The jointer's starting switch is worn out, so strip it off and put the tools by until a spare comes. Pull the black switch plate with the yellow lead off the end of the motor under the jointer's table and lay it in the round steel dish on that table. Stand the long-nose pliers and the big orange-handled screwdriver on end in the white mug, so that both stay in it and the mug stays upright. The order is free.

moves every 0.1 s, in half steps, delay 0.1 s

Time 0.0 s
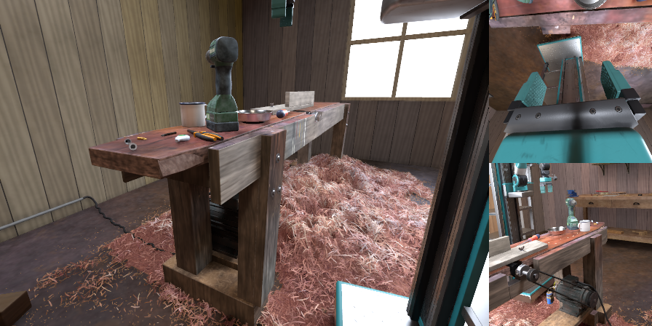C517 R529451451500600500535500594094e571343420

hold
R501506509500504500500
R505514523498510499500
R509526546497520501500
R515538567497530503500
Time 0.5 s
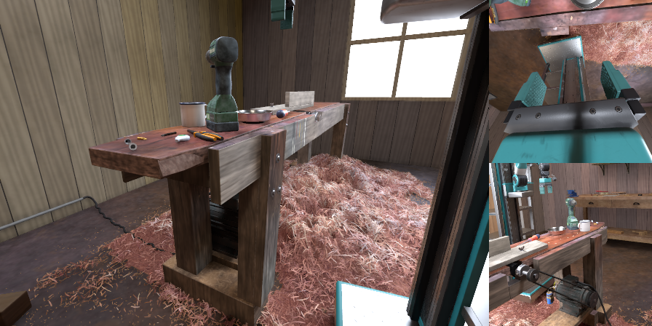C517 R530453454500600499540501592094e570344421

R516546580495536502500
R519550585495538502496
R519548585497538503500
R518550587497538503460
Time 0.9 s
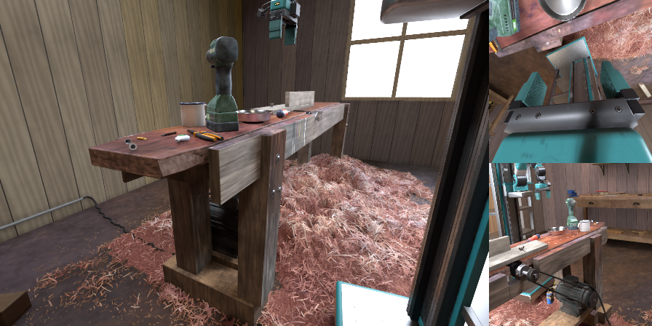C517 R533463471498600496562505578090e567350435

R517550584495538502460
R520550583495538502460
R519550585497538503474
R519550585497538503500
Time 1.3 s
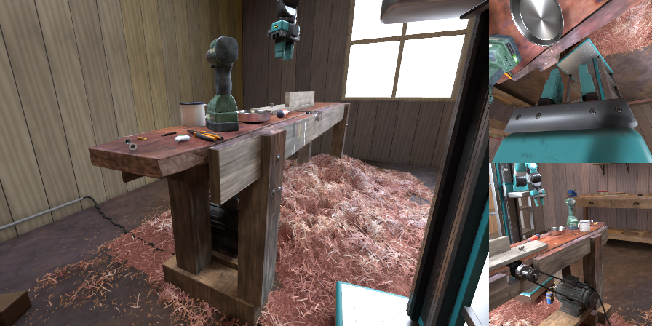C517 R537474489494600493581509558024e566361450

R519550585497538503500
R519550585497538503500
R520550583497538503500
R521552586497538503500
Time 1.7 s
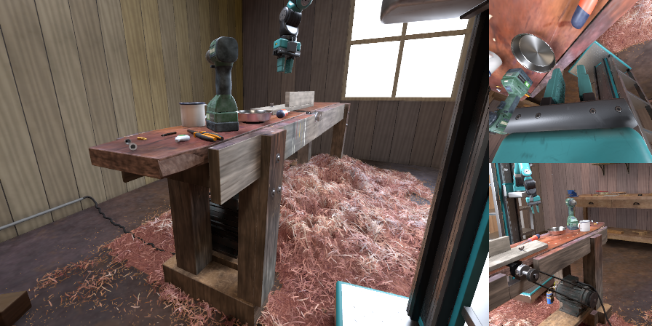C517 R541484507490599493594512533024e569374464

R520550583499538504500
R519552585499538504500
R520552583499538504500
R520554581499538504500
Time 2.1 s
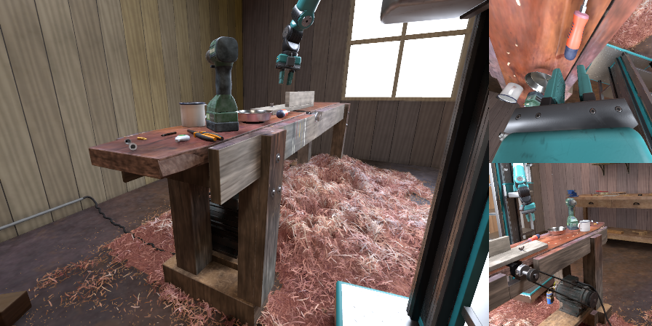C517 R545495525486599493599514505024e573390475

R518554574499538504500
R517560567499538504500
R513560553499534504500
R508560537499528502500
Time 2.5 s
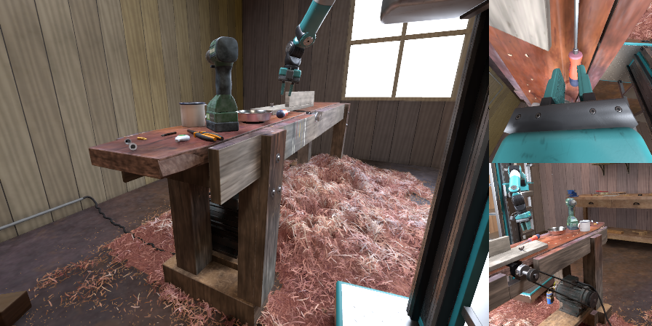C517 R549507540482598496596516478024e578410482

R505548523499520502500
R500528511
R499512502
hold
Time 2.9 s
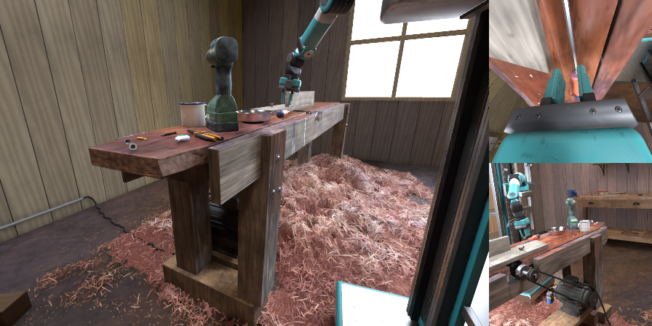C517 R550516544481598497593517467024e580425483

hold
hold
R500502500
R502514501
R502528501
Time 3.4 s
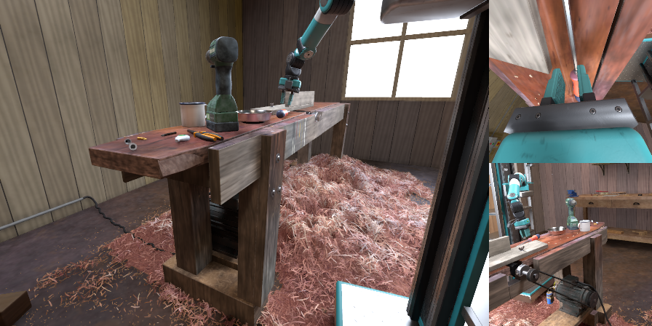C517 R550516544481598498593517467024e580426483

R503542499
R501548498
R500540500
R500524500
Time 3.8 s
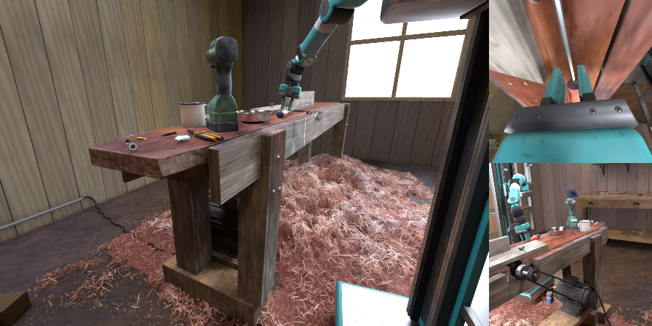C517 R550524544481598497593517467024e580435482

R502512501
hold
R500500500
R500498500500502500476
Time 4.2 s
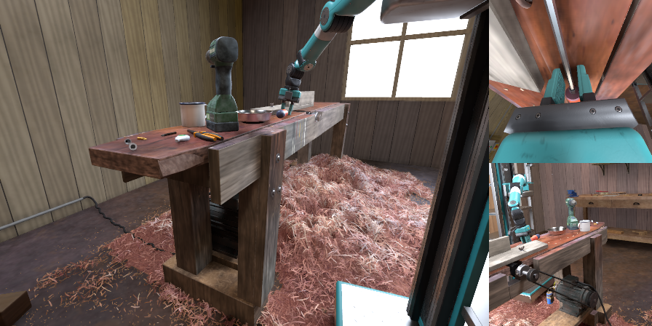C517 R550528544481598498593517467024e581440481

R500500500
R500500500500500500500
hold
hold
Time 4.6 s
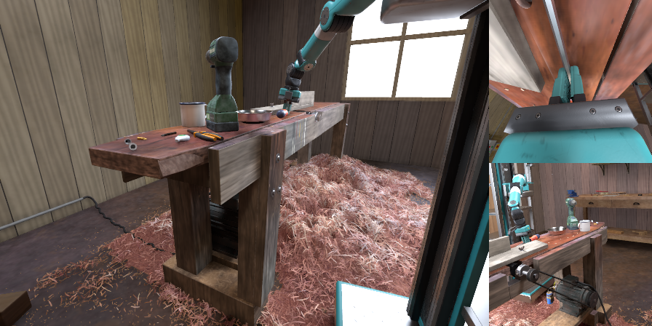C517 R550527544481598498593517467006e581440481

hold
R500490500
R496476501503500499500
R486450497508498496500
R473430493513494494500
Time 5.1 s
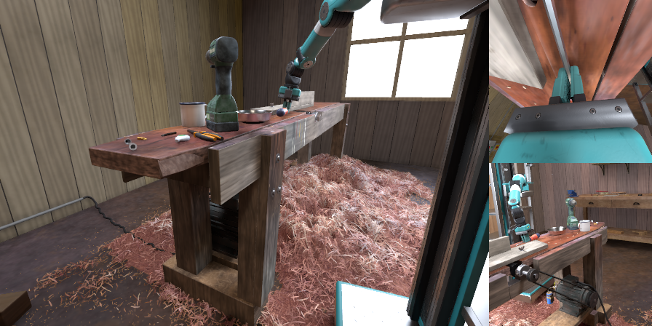C517 R550525544481598499593517467006e580436482

R453420488520492490500
R436426484525492488500
R420436480528492487500
R414444480527490488500
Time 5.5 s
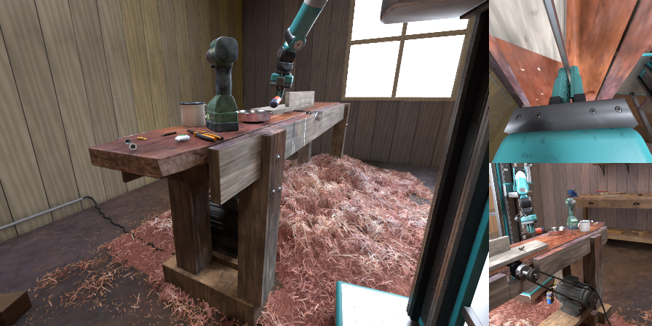C517 R539509542488598514596515475006e570413480

R404450477527490488500
R407454476527490488500
R404456473529490489500
R407458469527490490500
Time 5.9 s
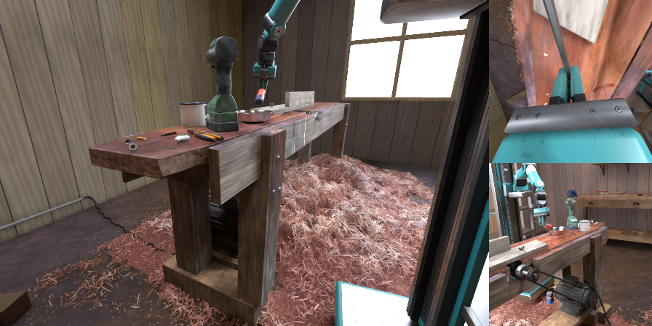C517 R519499537494594534598511485006e554402470

R407460463527490490500
R409462457527490490500
R407464452529488491500
R410464449529488491500
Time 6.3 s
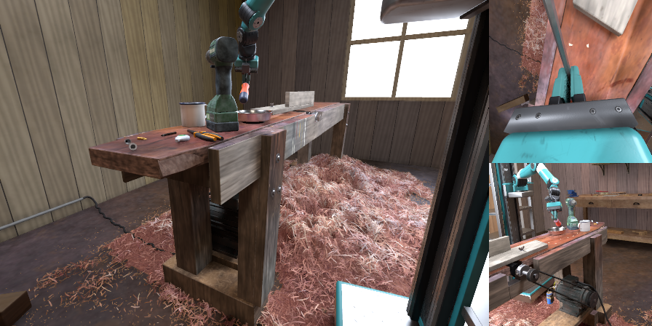C517 R500491528497585552600507494006e541399458

R415468447529488491500
R412468442528488493500
R415470440528488493500
R417468439528486493500
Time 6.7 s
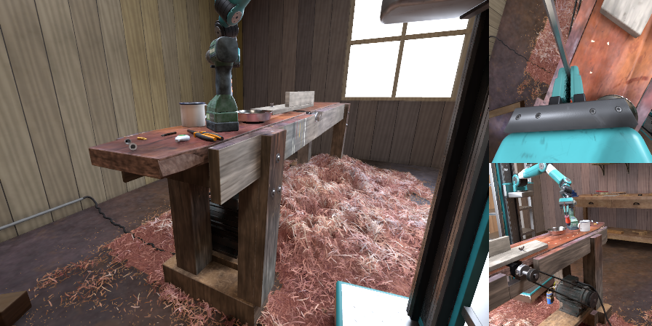C517 R482484517497573569600501504006e528401444

R419466435528486493500
R424464433526486492500
R427464430526484492500
R432464423524484492500
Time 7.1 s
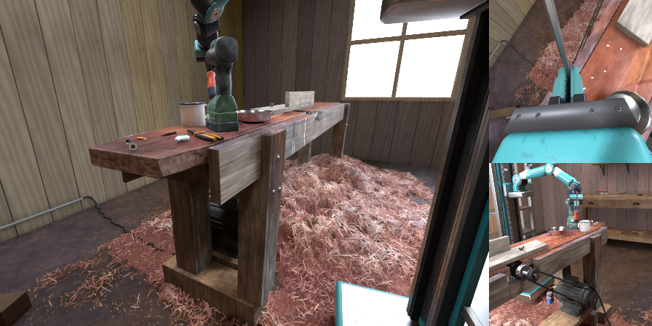C517 R465477503492558581599494514006e520406430

R436464416525484490500
R444466412523482489500
R450470408521480488500
R457478411519480488500
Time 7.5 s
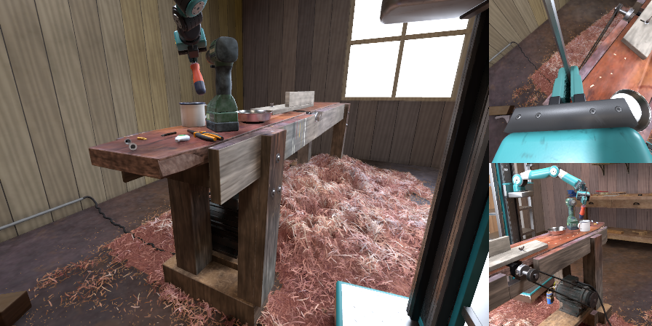C517 R452469485485544589595483525006e515411415

R463498417519480488500
R471516431517482487500
R482524455514486490500
R491522478508492494500
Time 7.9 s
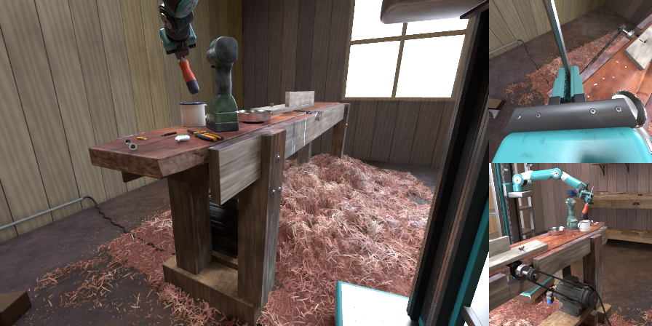C517 R445470469476534591589470535006e512415404

R498512495
R499504497
hold
hold
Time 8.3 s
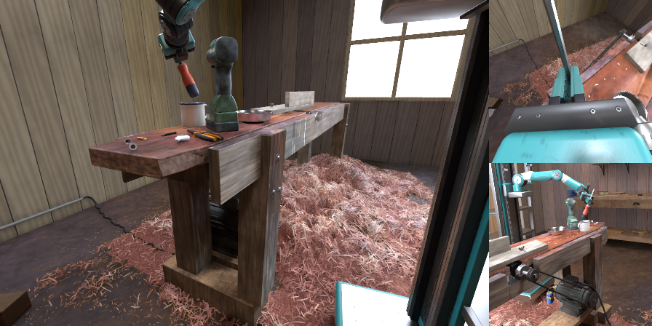C517 R444472467474532591588469536006e512418402

R500510500
R500524500
R499544502
R497556501
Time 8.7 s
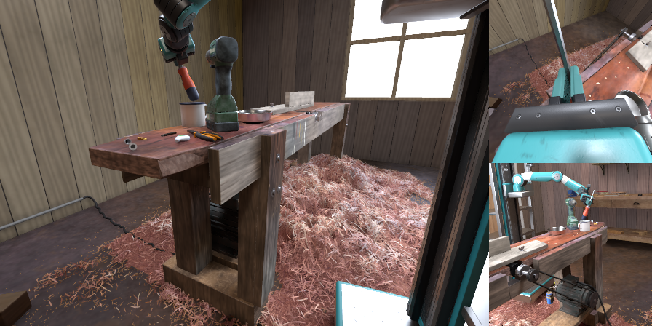C517 R444475467474532591588469536006e512421402

R497564501
R498562499
R500552500
R500540500
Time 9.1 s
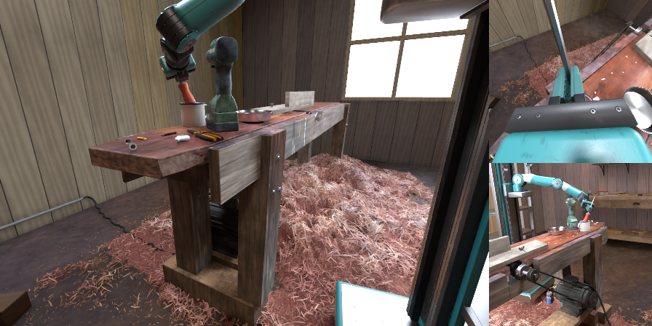C517 R444488467474532591588469536006e513435402

R500524500
R500514500500500500518
R500504500
hold
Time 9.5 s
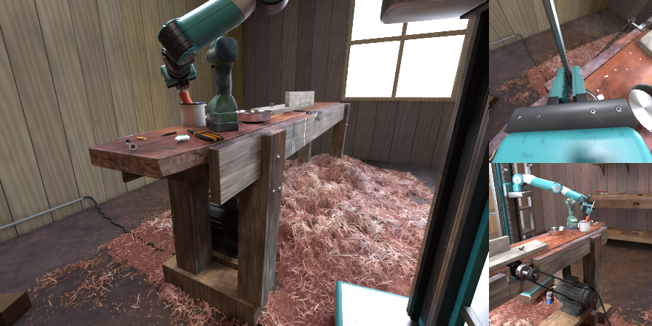C517 R444493467474532591588469536021e515445402

hold
hold
hold
R502494488
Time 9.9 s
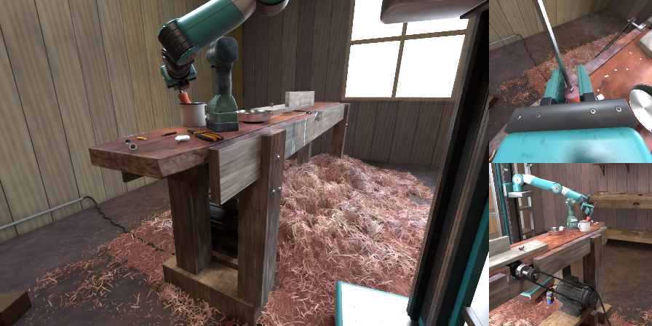C517 R444493467474532591588469536024e515445402

R505488472
R512482447496498501500
R521486429489498500500
R528496408481496500500
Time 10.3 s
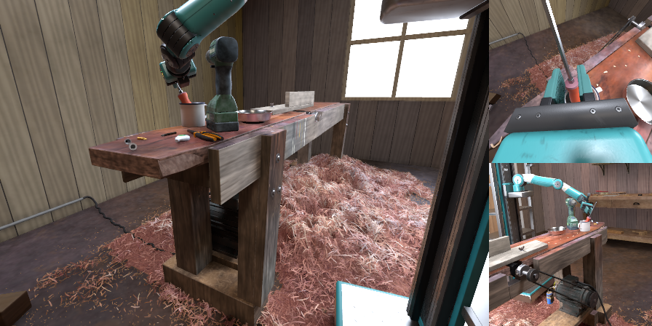C517 R446491460473534590588470537024e513437398

R534516402477496498525
R539526395473494499500
R541532396473494499523
R545532395472494501500
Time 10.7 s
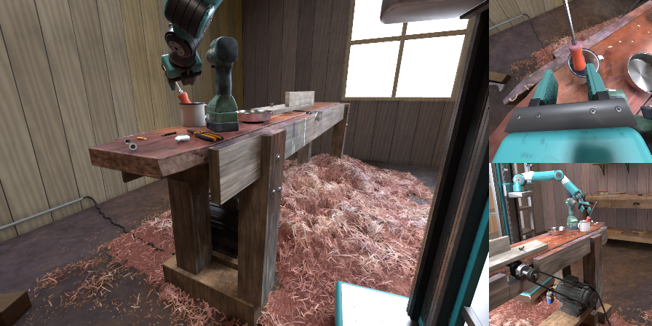C517 R453494439470548582586476545058e512418388

R547534398472494501500
R549534403472492501500
R555536405472492501500
R560540409470492500500
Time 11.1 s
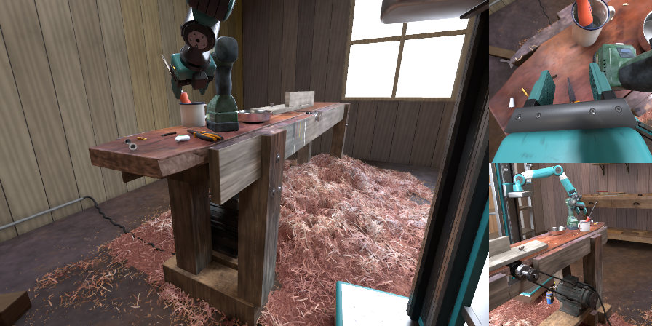C517 R463501418465562570583486553060e515407378

R562546414470492500500
R552548431475494500500
R539552450479494499500
R520542473485496499500
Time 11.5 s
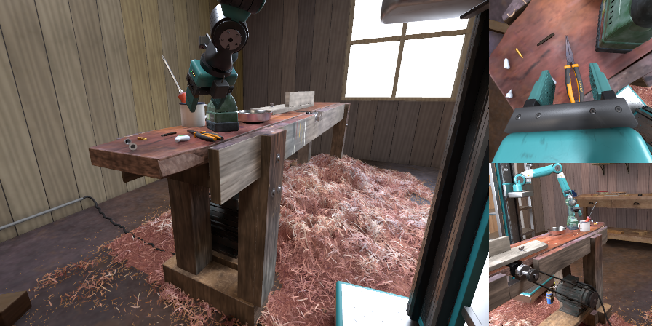C517 R475510402462574555581497559060e519402370

R508526488
R501510498
hold
hold
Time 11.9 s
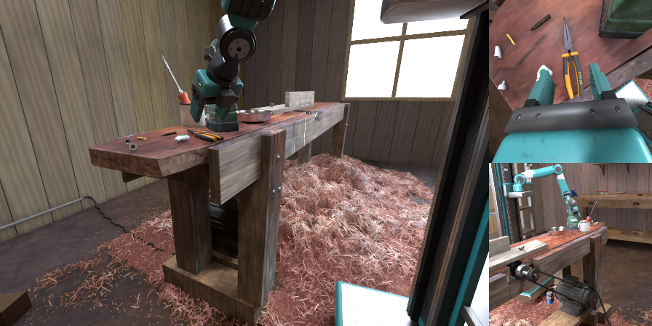C517 R477515400462577552580500560060e518405369

hold
R500512500
R497528501
R499542502
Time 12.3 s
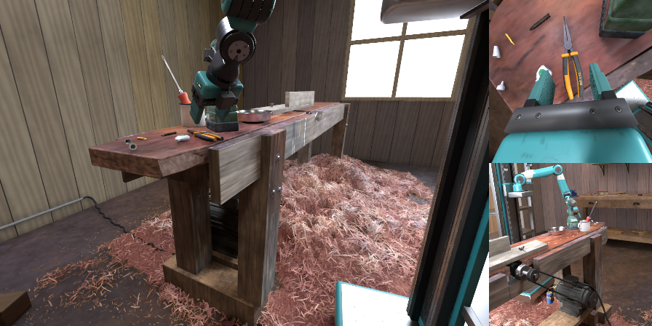C517 R477516400462577552580499560060e518406369

R499546502
R500538500
R500526500
R500512500
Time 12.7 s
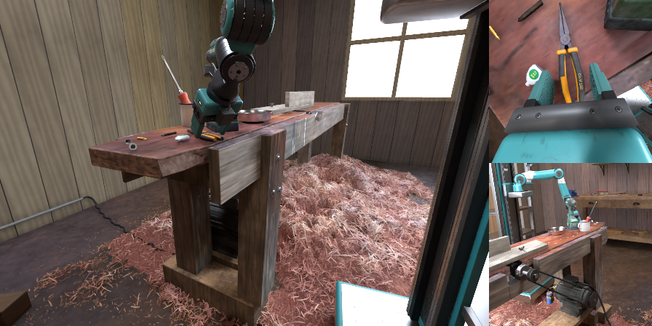C517 R477525400462577552580499560060e517414369

hold
R500500500
R500500500499500502460
R500500500499500502460
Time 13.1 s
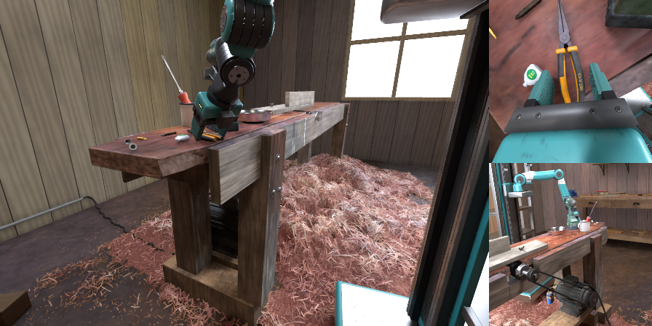C517 R477526400461577552580500560060e517416369

R500500500500500500460
R500500500500500500490
R500500500500500500490
R500500500500500500490
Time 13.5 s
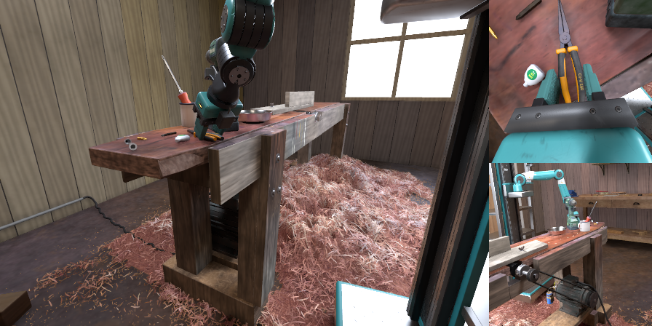C517 R477526400461576551580500560041e517416369

hold
hold
hold
hold
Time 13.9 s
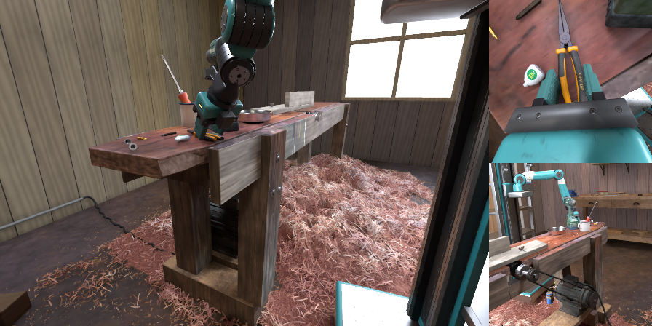C517 R477526400461576551580500560041e517416369

R500490500
R500480500501498498500
R499466502503492492500
R499458504503486484500
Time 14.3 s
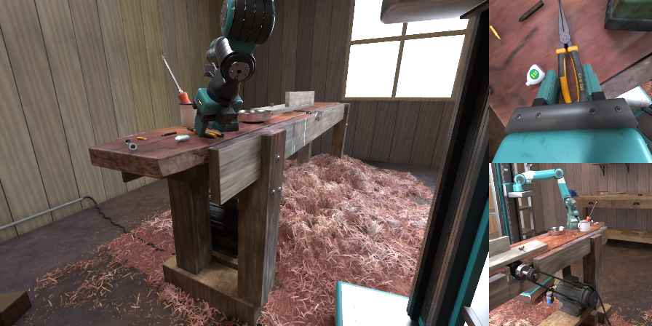C517 R477523400461577551579499561041e517414369

R496456505505482479500
R493462508507478475500
R490466511507476473500
R489464513507474473500
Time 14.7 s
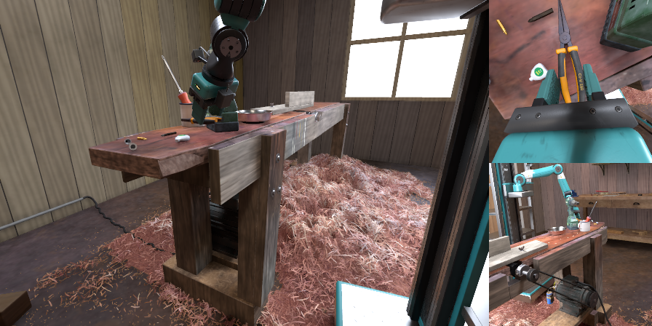C517 R476515401467580549568484571041e517404372

R488462515507474473500
R488464515507474473500
R486464514507474473500
R486462516507474473500
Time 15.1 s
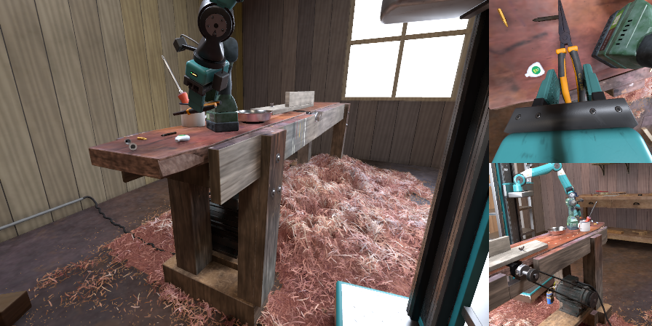C517 R473507404474584548548468582041e518397377

R486462516507474473500
R487464519507476473500
R485462518507474473500
R486462516507474473500
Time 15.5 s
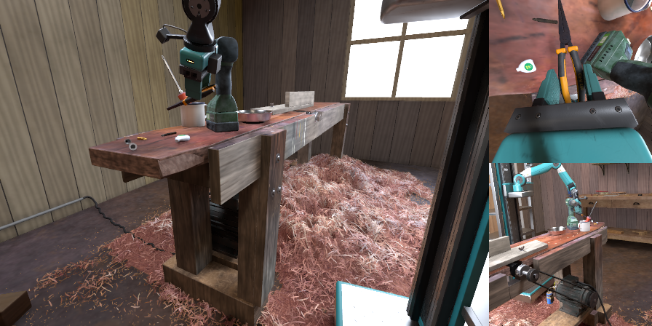C517 R470500408482586548525457586041e519393381

R487462519508474471500
R486464521507474473500
R488464521507474475500
R488464521507474473500
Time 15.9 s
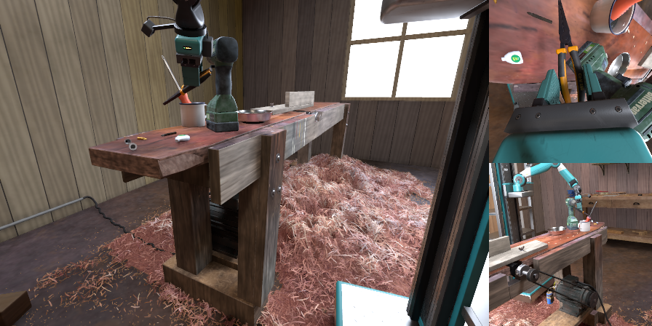C517 R467492412490586550499450587041e519390384

R488466523507474473500
R488468523505474474500
R489470526505472474500
R488470528507472475500
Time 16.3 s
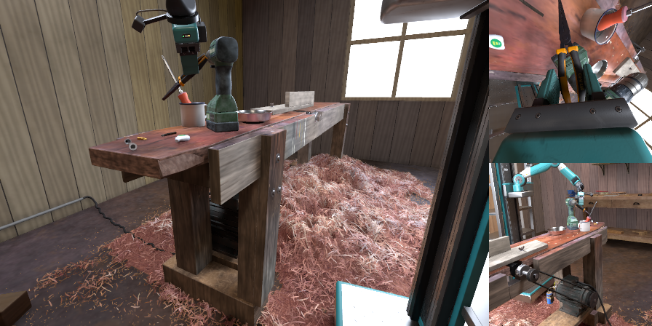C517 R465485417497585552472449582041e519389386

R488474528507472475500
R489474532505472474500
R490478535505472474500
R490478535504470476500
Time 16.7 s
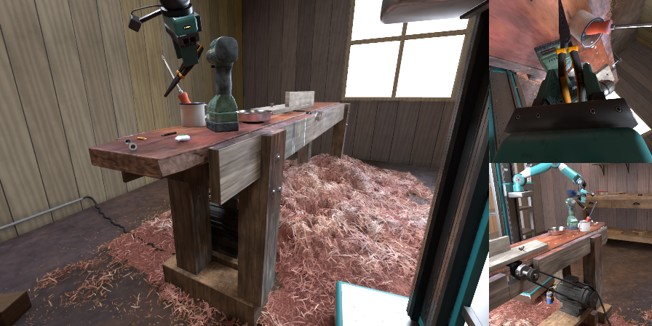C517 R462479423502583555447454571041e518391388

R487480536504470476500
R489482538504470476500
R488486540504470476500
R488486540506470477500
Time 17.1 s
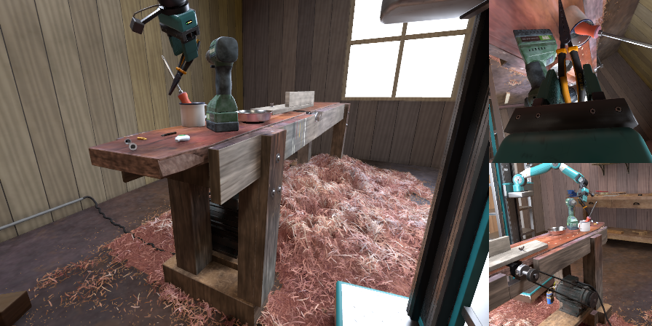C517 R460476431504581558426463556041e517393391

R487488542506470477500
R490490541504470476500
R489490543504470476500
R490492541504470476500
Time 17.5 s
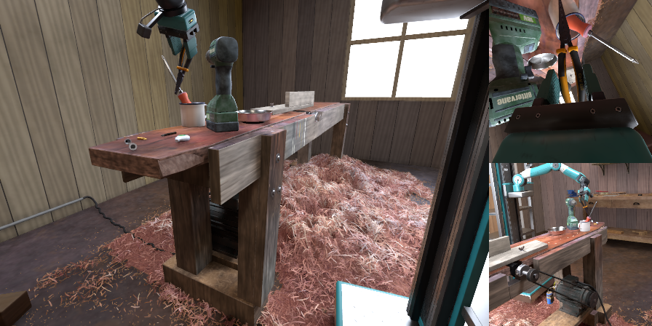C517 R457473440505579562410476537041e516397395

R490492541504470476500
R490490541504470478500
R491494539504470478500
R489496537504470476500
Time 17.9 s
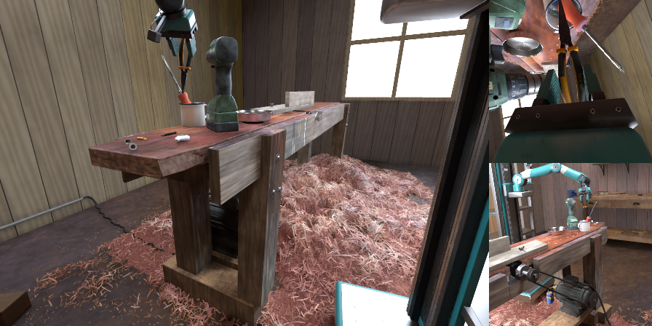C517 R455472449504576565402492516041e514401399

R491500533504470476500
R492504529504472476500
R494510523504472478500
R494516517503476480500
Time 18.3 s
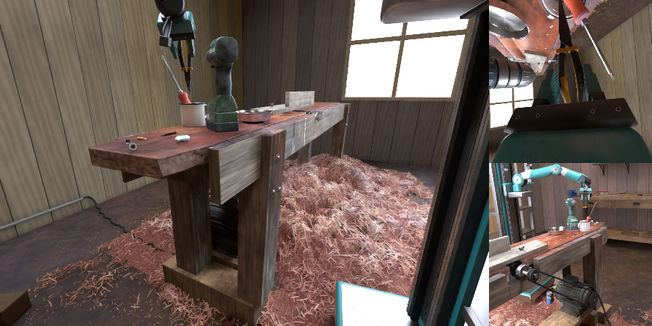C517 R453472456503574567401509495041e513407402

R498516512503482486500
R498516506503490492500
R499508502501496496500
R500502500
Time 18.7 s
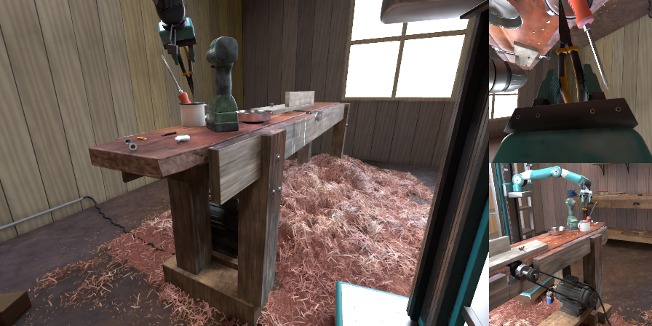C517 R453476458502572569403518484041e513410403

hold
hold
R501508498
R501518498
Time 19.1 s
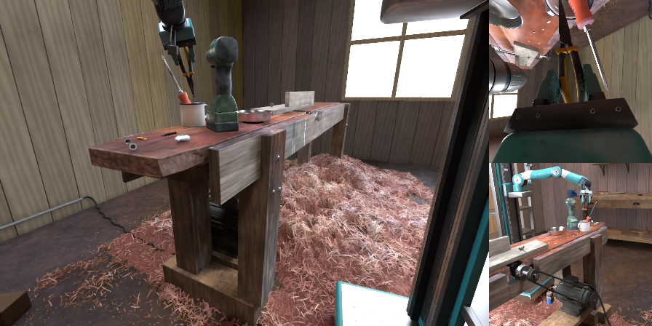C517 R453476458502572569403519484041e513411403

R501532496
R501542496
R502550494
R502554494
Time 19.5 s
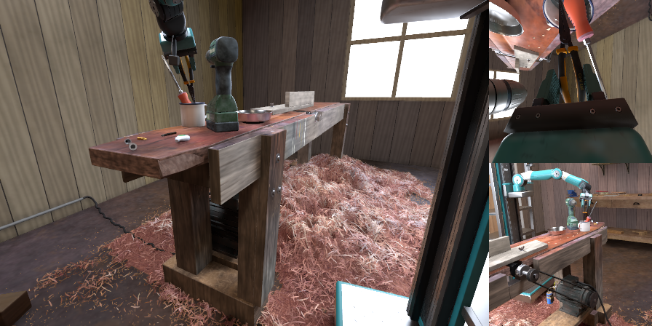C517 R453484457503572569403519484041e512415403

R500550494
R501546496
R501538496
R501532496
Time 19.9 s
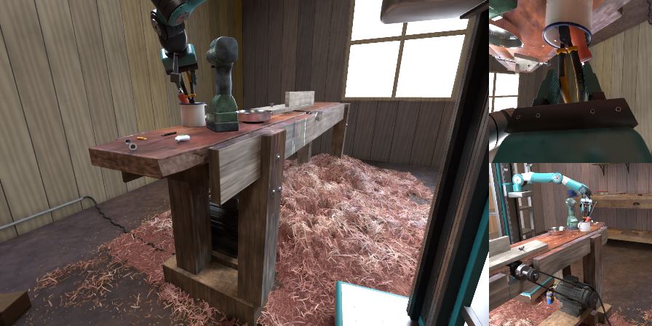C517 R453494456503572569403519484041e512424402

R501520496
R501512498500500500519
R500506500
hold
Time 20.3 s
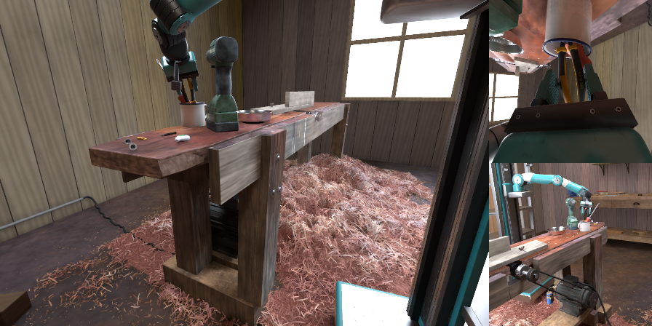C517 R453498456502572569403519484056e512429402

R500500500
hold
hold
R499488491
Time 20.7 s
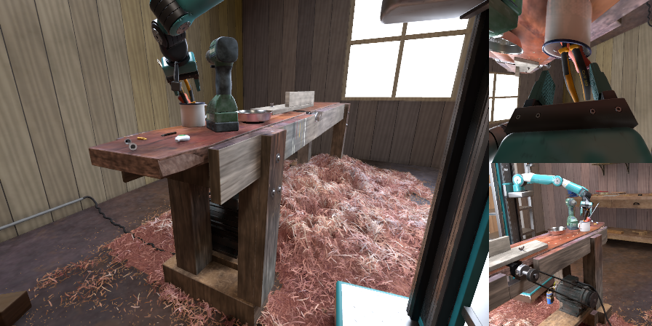C517 R453498456503572569403519484060e512430402

R500474483
R499456474496504505500
R498446476492510510500
R494442492486518514500
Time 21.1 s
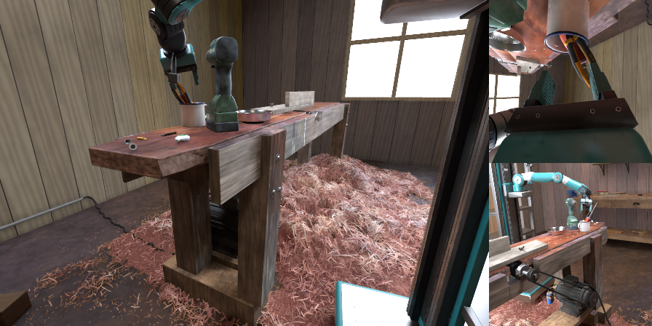C517 R453492452502574568402516485060e512423400

R494446511483522519500
R499454534480524521500
R504456550479526522500
R509464565482528521500
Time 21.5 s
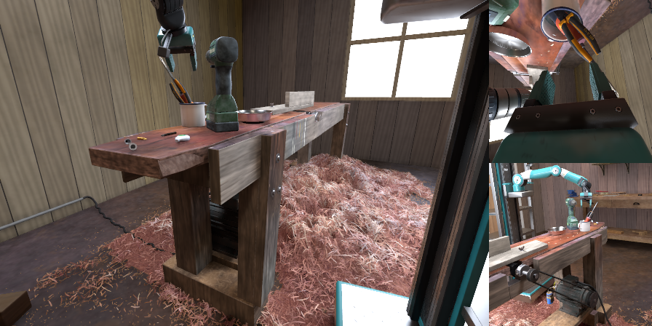C517 R452481455502582557400502500060e513409405

R517466572482528521500
R525476573482528521500
R535482569482528521500
R545492558484530522500
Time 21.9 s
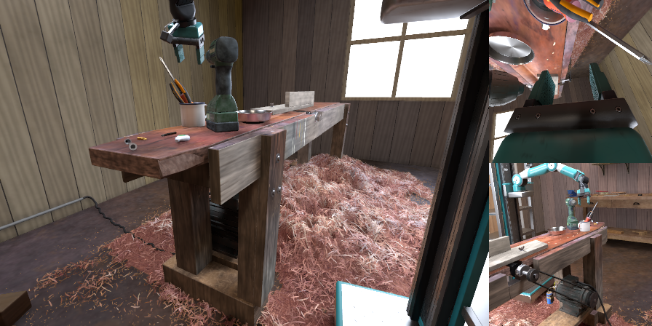C517 R456475470499589546403488522060e517399417

R556498547484530522482
R563508533482528521500
R566516523482528521483
R570522512485530520500
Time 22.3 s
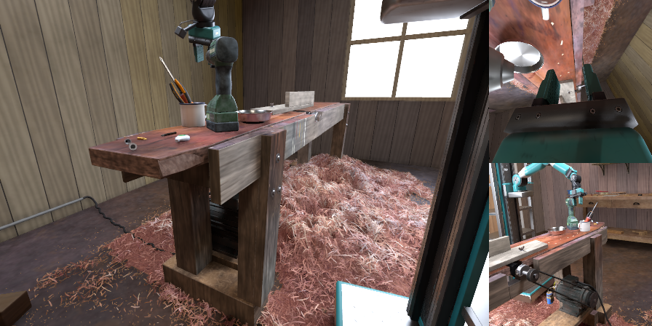C517 R468476479493593535413477544032e526387428

R573528502485532520500
R576534495485530520500
R577538491485530520500
R579542485486532521500
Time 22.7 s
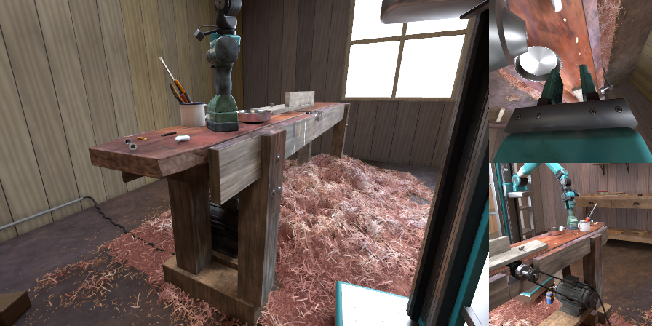C517 R484482480486595527429472564031e534379435

R580544484487532519500
R581548482489530519500
R581548482489530519500
R582550478488532521500
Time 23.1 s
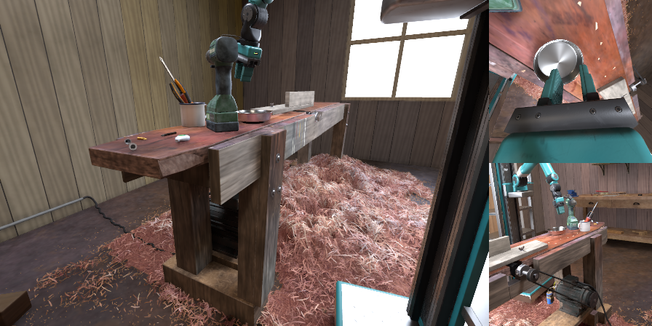C517 R501492476478595523451469581031e540375441

R579550479489532519500
R582552478489532519500
R578548478489530519500
R576548478489532519500
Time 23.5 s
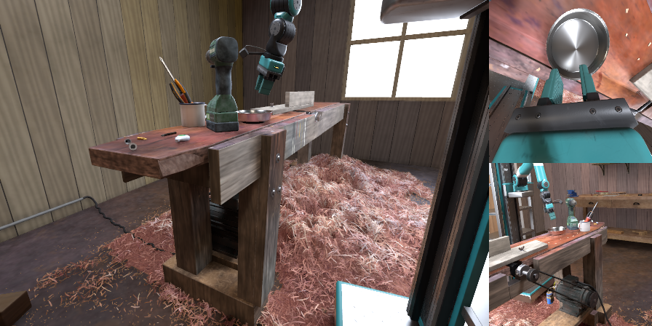C517 R518502472469593521476471593031e545379450

R576550478489532519500
R571552478489532519500
R571554480489532519500
R564558482488534517500
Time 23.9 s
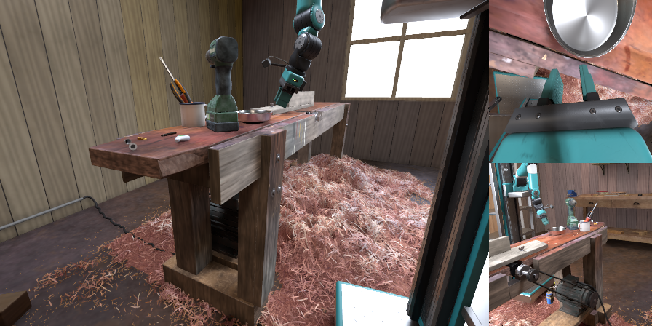C517 R533513467461589522502477597031e551389463

R560562485488534517500
R551568488488532517500
R542570494490532518500
R532578499490532518500
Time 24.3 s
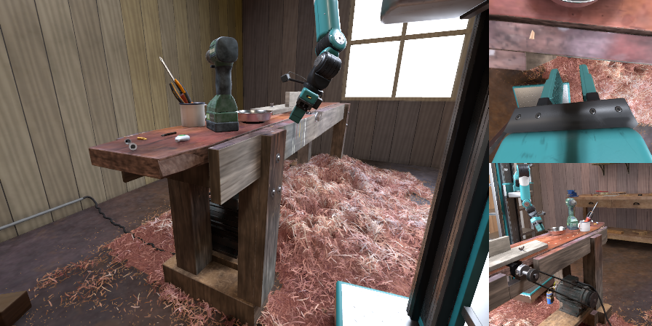C517 R545527465456586524528488595031e564409477

R524580504489530519500
R513568507492524516500
R505546504494516511500
R501524503
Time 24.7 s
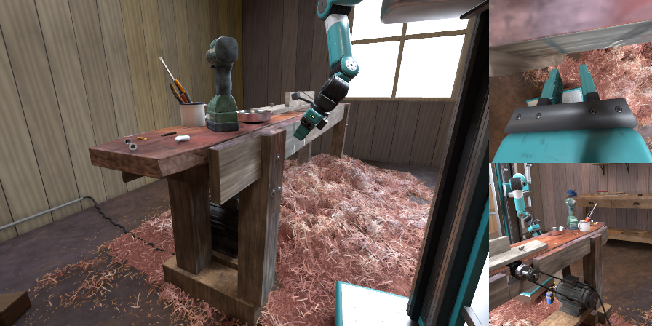C517 R549542465451582528548498588031e578431482

R502508501499502502500
hold
hold
hold
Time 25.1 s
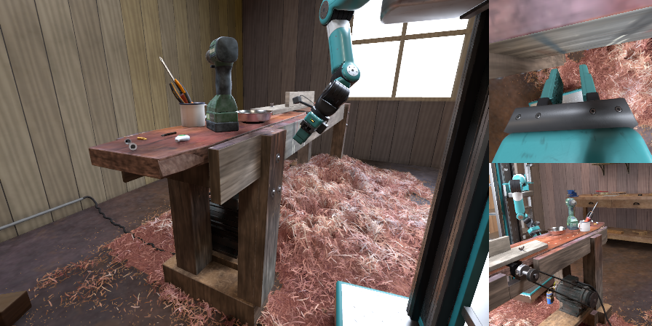C517 R550544466450582529549500587031e580435482

R498502499
R498510499e498508499
R500518500e500518500
R500526500e502526501
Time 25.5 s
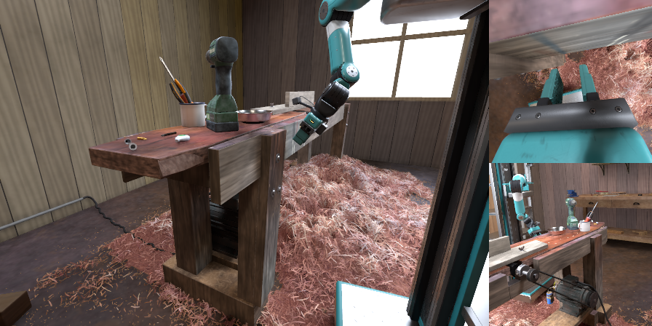C517 R549545466450582528549500587031e579436482

R500532500e502532501
R500538500e500538500
R500546500e500546500
R500550500e500550500
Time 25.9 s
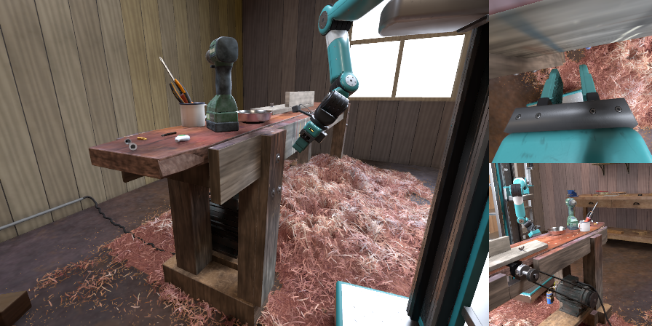C517 R550553466450582528549500587031e580443482

R500550500e500550500
R501550498e500550500
R500546500e500546500
R500544500e500544500
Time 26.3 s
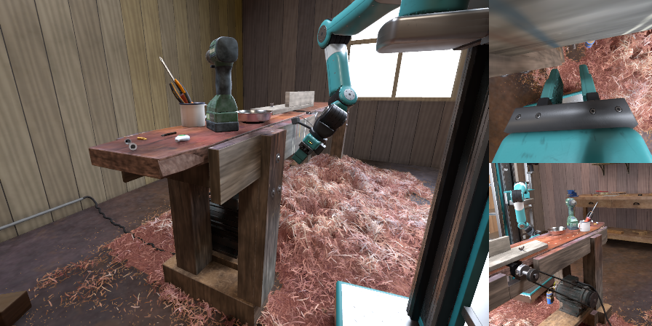C517 R550564466450582528549500587031e579453482

R500542500e500542500
R500544500e500544500
R500544500e500544500
R500542500e500542500
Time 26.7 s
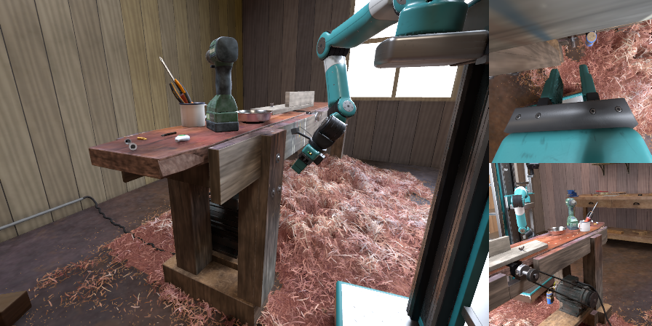C517 R550573466450582528549500587031e580463482

R500538500e500538500
R500536500e500536500
R500536500e500536500
R500538500e500538500
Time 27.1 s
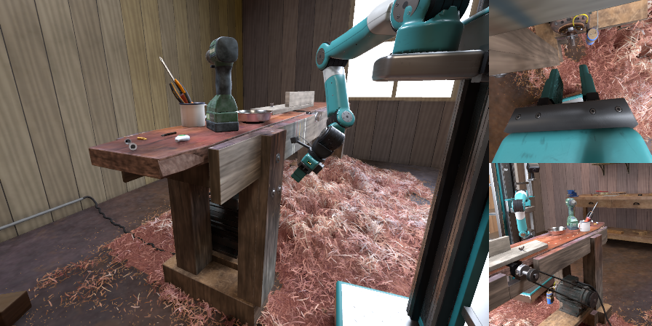C517 R550581466450582528549500587031e580471482

R500536500e500536500
R500532500e500532500
R500532500e500532500
R500532500e500534500
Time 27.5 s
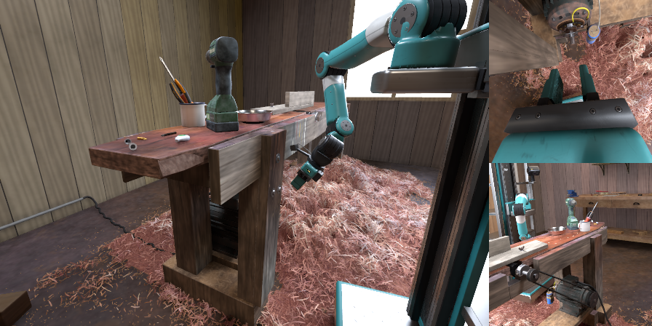C517 R550589466450582528549500587031e580479482

R500538500e500538500
R500538500e500538500
R500538500e500538500
R500536500e500536500
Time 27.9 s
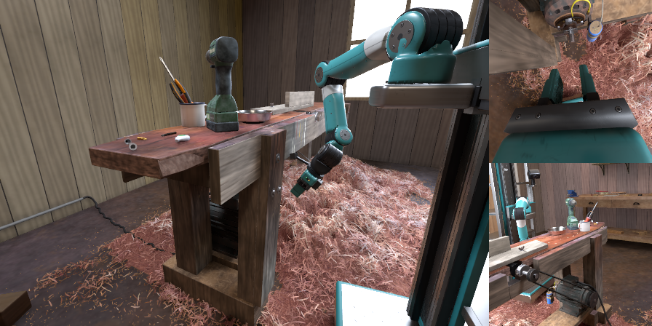C517 R550597466450582528549500587031e580487482

R500534500e500534500
R500536500e500536500
R500536500e500536500
R500536500e500536500
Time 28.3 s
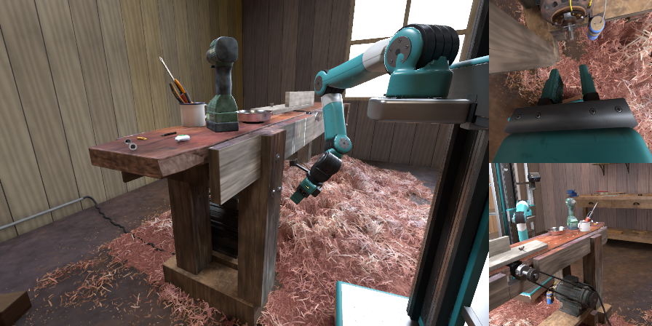C517 R550604466450582528549500587031e580494482

R500534500e500534500
R500532500e500532500
R500530500e500532500
R500534500e502536501
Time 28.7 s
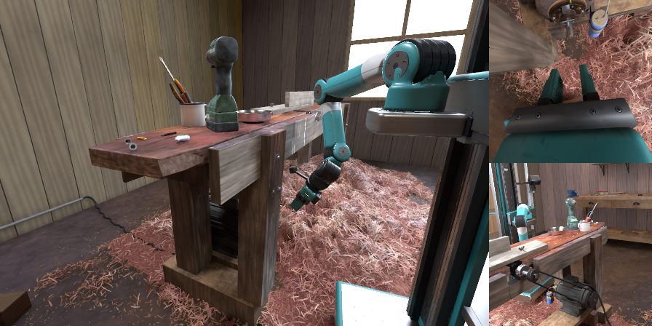C517 R550611466450582528549500587031e580501482

R500540500e500540500
R500540500e500540500
R501542498e500542500
R500540500e500540500
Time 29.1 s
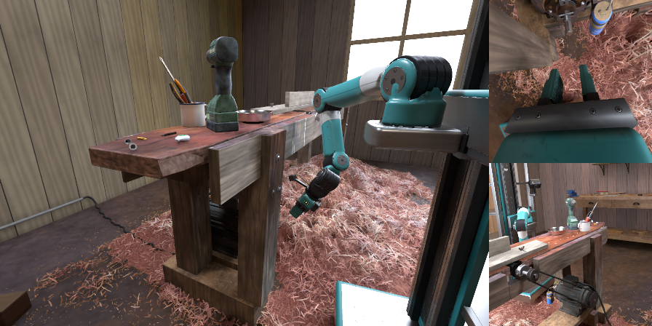C517 R550619466450582528549500587031e580509482

R500540500e500540500
R500534500e500536500
R500530500e499532502
R500526500e499526502
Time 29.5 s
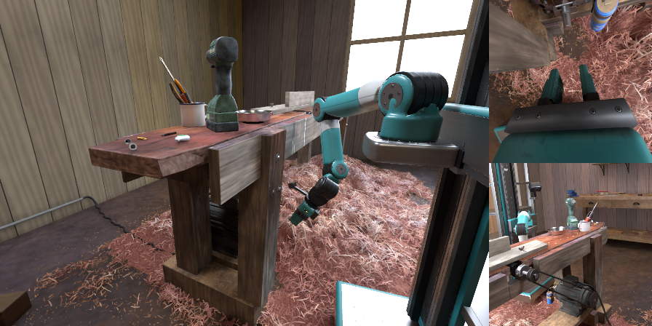C517 R550627466450582529549500587031e580518482

R501518498e499518502
R500510500
hold
hold
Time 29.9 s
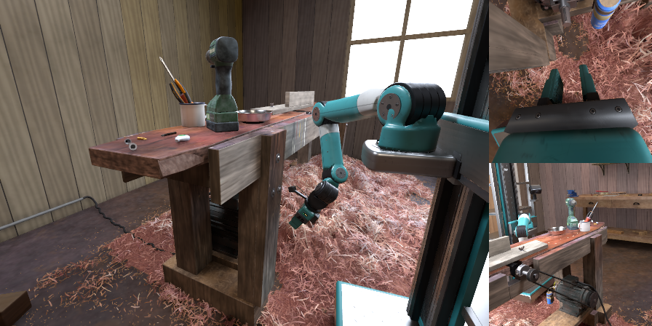C517 R550631466450582529549500587031e580522482

hold
R490502505502500505500
R477502511506500513500
R463504521512500521500
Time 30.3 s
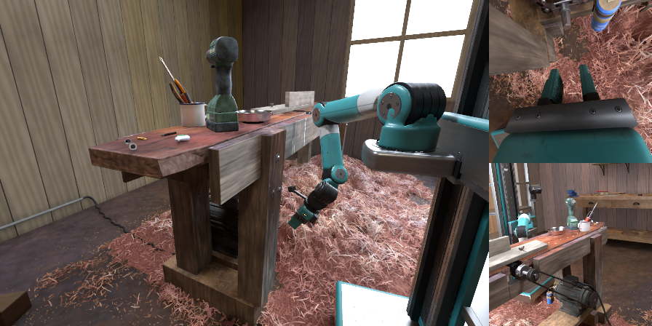C517 R548631466448580529549500587031e580522482

R451504530516500527500
R444504533518500532500
R444504533518500534500
R444504531518500534500
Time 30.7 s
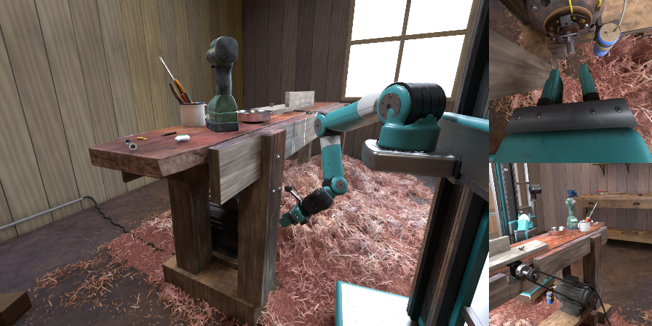C517 R538632472434565537549500587031e582532480

R447502530518500532500
R455502525516500527500
R464502519512500519500
R475502512507500511500
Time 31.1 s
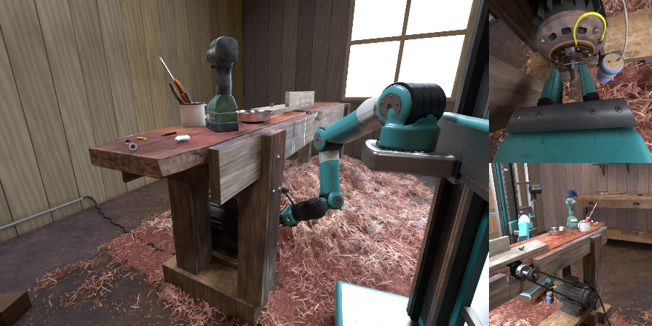C517 R528632478423546544549500587031e581545476

R484504509
hold
hold
hold
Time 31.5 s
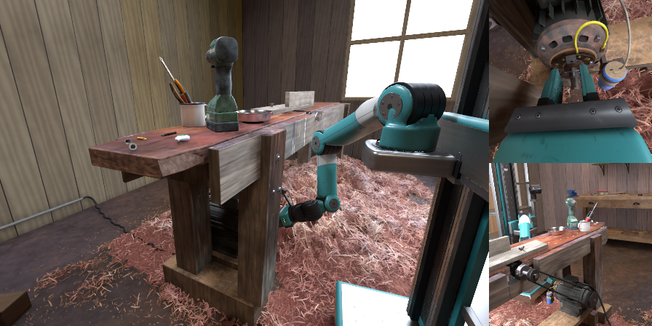C517 R525633480421542545549500587031e579548474

R492504506
R478508514
R467512522
R459514526
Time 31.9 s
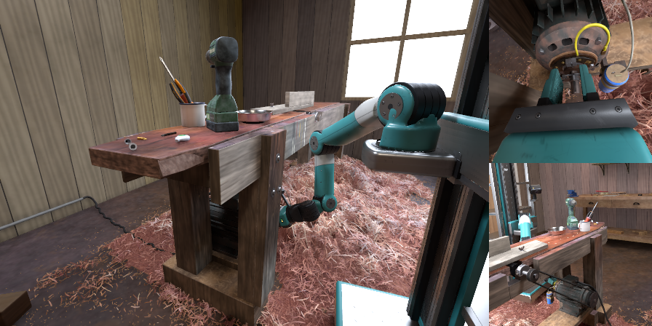C517 R522634481421542545549500587031e577548473

R464510523
R473506516
R481502510
R487500506
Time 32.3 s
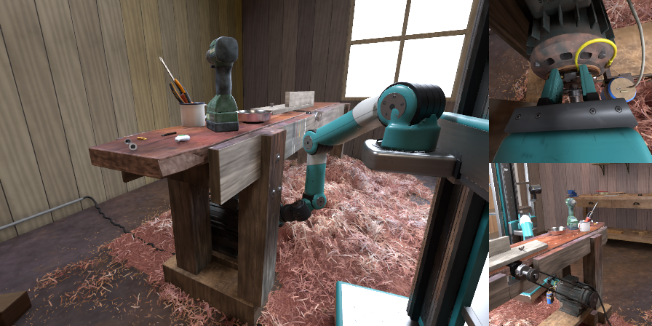C517 R515636486421542545549500587031e570547471

hold
hold
hold
R500500500500500500469
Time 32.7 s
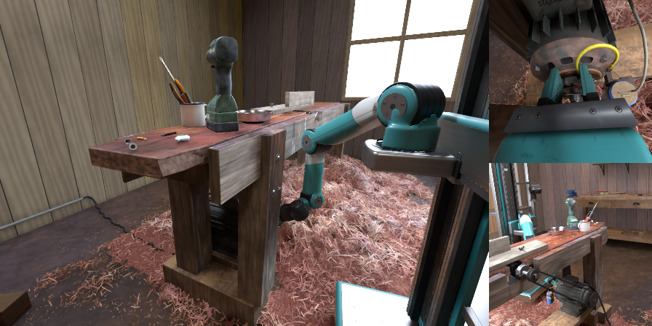C517 R514636486421542545549500587031e568546471

hold
hold
hold
hold
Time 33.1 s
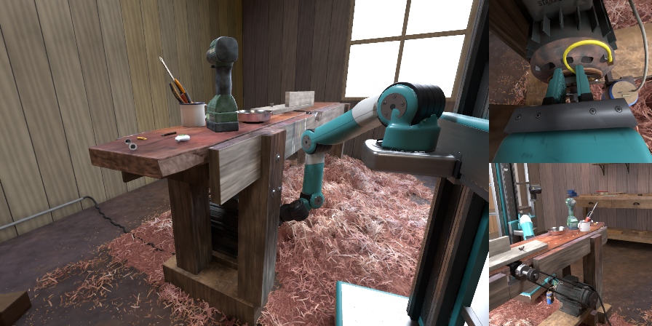C517 R514636486421542545549500587020e568546471

hold
hold
R500498500
R502494501
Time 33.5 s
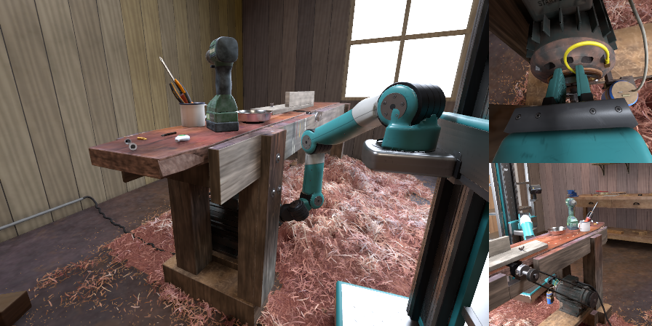C517 R514636486421542545549500587020e568546471

R502482501
R502472501
R500456500
R501446498
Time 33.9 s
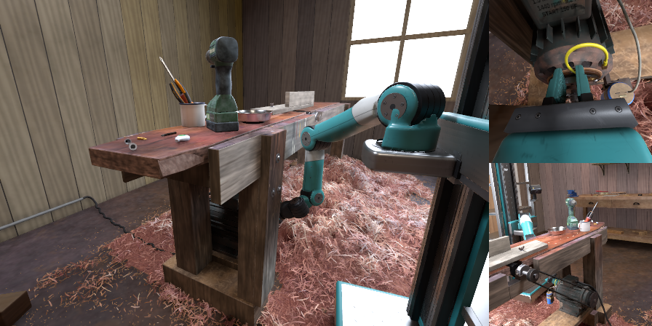C517 R514632486421543545550501587020e568543472

R503440499
R503442499
R503452499
R503470497
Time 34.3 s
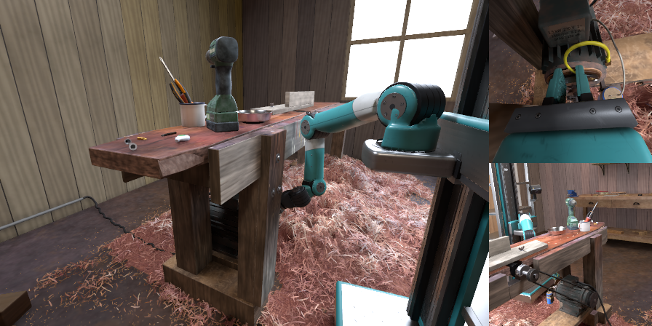C517 R514620486421543545549500587020e567533476

R503486499
hold
hold
hold
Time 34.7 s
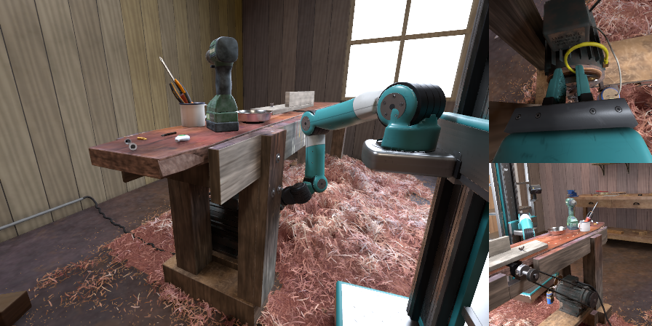C517 R515617486421542545549500587020e568530477

R511490493494502500500
R525480488485504499500
R544466484475508498500
R556456479468510495500
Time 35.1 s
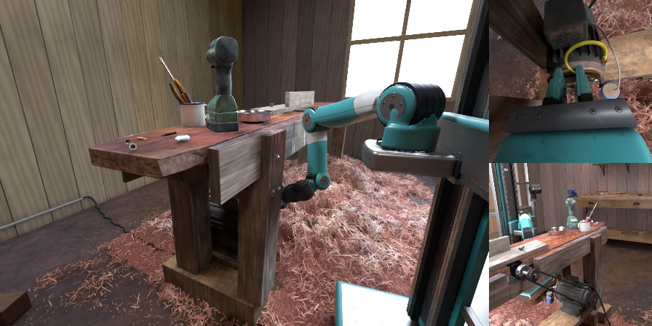C517 R519614484422546543551506586020e569527478

R561448477464512494500
R561444477464512494500
R559442478464514494500
R558438480462514493500
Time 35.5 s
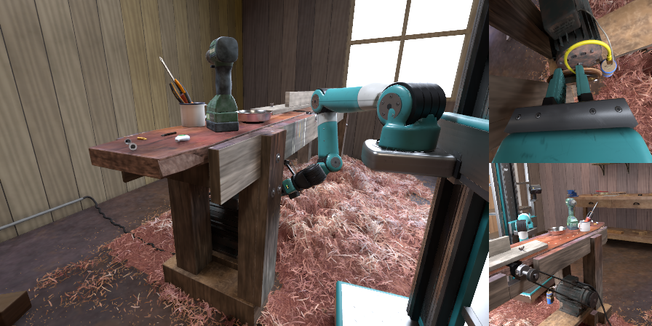C517 R531603479428559536559524577020e578510483

R556436479462514493500
R553432481462514493500
R552426480462516493500
R547424480465516492500
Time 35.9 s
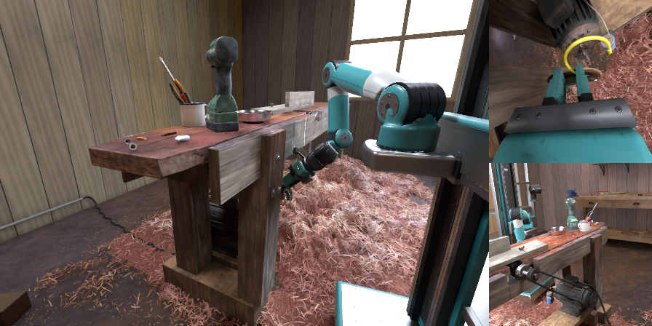C517 R543589475435571526568540562020e586487481

R544416484465516492500
R541412487463516491500
R538406488463518491500
R532400488465518492500
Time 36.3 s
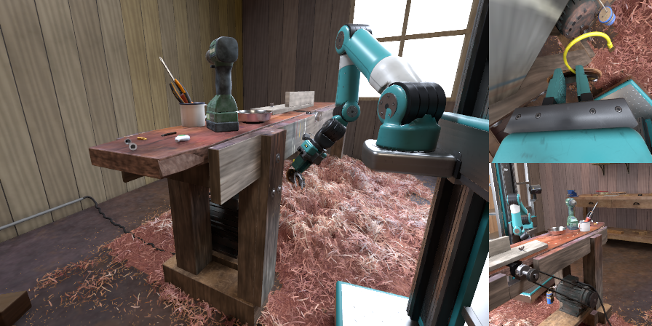C517 R552571472441580513577549541020e592460470

R525392488467518491500
R520388490467516491500
R512388491467518491500
R504390495468520489500
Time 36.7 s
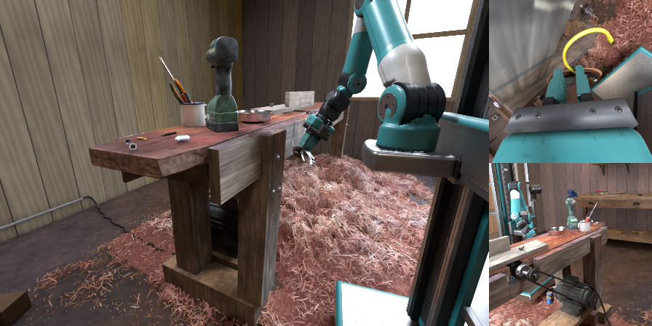C517 R557549469447585500584552518020e595437447

R492394499468522489500
R482400504470522489500
R469412510472524488500
R458420517472526488500
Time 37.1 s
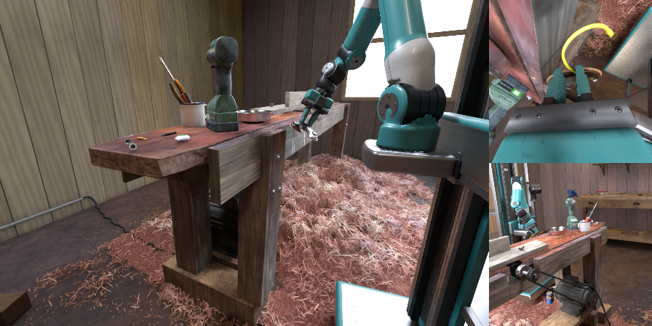C517 R555527469454588489589546493020e596427429

R447430524474528489500
R439438528474530489500
R434448532477530488500
R429454534477530486500
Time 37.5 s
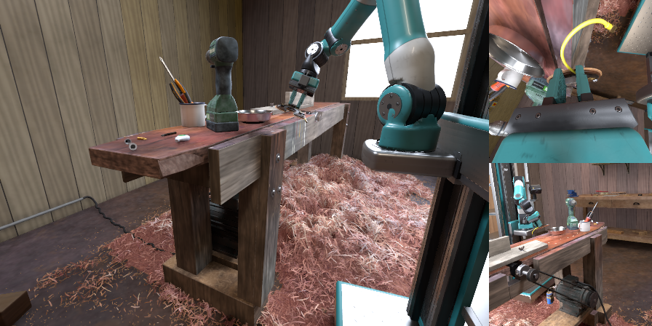C517 R543513474459589481588533467020e592427427

R426462536479530486500
R424472535479532486500
R429486534479532486500
R432498531480532485500
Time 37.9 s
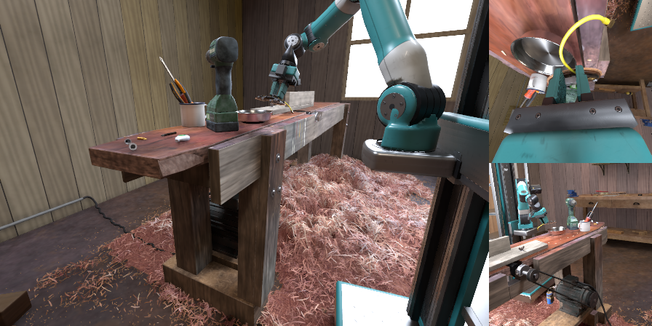C517 R528506482465591476582517445020e585432436

R441512528482528485500
R451522525485524488500
R469522517490516492500
R482518509495508496500
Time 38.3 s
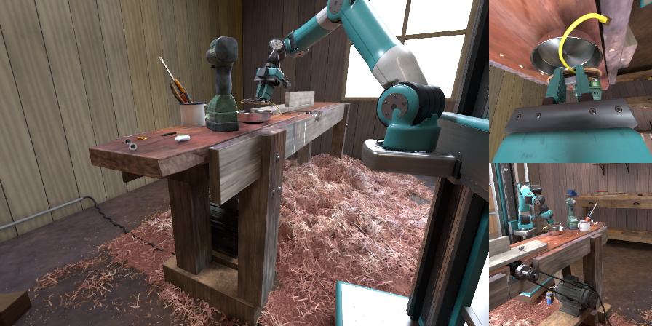C517 R516509487469591471571502429020e576441447

R492508504
hold
hold
hold
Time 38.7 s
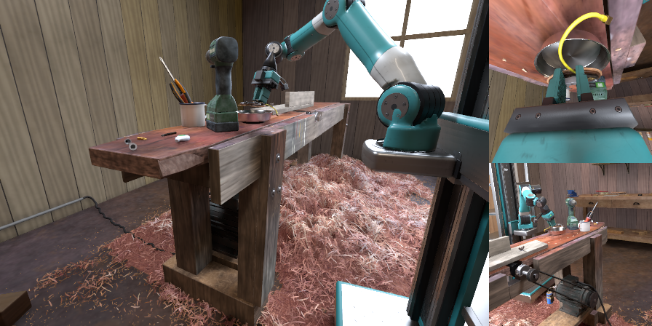C517 R515510488470591471569500428020e574444450

hold
hold
R500508500
R500518500501502498500
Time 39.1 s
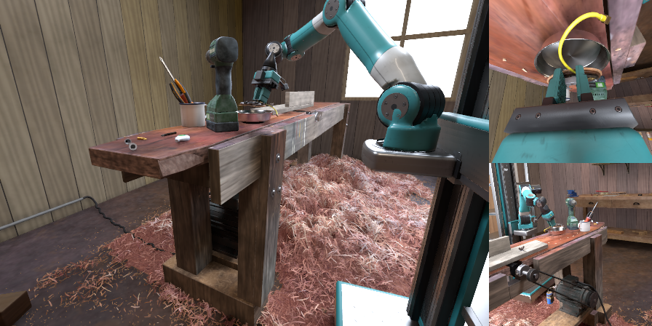C517 R515510488469591471569500428020e574444450

R501534498501502496500
R500542500503500497500
R500542500503500497500
R500532500503500497500
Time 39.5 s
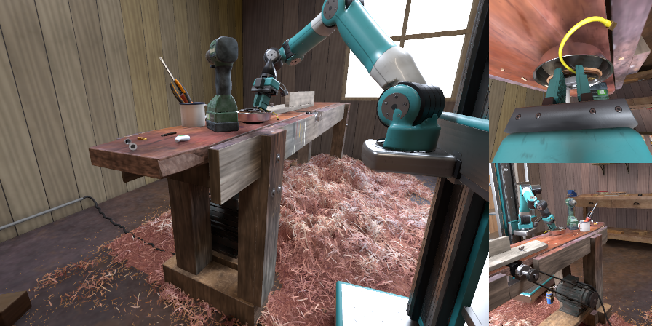C517 R515518488471592472569500428020e573444449

R500520500
R500510500502500501510
R500504500500500500508
R501500498500500500500
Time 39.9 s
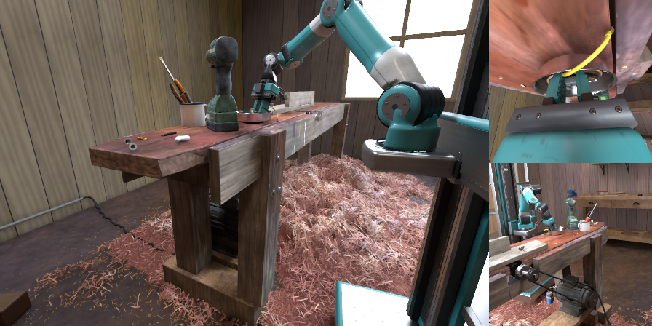C517 R515522488472592474569500428020e572444449

hold
hold
hold
hold
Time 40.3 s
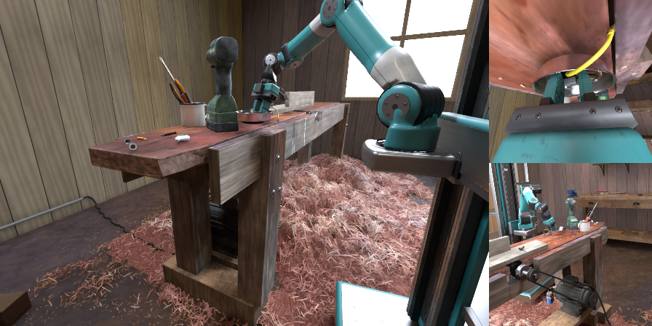C517 R515522488472592473569500428028e572444449

hold
hold
hold
R501484503
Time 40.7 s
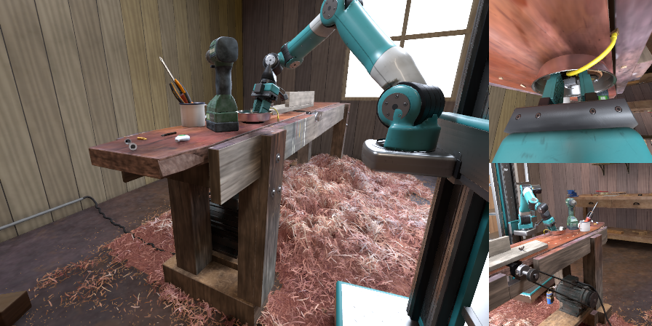C517 R515522488472592474569500428028e572444449

R504466501
R513444498
R526430492
R545424482
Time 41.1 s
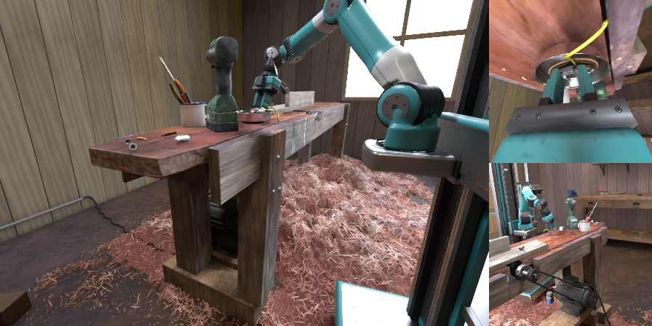C517 R517513488472592474569500428028e573443448

R557434471
R553450470
R540468476
R519486488
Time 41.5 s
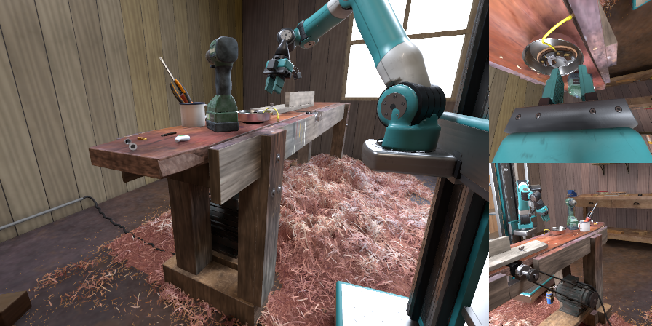C517 R527501483472592474569501427028e581435440

hold
hold
hold
R500500500
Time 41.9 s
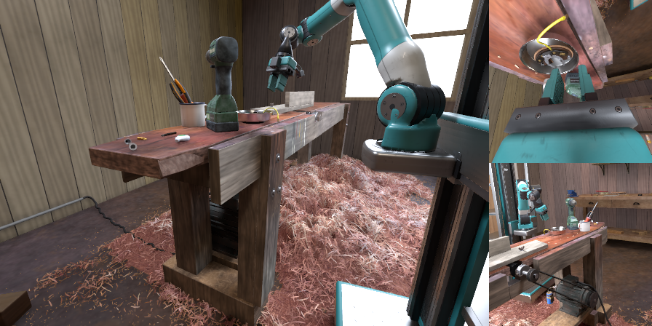C517 R529500482472592474569500428028e583434439

hold
hold
hold
hold
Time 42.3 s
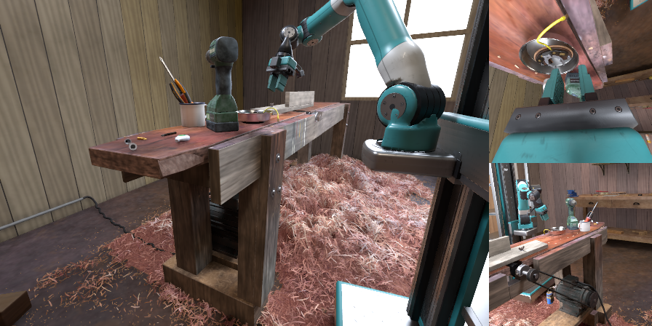C517 R529500482472592474569500428028e583434439

hold
hold
hold
hold
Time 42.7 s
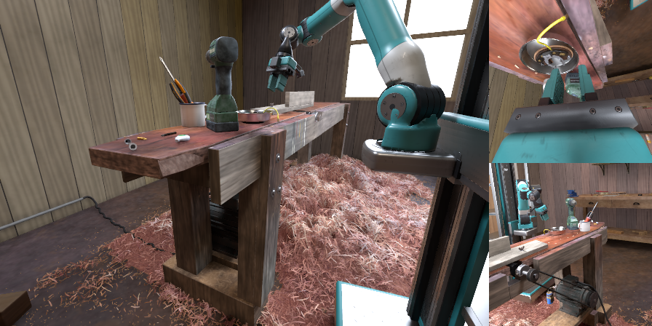C517 R529500482472592474569500428028e583434439

hold
hold
hold
hold
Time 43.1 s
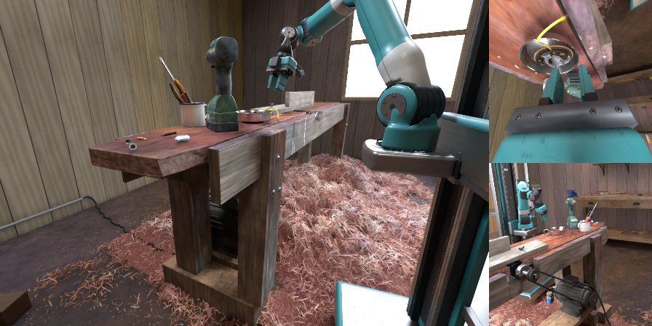C517 R529500482472592474569500428028e583434439

done
